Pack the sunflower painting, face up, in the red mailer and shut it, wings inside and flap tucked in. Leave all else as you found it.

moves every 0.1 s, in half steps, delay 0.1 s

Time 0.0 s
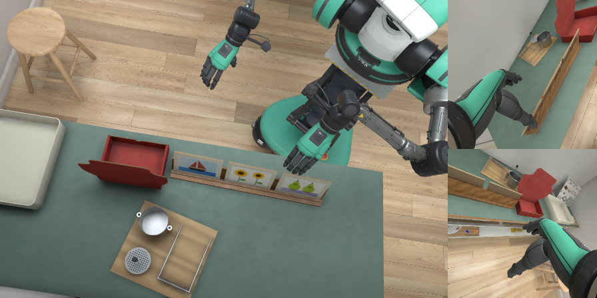C570 R517783415501600500434500425096t515488623i521606624m504606625r487607622l472604602e549728518 L574762340500600500566500575096t515512623i521394624m504394625r487393622l472396602e666743332

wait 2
R496500499497500500500
R490500499494500500500e499522507
R481502497491500498500e495544509
R478506491489500498500e492560506
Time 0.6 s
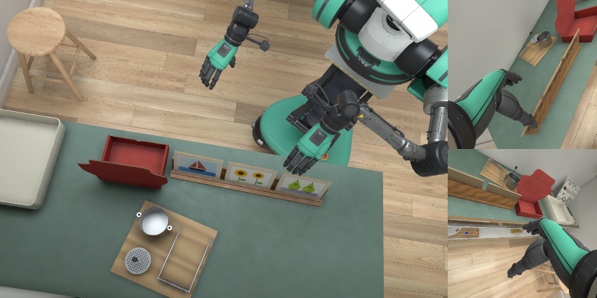C570 R515783415500600497434498425096t515488623i521606624m504606625r487607622l472604602e549729518 L574762340500600500566500575096t515512623i521394624m504394625r487393622l472396602e666743332

R478510485486498498500e490574499
R480512474486494498500
R487514455483490498500
R496522439483488498500e481596461
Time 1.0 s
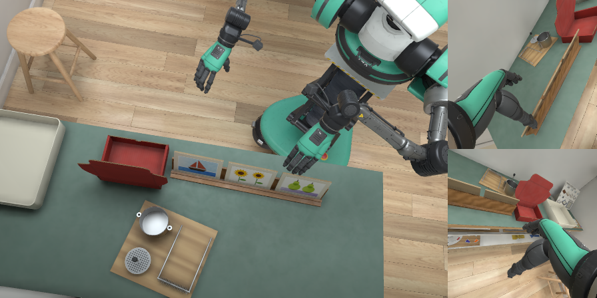C570 R511785411503599487435492424096t515488623i521606624m504606625r487607622l472604602e547743519 L574762340500600500566500575096t515512623i521394624m504394625r487393622l472396602e666743332

R509518419482482499500e479592443
R522510398485476502500e477584425
R540504382485472505500e477578406
R556492370486468509500e480562395
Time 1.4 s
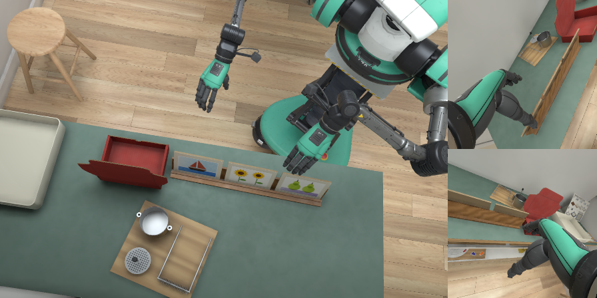C570 R513788393506597477446483417096t515488623i521606624m504606625r487607622l472604602e543762508 L574763340501600500566500575096t515512623i521394624m504394625r487393622l472396602e666743332

R572484368489466512500e484548387
R581474370491466516500e486530385
R585468377491466519500e492516390
R586464391492468520500e497504397
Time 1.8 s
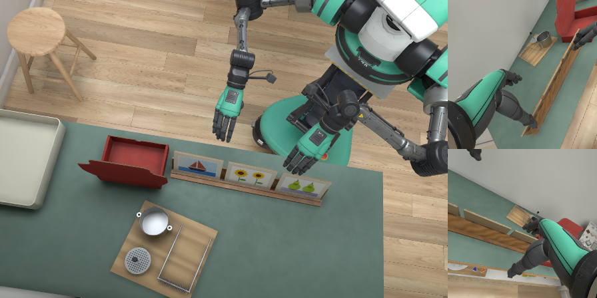C570 R527784366503596471469474409096t515488623i521606624m504606625r487607622l472604602e539773485 L574763340500600500566500575096t515512623i521394624m504394625r487393622l472396602e666743332

R581462409492472520500e500494411
R573468429495476517500e504492428
R556474448495482514500e505490445 L501498501
R538482467496488510500
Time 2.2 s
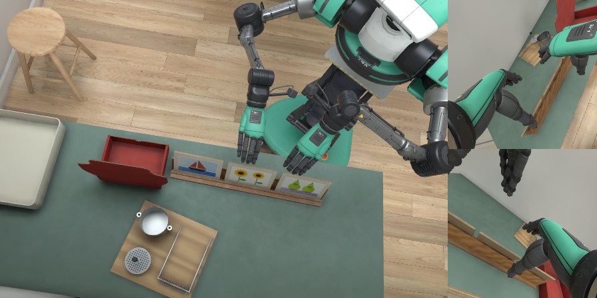C570 R543778348497595468491468406096t515488623i521606624m504606625r487607622l472604602e539772466 L574762340500600500566500575096t515512623i521394624m504394625r487393622l472396602e666743332

R518492484497494506500
hold
R499498501500500500500
hold
hold
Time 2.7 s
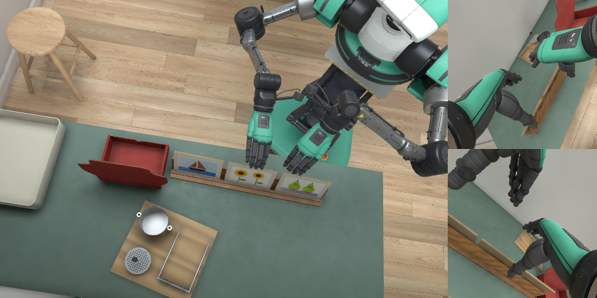C570 R546776345494594467496467406096t515488623i521606624m504606625r487607622l472604602e539771461 L574762340500600500566500575096t515512623i521394624m504394625r487393622l472396602e666743332

hold
R500500500
R500502500t500505501i500495501m500494500r500495500l500496502 L504502496499500501500
R501508499t500511501i500489501m500489500r500489500l500492504 L512506484497500506500
R501514496t500511501i500488501m500488500r500488500l500492504 L525514463495498509500
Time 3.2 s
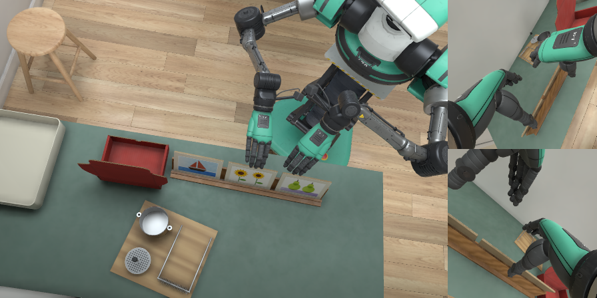C570 R546776345494594467496467406096t515491624i521602625m504603625r488604622l472602604e539771461 L574763340500600499566501575096t515512623i521394624m504394625r487393622l472396602e667743332

R501524493t500512500i500488500m500488500r500488500 L540522439492496515500
R500530492t500512500i500489500m500488500r500488500l501494503 L550528424491494519500
R500534492t500512500i500489500m500488500r500488500l501490503 L556532415488496522500
R500532492t500513500i500489500m500488500r500488500l500486502 L558534415488496522500e609526499
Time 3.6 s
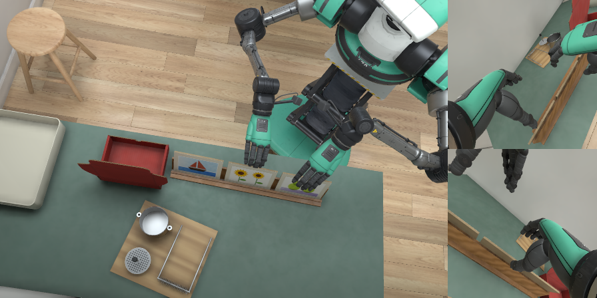C570 R546781344494594467496467406066t515506624i521587626m504587625r488588622l472594608e540773461 L582767327489599494564512576096t515512623i521394624m504394625r487393622l472396602e679748329

R500534492t500512500i500488500m500488500r500488500l500485501 L557534414485496522500e608520506
R500534492t500505500i500498500m500497500r500495500l500492500 L557532414487494523500e604516514
R500536492t500507499i500496499m500498499r500494500l500494500 L557534414488494522500
R498532490t500499500i500497500m500498500r500498500l500499500 L556532415488494522500
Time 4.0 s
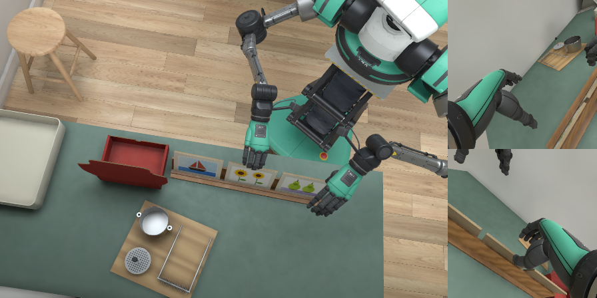C570 R546788342494594467496467406044t515518624i521577626m504577625r488576622l473578609e541776461 L592774309474595484558528576096t515512623i521394624m504394625r487393622l472396602e701753330

R498534493t500503500i500495500m500495500r500497500l500497500 L554534420488496522500
R498526493t501508499i500496500m500498500 L546528431489496517500
R501518496t502523495i500489498m500495499 L533518452492496512500
R500510497t500501500i500499500m500499500 L517510472496498507500
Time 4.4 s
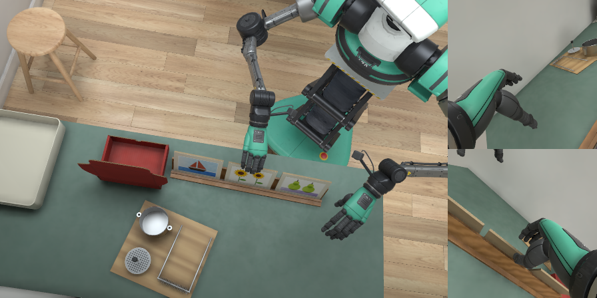C570 R546794340494594467496467406034t516524624i521572625m504573625r488573622l472575609e542778461 L602780294462590477552541575096t515512623i521394624m504394625r487393622l472396602e717755334

Rt499494501i500503500
Ri500506501
L500498500
hold
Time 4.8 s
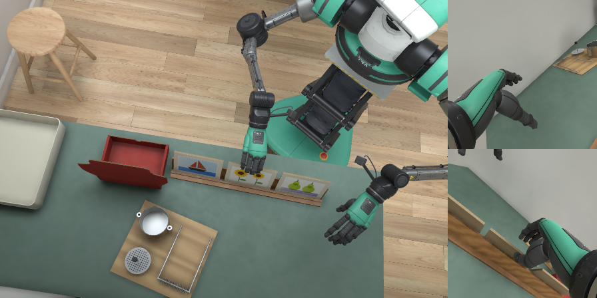C570 R545795340494594467496467406035t515522624i521572625m504572625r488573622l472575609e543779461 L603781291460589476550543575096t515512623i521394624m504394625r487393622l472396602e719755336

R500500500t500502500i500498500m500498500r500497500l500498500
R499504499t500504500i500495500m500495500r500495500l500495500
R496512496r500495500
R494524495t500504500i500495500m500495500r500495500l500495500
R495532493i500495500m500495500r500495500l500495500
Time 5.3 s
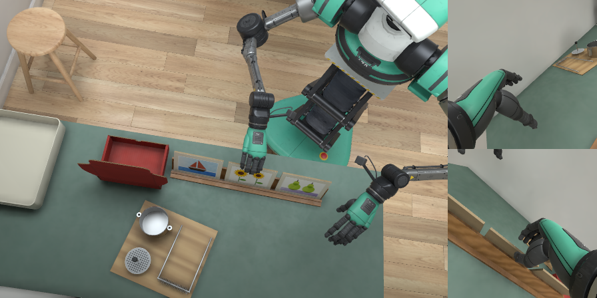C570 R545796340494594467496467406028t515525624i521569625m504568625r488569622l472571609e543779460 L603781291461589476550543575096t515512623i521394624m504394625r487393622l472396602e719755336

R498536490t500503500i500495500m500495500r500495500l500495500
R500536492t500503500i500495500m500495500r500495500l500495500
R501530493t500503500i500495500m500495500r500495500l500494500
R498520496t500503500i500495500m500495500r500495500l500494500
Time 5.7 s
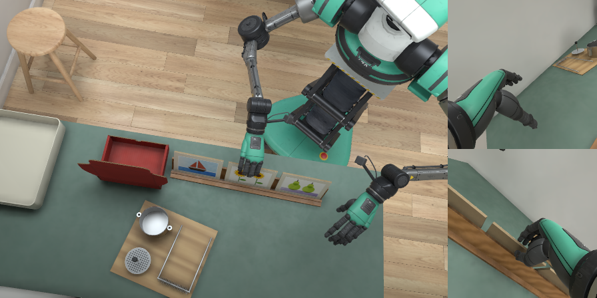C570 R544803338494594467496467406019t515528624i521563625m504562625r488563622l472565609e544781460 L603781291461589476550543575096t515512623i521394624m504394625r487393622l472396602e719755335

Rt500504500i500495500m500495500r500495500l500494500
Rt500504500i500495500m500495500r500495500l500494500
Rt500504500i500495500m500495500r500495500l500494500
R500500500t500504500i500494500m500495500r500494500
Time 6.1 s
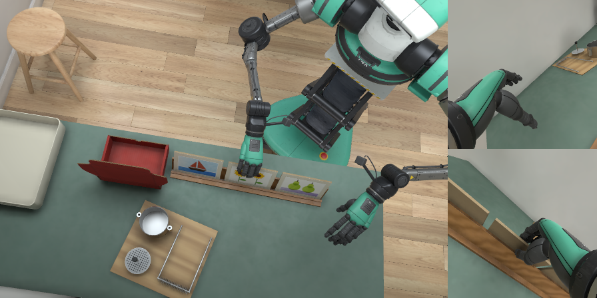C570 R544806337494594467496467406009t515533624i521557626m504556625r488557622l472557609e545782459 L603781291461589476550543575096t515512623i521394624m504394625r487393622l472396602e719755335

Rt500504500i500495500m500496500
Ri500497499m500499500r500495500l501497500
Rt501511496i499494497m500498498l501497500
R500500500t502520492i499490495m500496497
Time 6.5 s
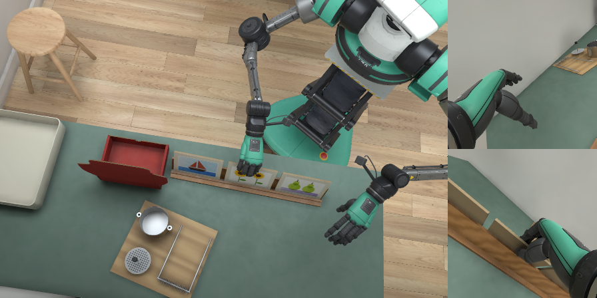C570 R544806337494594467496467406003t515534625i521553626m504552626r488551622l472553609e545782459 L603781291461589476550543575096t515512623i521394624m504394625r487393622l472396602e719755335

Rt502522491i499488494r501496498
Rt502521492i499487495m500494498r501495498l500499500
Rl500498500
hold
R500498500m501495497
R500492500
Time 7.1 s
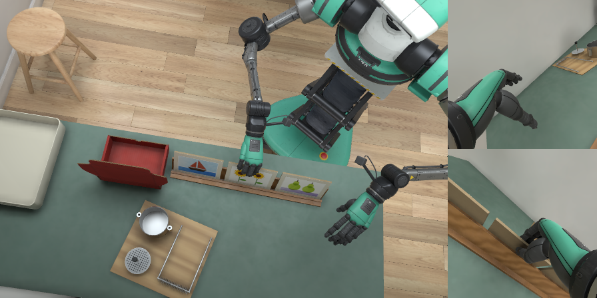C570 R544806337494594467496467406000t515536624i521553626m503551625r487549622l472549610e545782459 L603781291461589476550543575096t515512623i521394624m504394625r487393622l472396602e719755335

R500484500
R500466500
R501446501
R501418501
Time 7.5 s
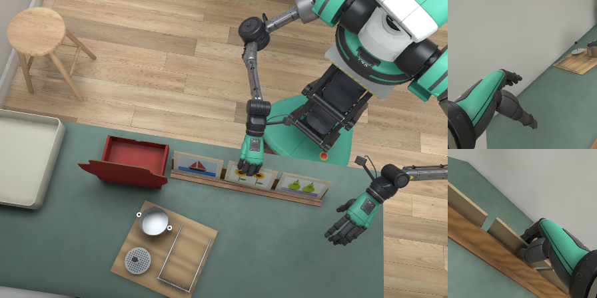C570 R544803337494594467496467406000t516537624i520553626m504551625r488548622l473549610e545781459 L603781291461589476550543575096t515512623i521394624m504394625r487393622l472396602e719755335

R501400501e482458484
R500388500i499486494m500496498e482452481
R503392503500502500500e486454479
R517410508499508501500
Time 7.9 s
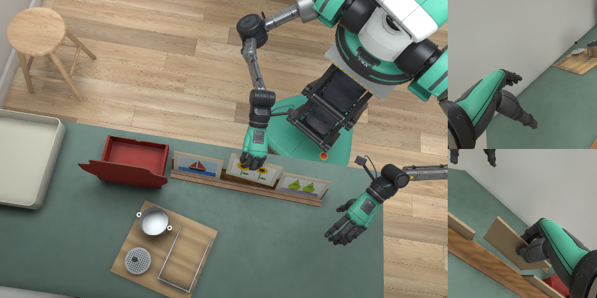C570 R544785337494594467496467406000t516537624i520553626m504551624r488548622l473549609e541774456 L603781291461589476550543575096t515512623i521394624m504394625r487393622l472396602e719755335

R532436516497518503500
R548464525494528503500t500521492
R559480530493534505500
R565490532493536505500
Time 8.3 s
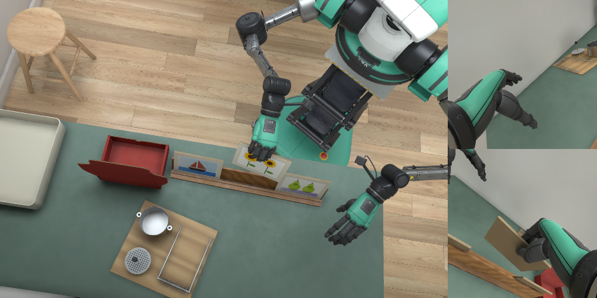C570 R550771340489593466486465408000t516537624i519553626m503551624r488547622l473549609e541770454 L603781291461589476550543575096t515512623i521394624m504394625r487393622l472396602e719755336

R567492531493536505500
R565492530493536505500
R562492530493534505500
R551492525496528504500
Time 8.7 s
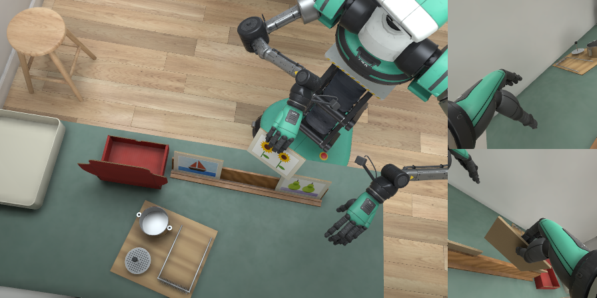C570 R562769346478591465465459416000t516537624i519554626m503551624r488547622l473549609e543773451 L603781291461589476550543575096t515512623i521394624m504394625r487393622l472396602e719755335

R536494517497520503500
R517498508
R506500503
R499500501501500501500
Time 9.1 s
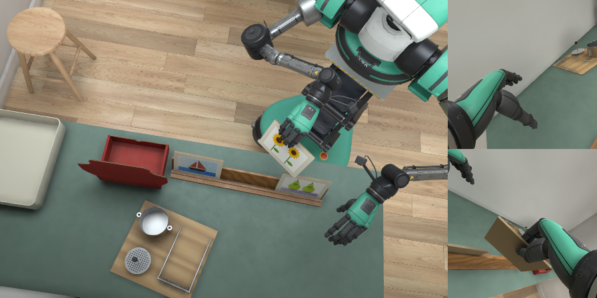C570 R570768350471590466454456423000t516537624i519554626m503551624r488547622l473549609e546773445 L603781291461589476550543575096t515512623i521394624m504394625r487393622l472396602e719755335

hold
hold
Rt499521491i501485493m501497499r500498499 B500499501
B501495502
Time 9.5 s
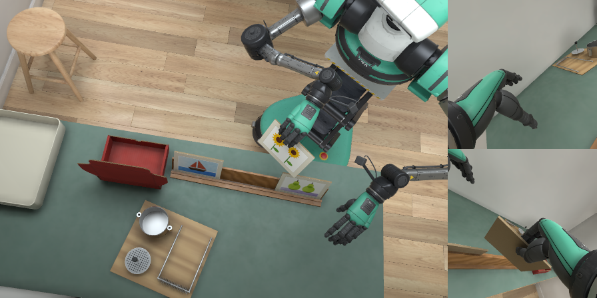C570 R569768350470590467454456423000t516537624i519554626m503551624r488547622l473549609e546773444 L603781291461589476550543575096t515512623i521394624m504394625r487393622l472396602e719755335

B503489505
Ri497487494r501496498 B504482508
Ri497489495 B505476511
B507470514
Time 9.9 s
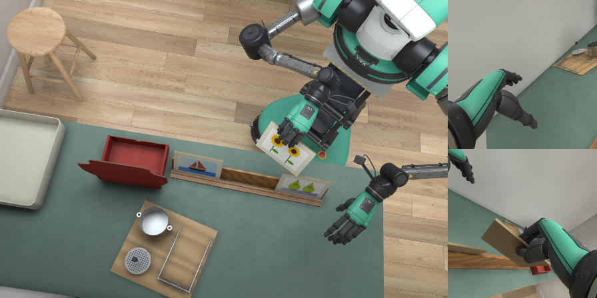C570 R568768350471590467455456422001t516536624i523552625m504551625r487549622l473549610e542773445 L602781292461589475549543576096t515512623i521394624m504394625r487393622l472396602e717755338

Ri498486494 B509465517
B510460519
B510455521
B512449524
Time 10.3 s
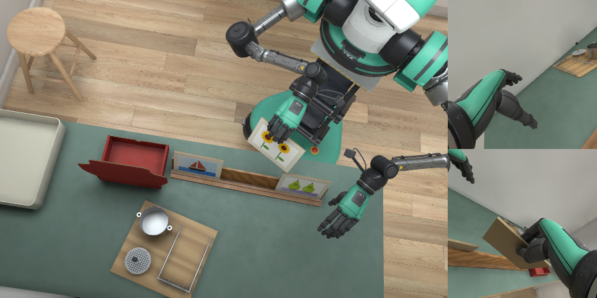C570 R559768353472590465458456420000t515537624i520554626m504551625r487548622l473549610e530773446 L597781297462589474546543578096t515512623i521394624m504394625r487393622l472396602e710755348

B513445527
B515441528
B516437529
B517433531
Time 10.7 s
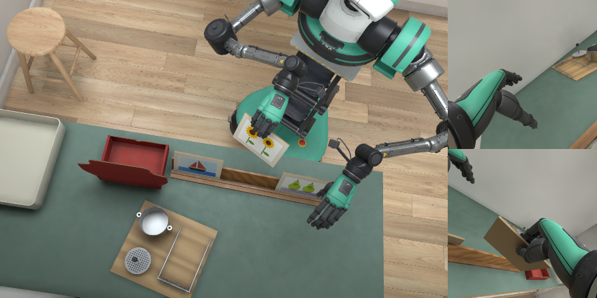C570 R547768357475590463464456417000t515537624i519554626m504551625r487548622l473549610e511773448 L588781303464589471540543581096t515512623i521394624m504394625r487393622l472396602e697755362

B517430533
B518428535
B519426535
B519425536
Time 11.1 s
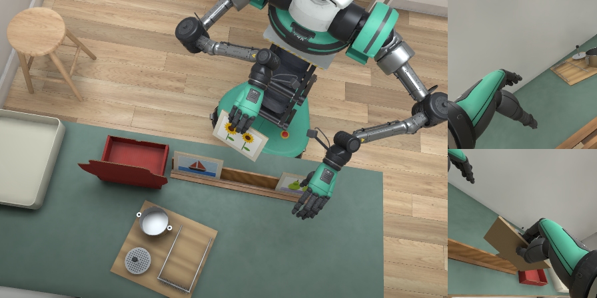C570 R530768361478590461472456415000t515537624i519554626m504551625r487548622l473549610e486773448 L576781311467589468533543584096t515512623i521394624m504394625r487393622l472396602e679755379

B519423536
B520423537
B520423537
Rt499520492i501484493 B520423536
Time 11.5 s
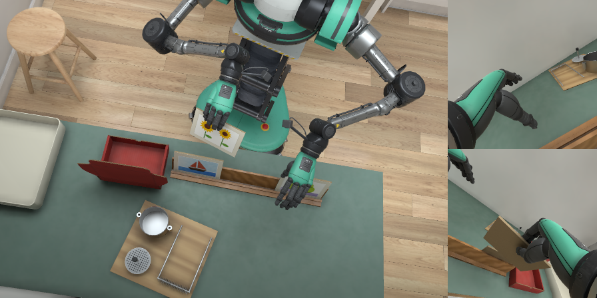C570 R511768362482590459481456412000t515537624i519554626m504551625r487548622l473549610e458773444 L561781317470589465524543587096t515512623i521394624m504394625r487393622l472396602e657755396

B519424536
B519425535
Ri498487494 B518427535
B518429533
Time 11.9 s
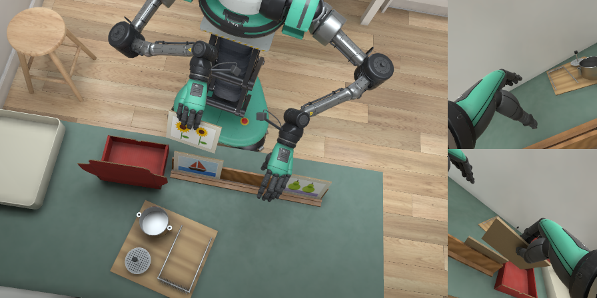C570 R491768362487590458490456411001t515537624i522553625m504551625r487549622l473549610e431773438 L547781322474589462515543589096t515512623i521394624m504394625r487393622l472396602e634755410

B517433532
B516436530
B515439529
B514443527
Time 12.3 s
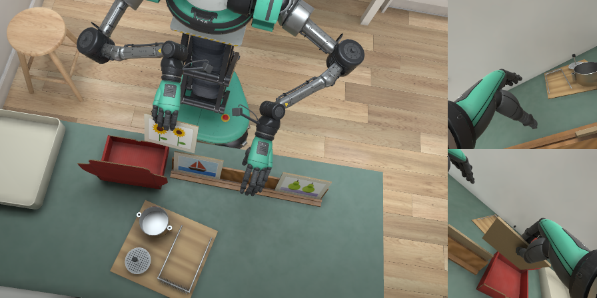C570 R474768360491590457498456410001t515537624i521553625m504551625r487549622l473549610e408773431 L533781326478589460507543590096t515512623i521394624m504394625r487393622l472396602e612755421

B513448525
B511452523
B510457520
B509463518
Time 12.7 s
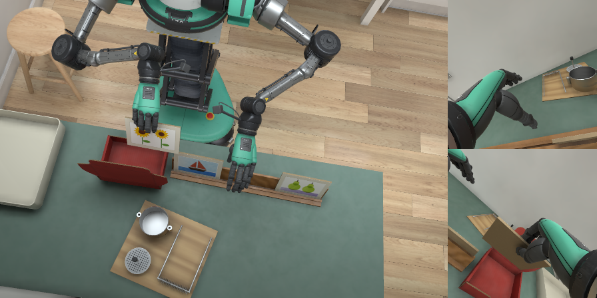C570 R461768358494590456504456410001t515537624i521553625m504551625r487549622l473549610e390773423 L522781328481589458500543590096t515512623i521394624m504394625r487393622l472396602e594755429

B508469515
B506474512
B504480509
B503486506
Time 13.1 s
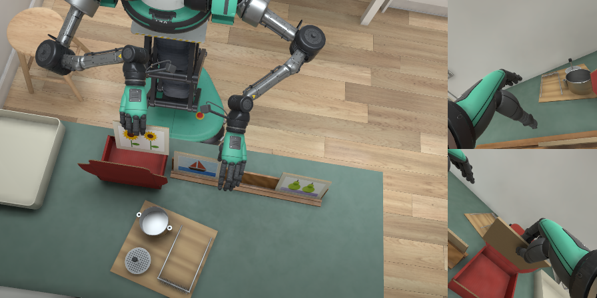C570 R453768356496590456508456410001t515537624i521553625m504551625r487549622l473549610e379773418 L515781328483589457496543590096t515512623i521394624m504394625r487393622l472396602e583755432

B501493504
hold
hold
R504498501
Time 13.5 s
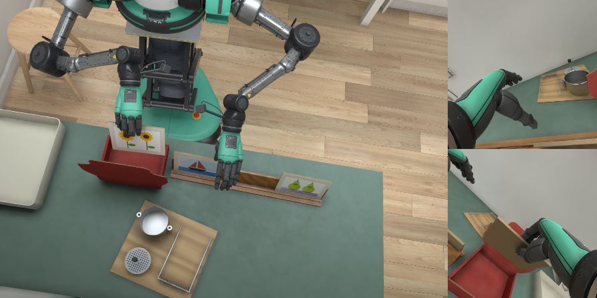C570 R451768355496590456509456411001t515537624i521553625m504551625r487549622l473549610e376773417 L513781329483589457495543590096t515512623i521394624m504394625r487393622l472396602e580755434

hold
hold
R494512495
R491526486500502500500
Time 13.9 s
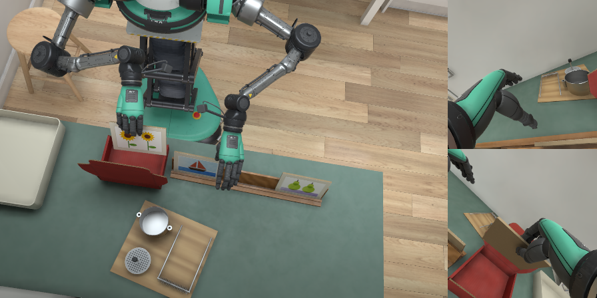C570 R452768355496590456509456411001t515537624i521553625m504551625r487549622l473549610e376773417 L514781329483589457495543590096t515512623i521394624m504394625r487393622l472396602e580755434

R482552473499504501500
R474570463496504502500
R471588460494504500500
R473590464494504500500e477528531
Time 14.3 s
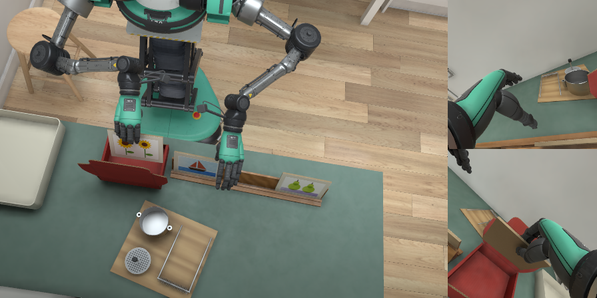C570 R448777350495589455508456411001t515537624i521553625m504551625r487549622l473549610e373777420 L514781329483589457495543590096t515512623i521394624m504394625r487393622l472396602e580755434

R482584473494502500500e481524526
R489572479494500500500e488522522
R495564485e497522519
R498558487497500500500e501518514
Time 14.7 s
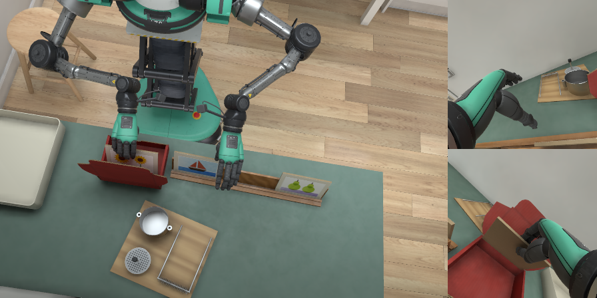C570 R444794344494588452507452412001t515537624i521553625m504551625r487549622l473549610e370782426 L514781329483589457495543590096t515512623i521394624m504394625r487393622l472396602e580755434

R498548490
R500538492
R498528493
R500522494
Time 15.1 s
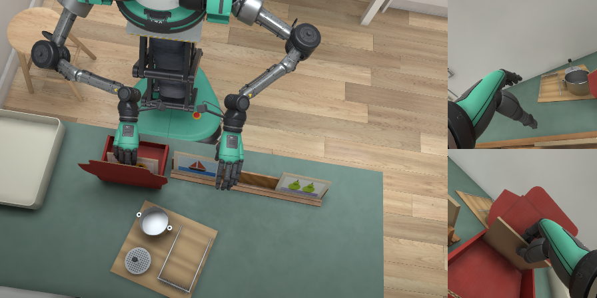C570 R444805342494587451507451413001t515537624i521553625m504551625r487549622l473549610e370785428 L514781329483589457495543590096t515512623i521394624m504394625r487393622l472396602e580755434

R500514497
R500508497
Rr501495497
hold
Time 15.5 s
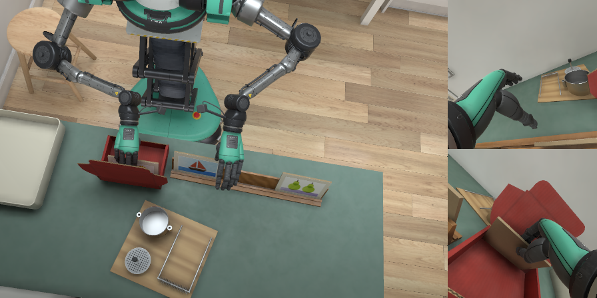C570 R444808341494587451507451413001t515537624i521553625m504551625r487549622l473549610e371787429 L514781329483589457495543590096t515512623i521394624m504394625r487393622l472396602e580755434

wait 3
R501498501
Ri499486494r501497498
hold
hold
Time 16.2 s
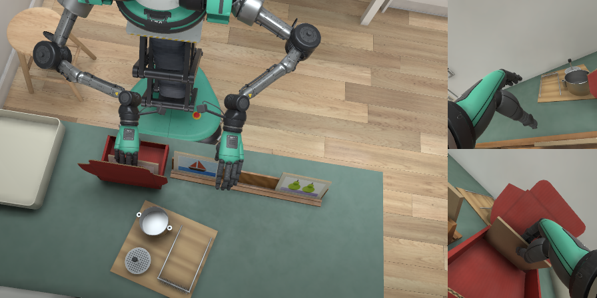C570 R444808341494587451507451413001t515537624i520553625m504551625r487548621l473549610e371787428 L514781329483589457495543590096t515512623i521394624m504394625r487393622l472396602e580755434

R497496506501504499500t500510497i500493498m500498500r500498499
R494496513501508496500t501500500i501500500m500499500r500499500
R491494522502514491500t500499500i501501500m500501500r500501500l500501500
R488496525502518489500t500499500i500501500m500502500r500502500l500502500
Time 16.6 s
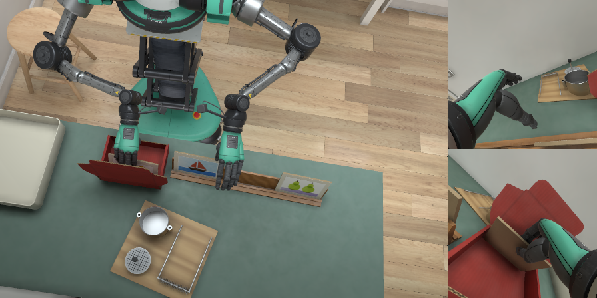C570 R443808342494587452504452412002t515536624i520554626m504552626r487548621l473549610e371787429 L514781329483589457495543590096t515512623i521394624m504394625r487393622l472396602e580755434

R491498527504518490500t499499499i500502499m500503499r500503500l500503500
R493506526507514493500t499498500i500502500m500503500r500503500l500504500
R497518524510508495500t499491500i500510500m500511500r500511500l500510500e499504504
R498530520514504497500t500487500i500514500m500512500r500516500l499520500
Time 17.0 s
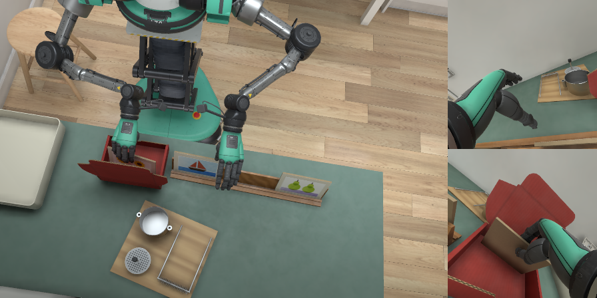C570 R442808347494589455491455411006t515534624i520556625m504554625r487551621l473551609e371790431 L514781329483589457495543590096t515512623i521394624m504394625r487393622l472396602e580755434

R499536518518500498500t500484500i500517500m500515500r500519501l499519500
R501536517521500498500m500513500r500512500l500513500
R502536515524500498500r500510500l501510500
R503536514524500498500m500505500
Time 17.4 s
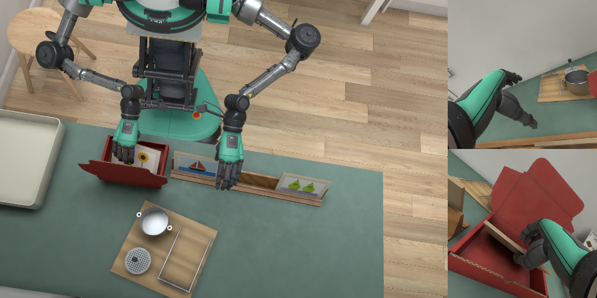C570 R441815351496594465488465407039t515518624i520574626m504570625r487570622l472572610e371790432 L514781329483589457495543590096t515512623i521394624m504394625r487393622l472396602e580755434

R502530513524500498500
R502520513521500498500
R501504511515500498500
R502488510510500498500
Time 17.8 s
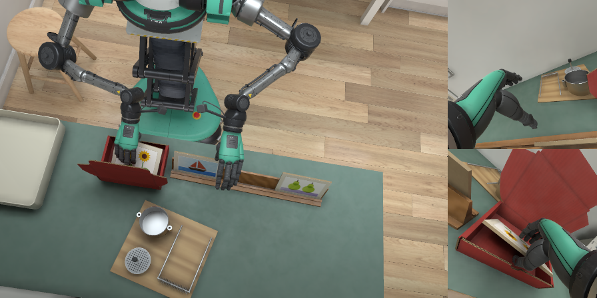C570 R442821354498598481488481403045t515516624i520575626m504575625r487575622l473578610e373791431 L514781329483589457495543590096t515512623i521394624m504394625r487393622l472396602e580755434

R500470508503500500500
R499456507497500500500e494484489
R492444503492500500500 L493498502499500499500
R480438501487500499500 L482494505497502497500
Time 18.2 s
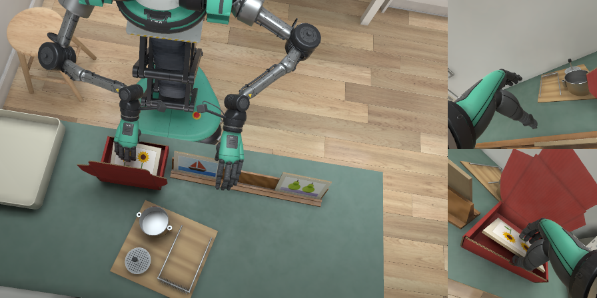C570 R442816356498599484488484402045t515516624i520575626m504575625r487575622l473578610e373790430 L514781329483589457495543590096t515512623i521394624m504394625r487393622l472396602e580755434

R447444492484502496500 L452488511492504490500
R414454487481506494500t500502500 L427482517487506485500
R393460481481506491500t500503500 L409478520484508482500
R387462478480506490500e416466562 L403478520484508482500
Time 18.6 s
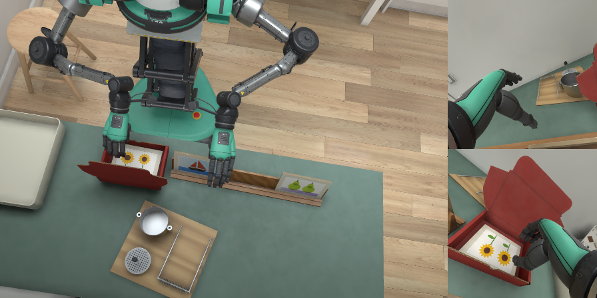C570 R433805355500597474486474404044t515516624i520575626m504575625r487575622l473578610e364787434 L506779330487587453500548588096t515512623i521394624m504394625r487393622l472396602e578757430

R387464478480506492500e422458564 L404484516484508485500
R389464477480506492500e431458564 L404490510483506489500
R394464468478508494500e447462555 L404498501481502497500e441526446
R398470458478512494500 L404506496483500501500e432530446
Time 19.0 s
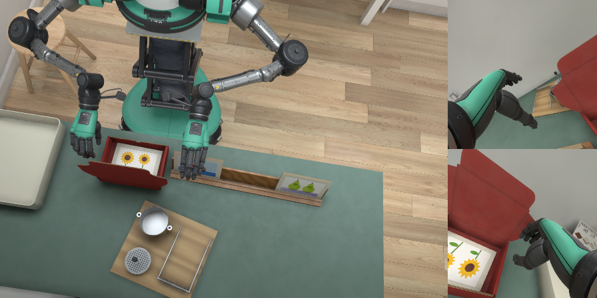C570 R410798350504592460480462410042t515518624i520575626m504575625r487575622l473578610e349779446 L487775333493582443510557581096t515512623i521394624m504394625r487393622l472396602e569761420

R404470450479514497500 L405508492482500502500e430530452
R414476451482512499500 L408512491485500502500e426532457
R441482457486508501500 L413512488487500502500e427528461
R470488462492504500500 L420514484489500501500e429522468
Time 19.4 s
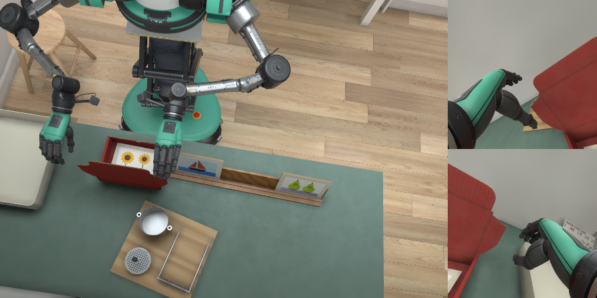C570 R391792341503585448472450418042t515519624i520576626m504575625r487576622l473578610e343774453 L468776332492574434509567574096t515512623i521394624m504394625r487393622l472396602e555767410

R489492465 L424516479490500502500e431518472
R496492469497502500500 L428516481492500500500
R498498476 L441514484494500500500
R499496483499500501500 L456510489494500500500
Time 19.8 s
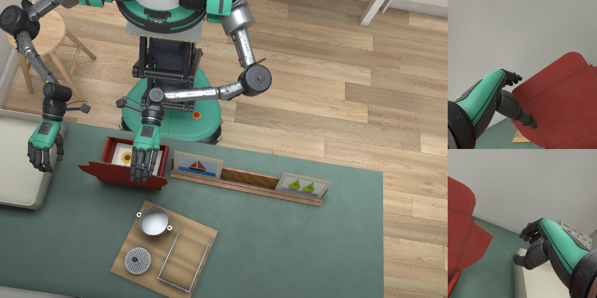C570 R386790333502583444470447420042t515519624i520576626m504575625r487576622l473578610e345775450 L452779328492570429508572569096t515512623i521394624m504394625r487393622l472396602e540771404

R500498492499500501500 L477504495
hold
hold
hold
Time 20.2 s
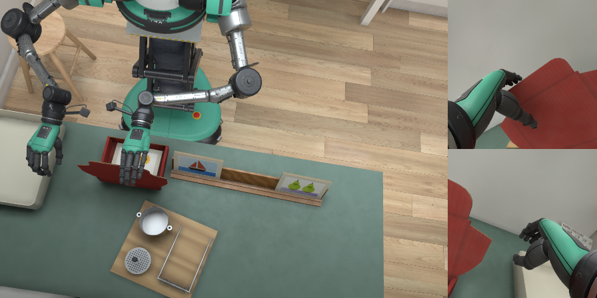C570 R386790331501583444470447421042t515519624i520576626m504575625r487576622l473578610e346776448 L446781327492568427508573568096t515512623i521394624m504394625r487393622l472396602e534772403

R500498500 L500500500
L498502496
L497508486497502500500
L495514479493502502500
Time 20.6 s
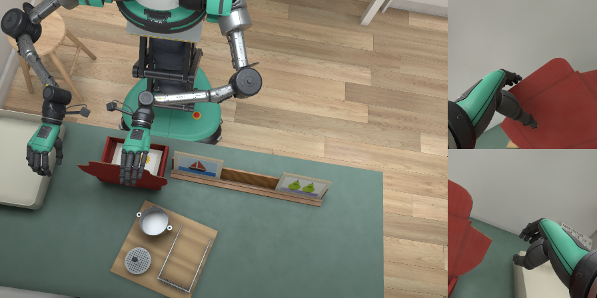C570 R386789331501583444470447421042t515519624i520576626m504575625r487576622l473578610e346776448 L446781326491568427508573568096t515512623i521394624m504394625r487393622l472396602e534773403

L495522473487502502500
L495522479480500504500
L498518496470500503500e496518507
L502512513463500504500e502520510
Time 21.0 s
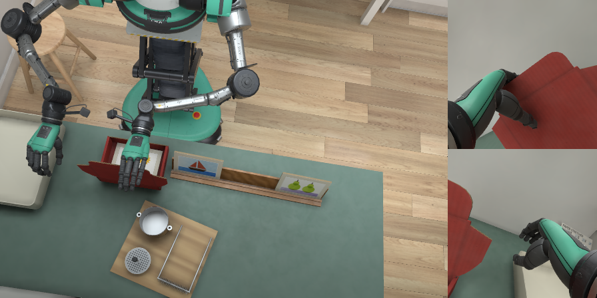C570 R386789331501583444470447421042t515519624i520576626m504575625r487576622l473578610e346776448 L445784322490562422508579561096t515512623i521394624m504394625r487393622l472396602e533775403

L504512520461500505500
L505518521461500505500
L504528520462500503500t500498501
L504536520468500503500t500497501i500503501
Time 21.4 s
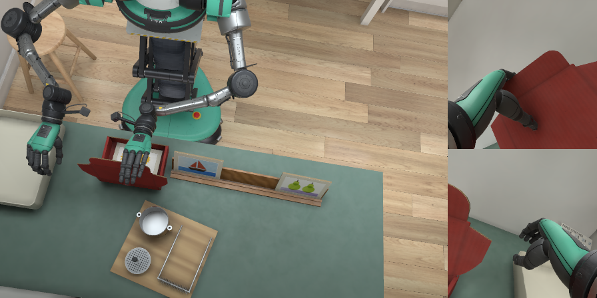C570 R386789331501583444470446421042t515519624i520576626m504575625r487576622l473578610e346776448 L445784325488540409505592539096t515514622i521392623m504394625r487393622l472395602e533779406

L504548520475500504500
L504556520482500502500t500497501i500507503
L504556517486498501500t500499500l501503502
L502538513t500501500i500506502l500503502
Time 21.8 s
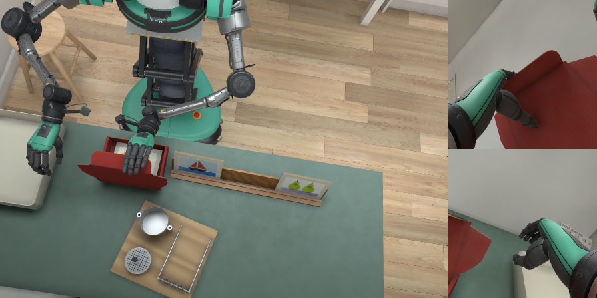C570 R386789331501583444470446421042t515519624i520576626m504575625r487576622l473578610e346776448 L445790330487523404503597523096t515511623i521392623m504394625r487393622l472394601e532784408

L502526510494500500500e492504503
L503500508500500500500e504494498
L503470511511500499500i499500500l500499500e521484495
L506444514524498498500i500499500
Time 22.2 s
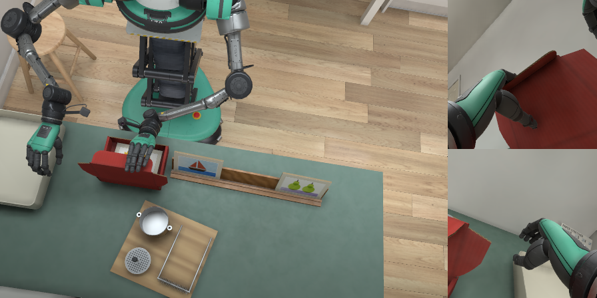C570 R386789331501583444470446421042t515519624i520576626m504575625r487576622l473578610e346775448 L446794332487518403503598518096t515512623i521398625m504394625r487393622l472397603e531786409

L512424519534500496500i500497499
L515426522534500496500i500497499
L515442522528500496500i500497499
L511466515518500498500
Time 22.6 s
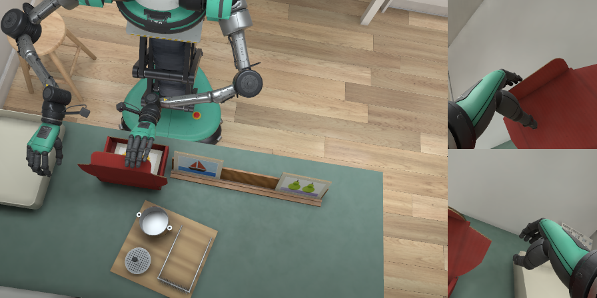C570 R386789331501583444470447421042t515519624i520576626m504575625r487576622l473578610e346776448 L448782336488538408505592538096t515512623i521396625m504394625r487393622l472397603e539781408

hold
hold
hold
hold
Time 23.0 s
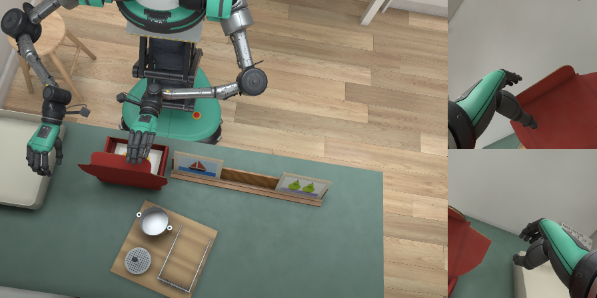C570 R386789331501583444470447421042t515519624i520576626m504575625r487576622l473578610e346776448 L449778338488546412506589545096t515512623i521394624m504394625r487393622l472397603e541779408

R501500499 L515500498504498501500t500493502i500502501m500503500r500503500l500503502e513490501
R504500496 L537500496510498504500t500487501i500508501m500508500r500508500l500507504e529486507
R508500491 L567500488519494506500t500484501i500511501m500512500r500512500l500510505e550482516
R512500490 L590504482524492509500t500488500i500513500m500512500r500512500l500510504e565480524
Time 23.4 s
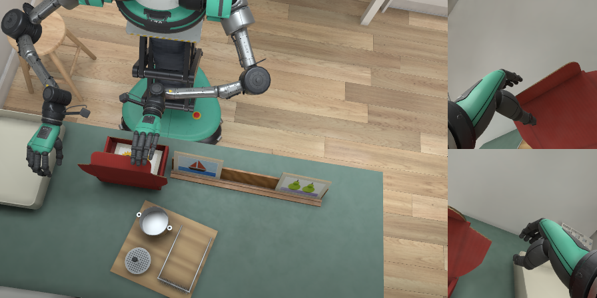C570 R386789330501583444470447421042t515519624i520576626m504575625r487576622l473578610e346776448 L454778337489549414504587549089t515503625i521400626m504399625r488399622l472402606e543778409

R514500488499502501500 L602506474529492510500t500490500i500511500m500512500r500512500l500511502e571474529
R513500485 L602510469530494511500t500488500i500511500m500512500r500512500l500510501e569470531
R512500487 L594516459532496510500t500487500i500512500m500512500r500512500l500511500
R512502487499502499500 L583522448533496508500i500511500m500512500r500512500l500506500
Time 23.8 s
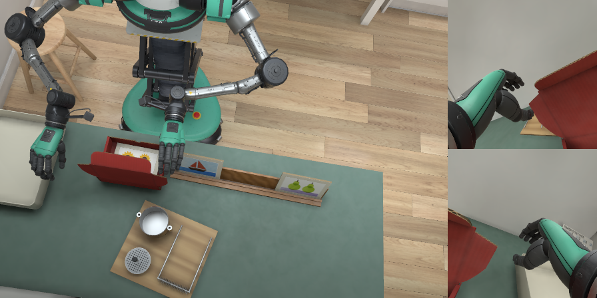C570 R389789327500582443470446421042t515519624i520576626m504575625r487576622l473578610e349777445 L474781332489565425496575566059t515489625i521415626m504414625r488414622l473416609e557773414

R511500485 L559530432533496508500t500494500i500503500m500502500r500505500l500502500
R511500485 L535534423530496509500t500502500i500501500m500501500l500502500
R511498485499502501500 L507532428522498506500t500499500i500502500m500501500r500502500e469492472
R511500488 L487522440514498502500t501487498i500510499m500507499
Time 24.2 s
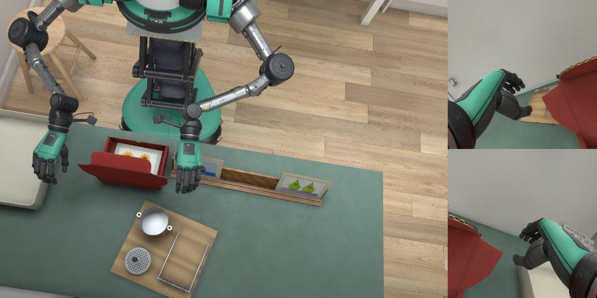C570 R391790324500582443469446422042t515519624i520576626m504575625r487576622l473578610e351779442 L484788318486579440490559580047t515483625i521421625m504420625r488422622l473421609e561769415

R511500491 L478512461507500501500t500499500i500502500m500502500r500502500
R505500494 L479506478t500495500i500503500m500502500r500501500
R503500497 Lt499506500i500497500
L494500497t500504500
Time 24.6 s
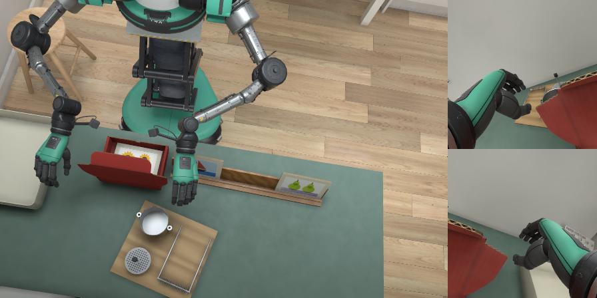C570 R393790322499582442469445422042t515519624i520576626m504575625r487576622l473578610e354780440 L481791311486582444490555583037t515478624i521426625m504424625r488424622l473422609e554769410

hold
hold
hold
R507500501 L494500503
R516502504 L486502506
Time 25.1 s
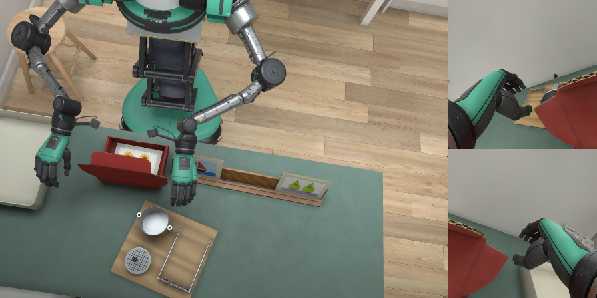C570 R393790322499582442469445423042t515519624i520576626m504575625r487576622l473578610e354780439 L480791311486582444490555583042t515482624i521425625m504425625r488424622l473422609e553769410

R526504507 L478506512
R529506510 L474508517
R526504513 L477506519
R519502515 L485502519
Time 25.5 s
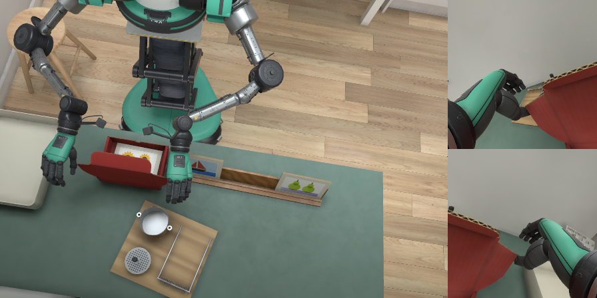C570 R398791324499582442469445423042t515519624i520576626m504575625r487576622l473578610e355781439 L476792314486582444490555583042t515482624i521425625m504425625r488424622l473422609e552770409

R514500518 L490502520
R514502521 L490502523
R515502522499498499500t503499501 L490502526
R518502522498496496500t505498501 L487502526500502503500t505502501e507498504
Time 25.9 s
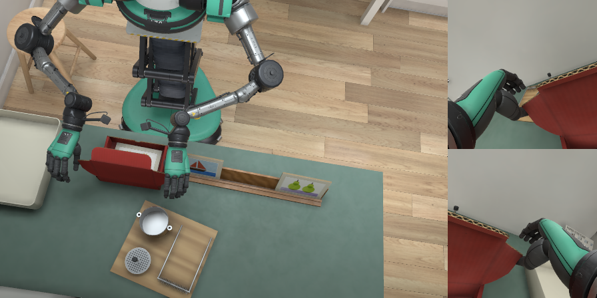C570 R400791327499582442469445423040t511520624i520576626m504575625r487576622l473578610e355782440 L475792317486582444490555583040t511480624i521425625m504425625r488424622l473422609e552771410

R525502523501492493500t507497501 L480502528503506506500
R531504523505488488500t509497501 L473504530508512510500t508503501
R536504520509484487500t512496501 L469504528510518512500t511504501
R539506514513480485500t514496501e490488499 L466506523515522513500t514504501
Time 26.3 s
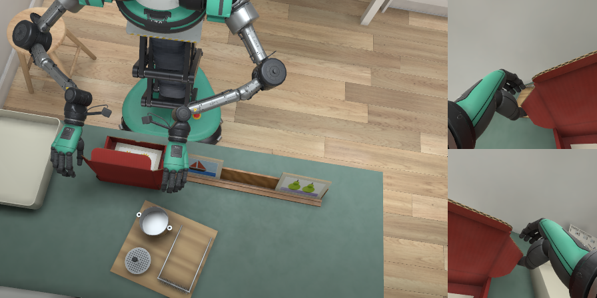C570 R404792332507582444472448420041t510519624i520576626m504575625r487576622l473578610e353782443 L472793323479583448493552585041t509480624i521425625m504425625r488424622l473422609e554771411

R536508505516476485500t510497500e489482498 L468508514517524511500t510503500
R531508501518472486500t507499500 L471506508520528508500t507501500
R524504498516470488500t504500500 L476502502519530506500
R520502496515470489500t504500500 L479500502519530506500t504500500
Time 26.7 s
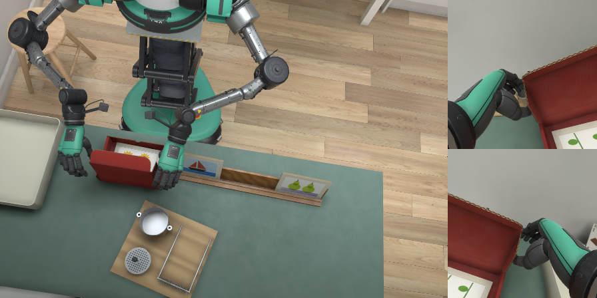C570 R411793333524587456483459410043t518517624i520576626m504575625r487576622l473578610e351779442 L466794326466587463506541591043t517483624i521425625m504425625r488424622l473422609e556769412

R515500495514474491500t503500500 L483498498516524506500
R511498494511482494500 L487496496512518505500t503500500
R507498495506490497500t503501500 L493496499504510504500
Rt503501500 L496498502501504501500t503499500
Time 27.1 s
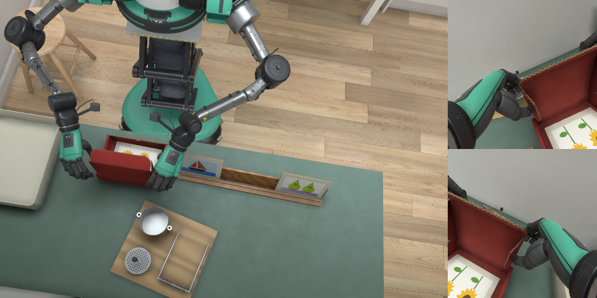C570 R414794333534589468496468405043t517517624i520576626m504575625r487576622l473578610e350775440 L462795326459588478520532593044t516484624i521425625m504425625r488424622l473422609e556765410

Rt503501500 Lt504498500
Rt503501500
hold
R500500503t500505500i501494500m500495500r500495500l500497499 L499500501t501495500i500504500m500505500r500505500l500506500
R502502504501500499500l500492499 L497500506501500499500t500495500
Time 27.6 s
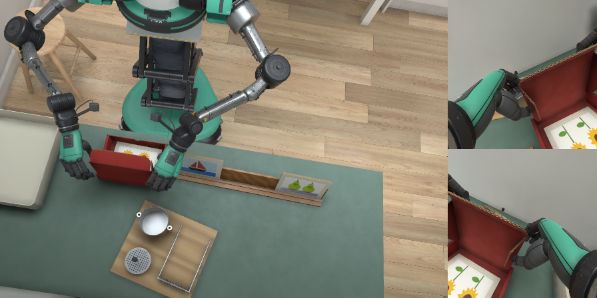C570 R414794333535588469497468405043t516517624i520576626m504575625r487576622l473578610e351775440 L462795326458588479521532593043t515483624i521425625m504425625r488424622l473422609e556765410

R502502507504498498500t500505500i500494500m500495500r500495500l500497500 L499502510504502498500t500495500i500504500m500505500r500505500l500506500
R499504510506496500500t501505500i500496500m500496500r500496500l500495500 L498504514504504498500t501495500i500504500m500504500r500504500l500503500
R499506513506496503500t502504500m500497500 L499506516504504498500i500504500r500503500
R501508517504496501500t502504500 L499508518t503496500
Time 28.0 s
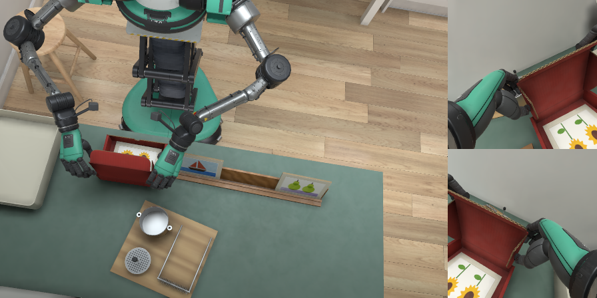C570 R414794334536589471498470405032t513522624i521569626m504570625r487570622l473573609e350774440 L462795328459589481522530593033t512478624i521429625m504431625r488430622l473429609e557764410

R502512521500498500500i500498499 L501512523500502500500t504494499m500502499
R503516527496498499500t503507499i500496499m500498500 L501516528496502502500t504486497i500506499m500504499
R503522532490500499500t503501501i500501500m500499500 L503520532492500503500t505482496i500509498m500505499e522512520
R503524535486502498500t503499501i500502500 L504526537489496503500t504488497i500507498
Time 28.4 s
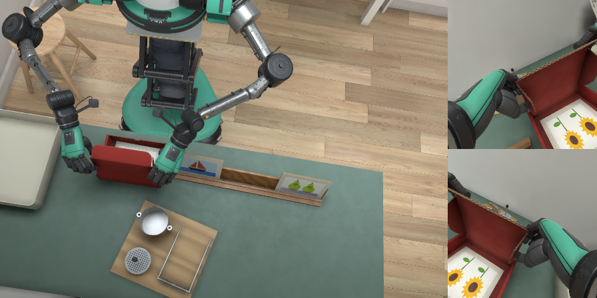C570 R415796338536589473501470404024t513527624i521566625m504567625r487568622l473570609e348774443 L462797332458589482525530592021t512470623i521433625m504434624r488432622l473430609e559765412

R503530538486504498500m500501500 L505530539489496503500t503509503i500497501m500497501
R503534538487504499500t503498501 L503534538492494500500t503514503
R504538534490504499500t503498500 L502540534497496497500t503516504
R504540528e494510530 L503540527501496493500t503511502
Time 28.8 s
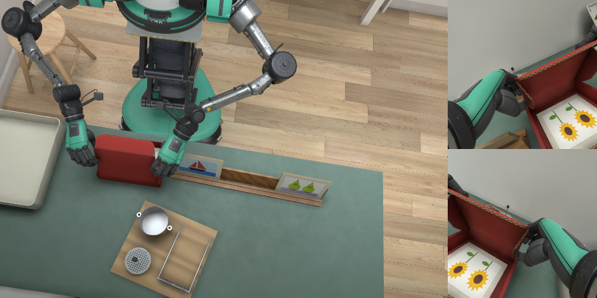C570 R415801345536586464499462408026t514527624i521569625m504567625r487568622l473570609e345777452 L463802339457587475522537590022t514470624i521432626m504434625r488432622l473430609e563769417

R504538522500500500500t503499500i500497500 L502538521507498490500
R502536518504496501500 L501532517509500490500t502503500
R502532515509490505500 L503526514511506485500t502500500
R499524510513482509500i499496500 L502516513510514480500t503497500i501502500
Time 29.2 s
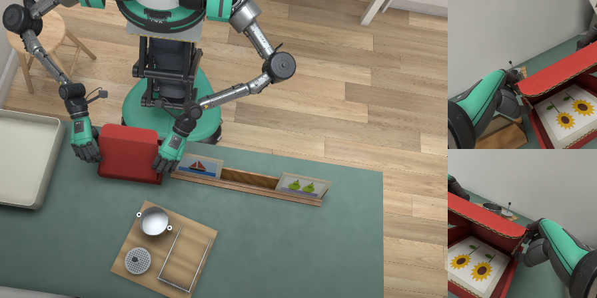C570 R416808350537585463499460408028t515525624i521570626m504567625r487568622l473570609e344779456 L464809344462590477523533592034t515481625i521431626m504432625r488432622l473430609e563771418

R500514506512476514500 L502508510510520474500t502495499i500503499r500502500l500502500
R499510501509470517500t503502500i499495500 L502504507509522473500t501490498i500504499m500502499r500506500l500506500
R497508500508468518500i500496499m500499500 L499502504506524473500t501488498i500505499m500503499
R496506499508468518500i500496499 L497502503503526473500i500504499
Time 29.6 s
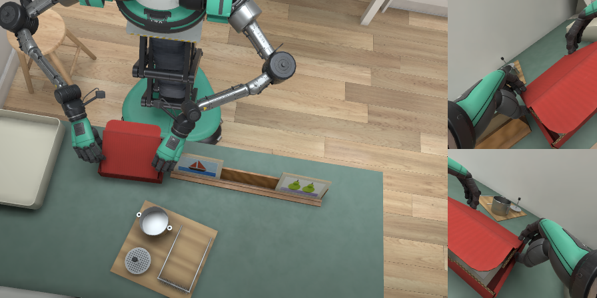C570 R416811352534590474516467407029t515524625i521568626m504568625r487568622l473570609e343773454 L465812347475596487538522590031t515478625i521432625m504432625r488434622l473432609e562767415

R496504499506470517500t502503499 L499502501502524477500
R497504500503476514500 L501502501501518482500t501499499
R499504501503484508500t498501500 L501502501501512487500t500501500i500502500
Lm500499500
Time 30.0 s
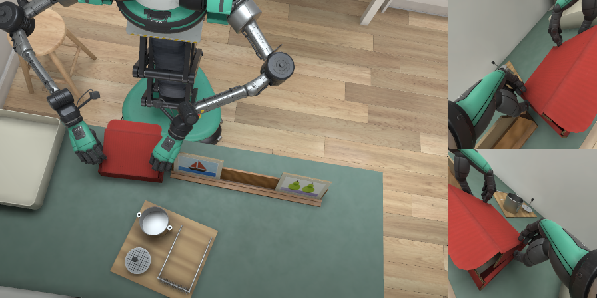C570 R415812352528594483538473411025t517527624i521568626m504567625r487568622l473570609e343769450 L465812347489599491555514582020t515469623i521433625m504434625r488438622l473435609e559763412

Rt498499500i500496499 Lt500504501i500499500r500494500l500495500
Lm500499501
Lt500503501
hold
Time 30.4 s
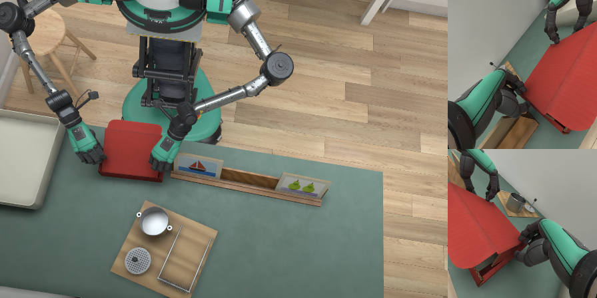C570 R415812352528595485541474412025t515526624i521567626m504567625r487568622l473570609e343769449 L466812347492599491557512581024t515472624i521433625m504433625r488434622l473432609e559763411

Rm500501500
R500500500500500500500
hold
Li499500501
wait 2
R493486510503502500500t500496500i499503499m500504500r500504500l500505500
R488470522506504500500t500492500i499508499m500508500r500508500l500508500
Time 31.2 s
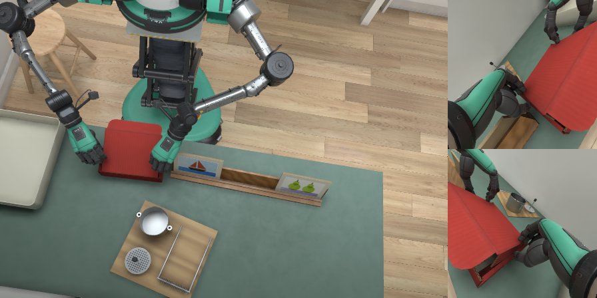C570 R415812352528595485541474412026t515526624i521566625m504568625r487568622l473570609e343769449 L466812347492599491557512581027t515474625i520432626m504433626r488432622l473431609e559763411

R485444537508510500500i500509499 L500502500
R487428550511514502500i500507501 Li501500499
R507422552513522509500i501503501 L500504503
R530428544512528514500
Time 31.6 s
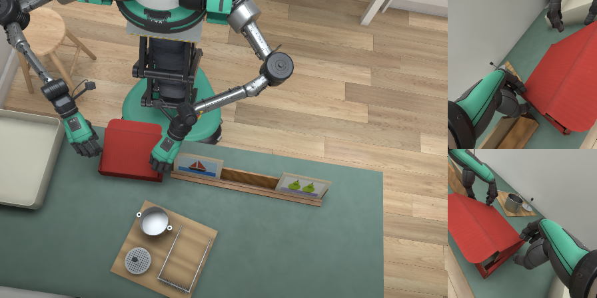C570 R412803359527596488535479409041t515519624i521574624m504575625r487576622l473577609e339764454 L466812347491599491557512581027t515474625i520432626m504433626r488432622l473431609e559763411

R558450531509534517500 Li501501500
R576472523508536515500
R589490519506536514500 Li500502500
R593498517503534511500e578526400
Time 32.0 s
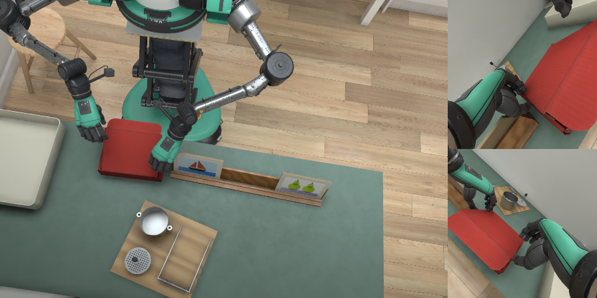C570 R422793366515598491516489402042t515518624i521576625m504576625r487576622l473577609e343764445 L466813347491599491557512581027t515474625i521432625m504433626r488432622l473431609e559763412

R593514514503526508500
R588530513500516506500 Li500502500
R571542508
R553542505
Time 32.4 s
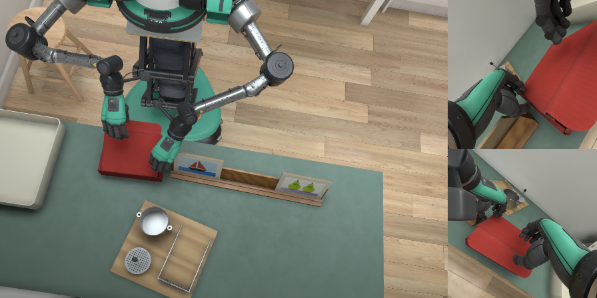C570 R439795369507599491498491400042t515518624i521576625m504576625r487576622l473577609e358770428 L466813347491599491557513581027t515474625i521432625m504433626r488432622l473431609e559763412

R528534502497500500500 L500504500
R511524502 Li500503499
R501512501
hold
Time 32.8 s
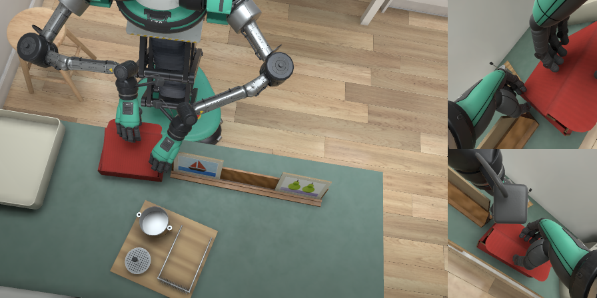C570 R447802369507599490497490401043t515518624i521576625m504576625r487576622l473577609e364774425 L466813347491599491557512581026t515474625i521433625m504433626r488432622l473431609e559763412

hold
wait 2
Rt500501500
R501502499
Rt500501501
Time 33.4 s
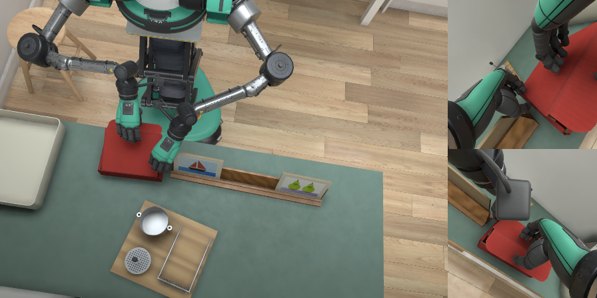C570 R447803369507599490497490401043t515518624i521576625m504576625r487576622l473577609e364775425 L466813347491599491557512581026t515474625i521433625m504433626r488432622l473431609e559763411

Li499502500
R500500500
Rt501502500
hold
L501496499t500505500i500496500m500495500r500495500l500494500
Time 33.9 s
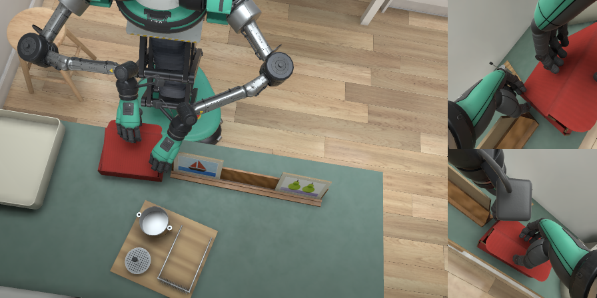C570 R447803369507599490497490401042t515518625i521576625m504576625r487576622l473577609e364775425 L466813347491599491557512581026t515474625i520433625m504433626r488432622l473431609e559763411

L504490496t500510500i500489500m500489500r500490500l500490500
Rt501502499 L504484490t500515500i500482500m500485500r500488500l500487500
L501480487504502501500t500518500i500481500m500484500r500486500l500484499
L494486483511504499500t500519500i500482500m500482500r500483500l499483498
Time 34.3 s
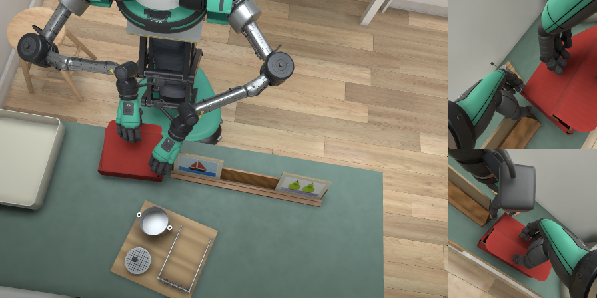C570 R447803369507599490497490401042t515519625i521576625m504576625r487576622l473577609e364775425 L466811346491599491557512581050t515485625i520419626m504420626r488421622l473419609e559762411

R497500500 L485498481518508501500t500515500i500487500m500486500r500484500l499487497
L478512480526512502500l500493498
Rt500499500 L475516480528512502500
L475516480527512503500
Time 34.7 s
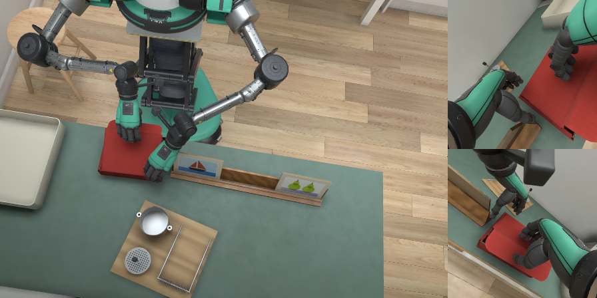C570 R446803369507599490497490401041t516520624i521576625m504576625r487576622l473577609e364775426 L463812343491599506562501578084t515503625i521404626m504405626r488404622l472403606e554761408

Rt499499500 L477518484526510502500
L481524488520508502500
L487530494513504501500
R500502500497500500500 L494532497
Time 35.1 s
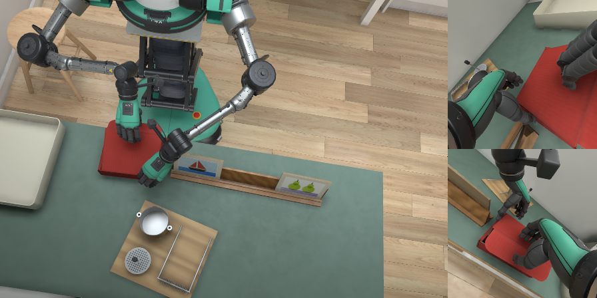C570 R446803369507599490497490401042t516519624i521576625m504576625r487576622l473577609e364775426 L459816340491597523567489573085t515503625i521403626m504404626r488403622l473403606e544763403

R500504500494500500500 L499526501500500500500
R498510496486502501500t499500500 L499516504t501499500
R497516489476502500500 Lt501498500
R496520480475502501500 L500508503t501496501i500501500r500504500l500503501
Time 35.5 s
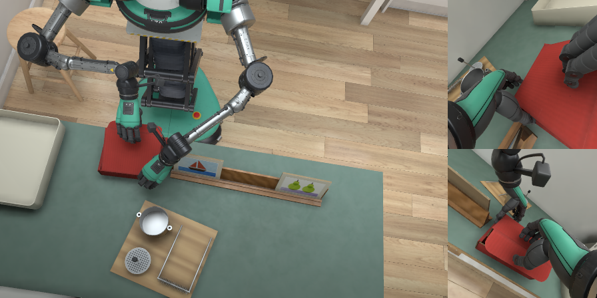C570 R446804369506598483497483401043t515517624i521576625m504576625r487576622l473577609e363775426 L458819341491597524568488573086t514504624i520403626m504404626r488403622l473403606e542765403

R496518475483500501500e495504506 Lt501492502i500504501m500502500r500505500l500504502
R496518472490500499500t499504500e499500501 Lt501489502i500505501
R496520475 Lt501491501
R496526483494502500500t500509500 Lt501490501i501507501m500502500
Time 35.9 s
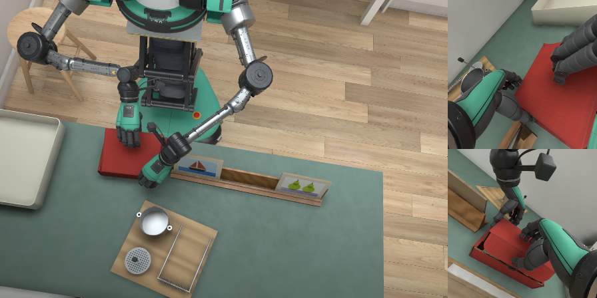C570 R446807364506596473497473404049t514512624i521576625m504576625r487576622l473577609e362777428 L459819341491597524567488573083t514502625i520403626m504406626r488408622l473407608e542765402

R500528492492502500500t500511500
R500528497490502499500t501513500 Lt500492501r500501500
R499522499492500500500t502514500 Lt499493501i501506501
R498516496t503515499 Lt499495501i501505501m500499500
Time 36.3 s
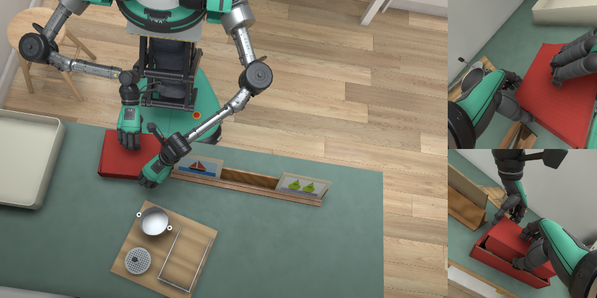C570 R446812364506595469496469405048t513512625i521576625m504576625r487576622l473577609e362779429 L459819340491597524567488573081t515501625i520403626m504407626r488409622l473407608e542765402

Rt503515499 Lt499497500
Rt502509499i500498500m500499500r500495500l500496500 Li502504501
R498502493t502509499i500496500m500498500l500495500 Lt499496500i502506501
Lt501495501i501505501
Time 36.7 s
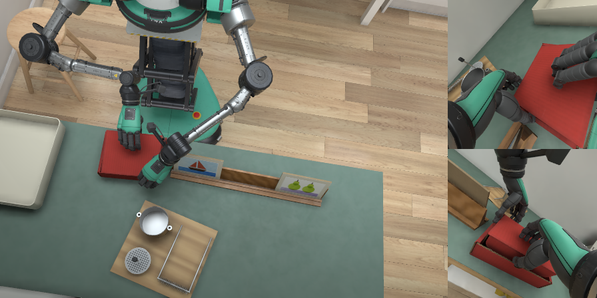C570 R446813364506595468496468405046t513514625i521575625m504576625r487574622l473576609e362780430 L459819340491597524567488573083t514502625i520402625m504406626r488409622l473407608e542765402

Rt502507499i500499500r500499500l500499500 Lt501496501i501504501
R498502496506500500500t501503500i500501500m500499500r500501500l500502500 L499504501t500499501i501501501m500497500r500496500l500498499
R499502499514498499500t500500501i500503500m500501500r500503500l500503500 L499500499500500500500t500505500i501496500m500491500r500491500l499492497
R497500503525496499500t500500501i500503500m500502500r500504500l500504500 L498492496499498501500t500510498i501493499m500488500r500486500l500491495e501490499
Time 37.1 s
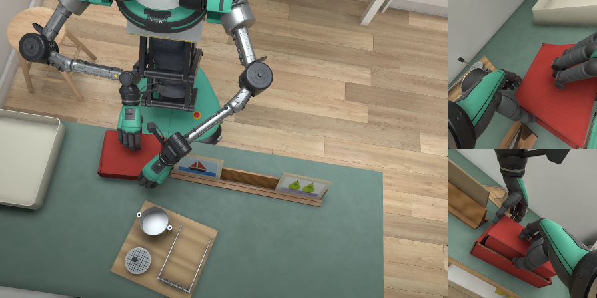C570 R446813364506595470497470405049t513511625i521573625m504576625r487572622l473574609e362780430 L459819340491597524567488573084t515502625i520402626m504405626r488407622l473406607e542765402

R496502507533494500500t500501500i500503500m500502500r500504500l500503500 L501484493499496501500t500510497i501493498r500491500l499491495
R498504511533496500500t500499499i500503500m500502500r500503500l500504500 L502470491t500508498r500493500
R499508516527496500500t500495499i500508500m500504500r500507500l500507500 L502464491500498500500t500503499
R501510514523498499500t501491499i500513500m500510500r500514500l500514499 L502458491
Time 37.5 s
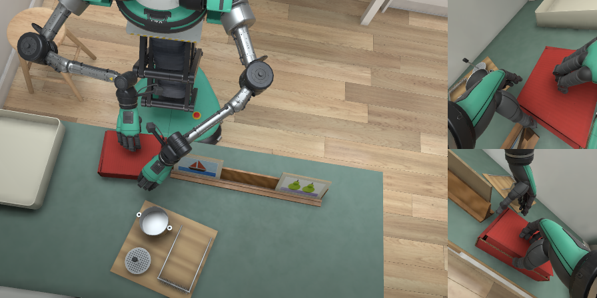C570 R445814367507599490500490401053t513511625i521577625m504581625r487576622l473579609e362777428 L459815339491597524566488574096t515513623i521397625m504394626r488394622l473399604e542763402

R499514513520498499500t501487500i500516500m500517500r500517500l500516497 L502458491
R501516511513500501500t501486500i500516500m500520500r500518500l500515496 L502460491
R500518508507500501500t501491500m500519500 L502462491
R500518506m500515499 L503470494
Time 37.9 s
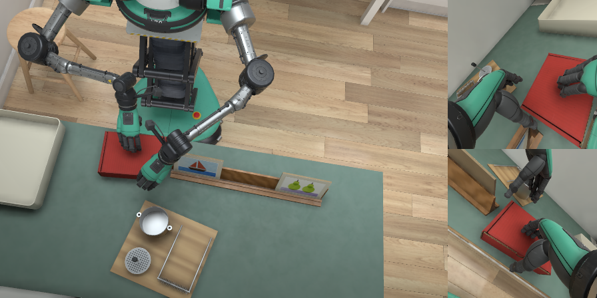C570 R445816370507600500501500400086t514496625i521597626m504598625r487596622l473597606e363777428 L459807337491597524565488575096t515513623i521398625m504394626r488393622l472399604e542760401

R499514501503500500500 L503478494
R499510501m500506500e496496499 L501488496
Rm500504500
Rm500502501
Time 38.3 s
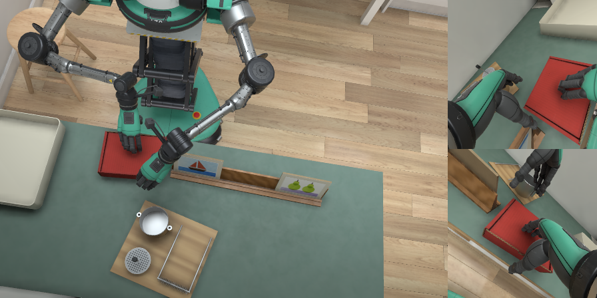C570 R445817371506600500501500400093t515495624i521599625m504606624r487600622l473599605e363777428 L460803337491597523565488575096t515513623i521398625m504394626r488393622l472399604e541758401

Rm500501501
Rm500500501
Rm500499502
Rm499498502
Rm499498502 L500502497
Rm499497501
Rm500496501
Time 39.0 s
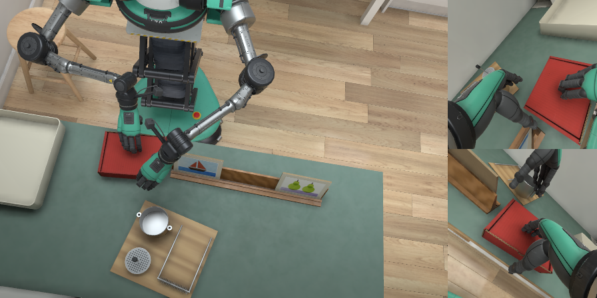C570 R445817370506600500501500400092t515495624i521599625m504604625r487600622l473599605e362777428 L460803336491597524565488575096t515513623i521397625m504394626r488393622l472398604e541758401

Rm500496501
Rm500495501
Rm500495501 Lt500499500
R499506501t500496499i500504499m499499501r500504500l499503498 L501496499
R499492501t500493499i500506499m499502502r500507500l499505497 L504480501
R496474502504500498500m499503502 L507458504
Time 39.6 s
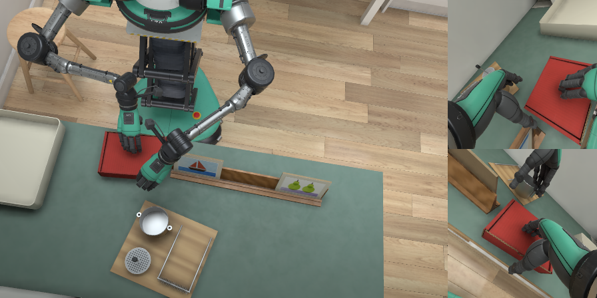C570 R445817370506600500501500400094t515493624i521601625m504603625r487602622l472601604e362777428 L460803336491597524565488575096t515512623i521397625m504394626r488393622l472398604e541758401

R484448499500500497500 L516438509497498500500e523470505
R469428499496500499500m501501499 L526430516494494503500e539464511
R448424501490502499500 L541438526489486503500e562474527
R434428502487502499500 L551454539485478505500
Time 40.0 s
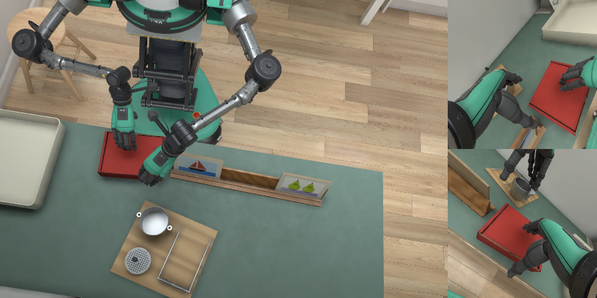C570 R441806370507600499501499400096t515488623i522605624m504606626r487607622l471604602e360773428 L463791338489597521563491577096t515512623i521397625m504394626r488393622l472398604e546753402

R424430501486502498500 L559464543482474505500
R426434500486500498500 L557468541483476506500
R439446501489500498500 L547474535486480506500
R456462501493500499500 L532482524490486505500
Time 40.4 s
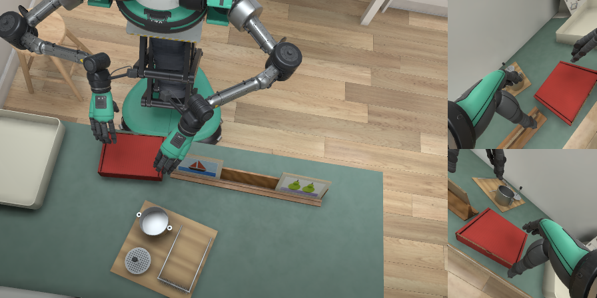C570 R426793370509599489500489401096t515488623i522605624m504606626r487607622l471604602e348766437 L475784345483598506549504587096t515512623i521397625m504394626r488393622l472398603e562751411

R476482500 L516492512
L506498503499498499500
R499500499500500500500
R501500499
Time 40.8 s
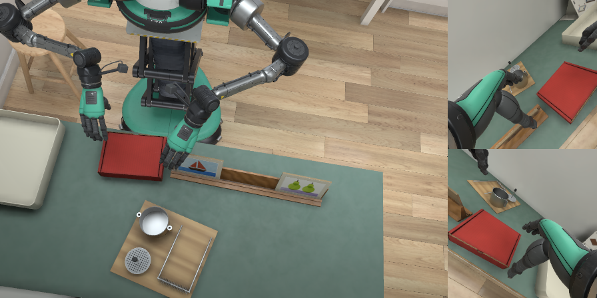C570 R422789370509599487500487401096t515488623i522605624m504606626r487607622l471604602e344763442 L478782347481598501545507589096t515512623i521397625m504394626r488393622l472398603e567750416

hold
R501500501 Ll500498499
hold
L500498503
hold
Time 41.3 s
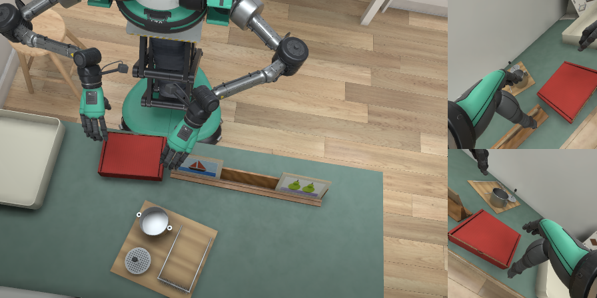C570 R422789370509599487500487401096t515488623i522605624m504606626r487607622l471604602e344763442 L478782347481598501545507589096t515512623i521397625m504394626r488393622l472396603e567750416

hold
hold
hold
hold
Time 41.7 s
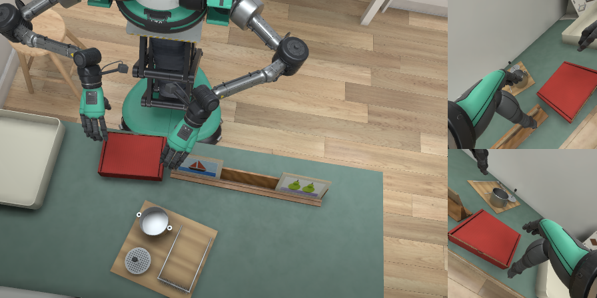C570 R422789370509599487500487401096t515488623i522605624m504606626r487607622l471604602e344763442 L478782348481598501545507589096t515512623i521396625m504394626r488393622l472396602e567750416

hold
hold
hold
hold
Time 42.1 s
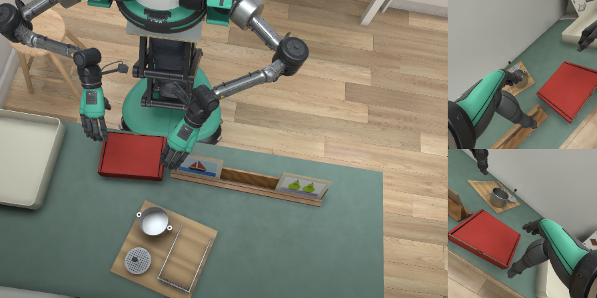C570 R422789370509599487500487401096t515488623i522605624m504606626r487607622l471604602e344763442 L478782348481598501545507589096t515512623i521396625m504394626r488393622l472396602e567750416

hold
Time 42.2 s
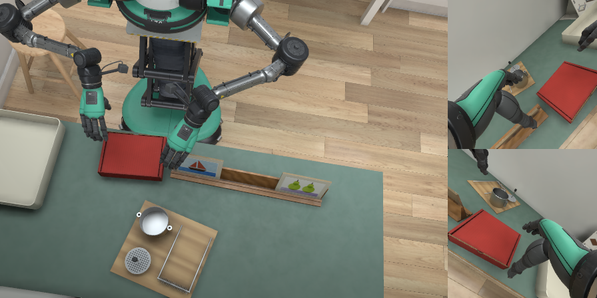C570 R422789370509599487500487401096t515488623i522605624m504606626r487607622l471604602e344763442 L478782348481598501545507589096t515512623i521396625m504394626r488393622l472396602e567750416

hold
hold
hold
hold
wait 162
done
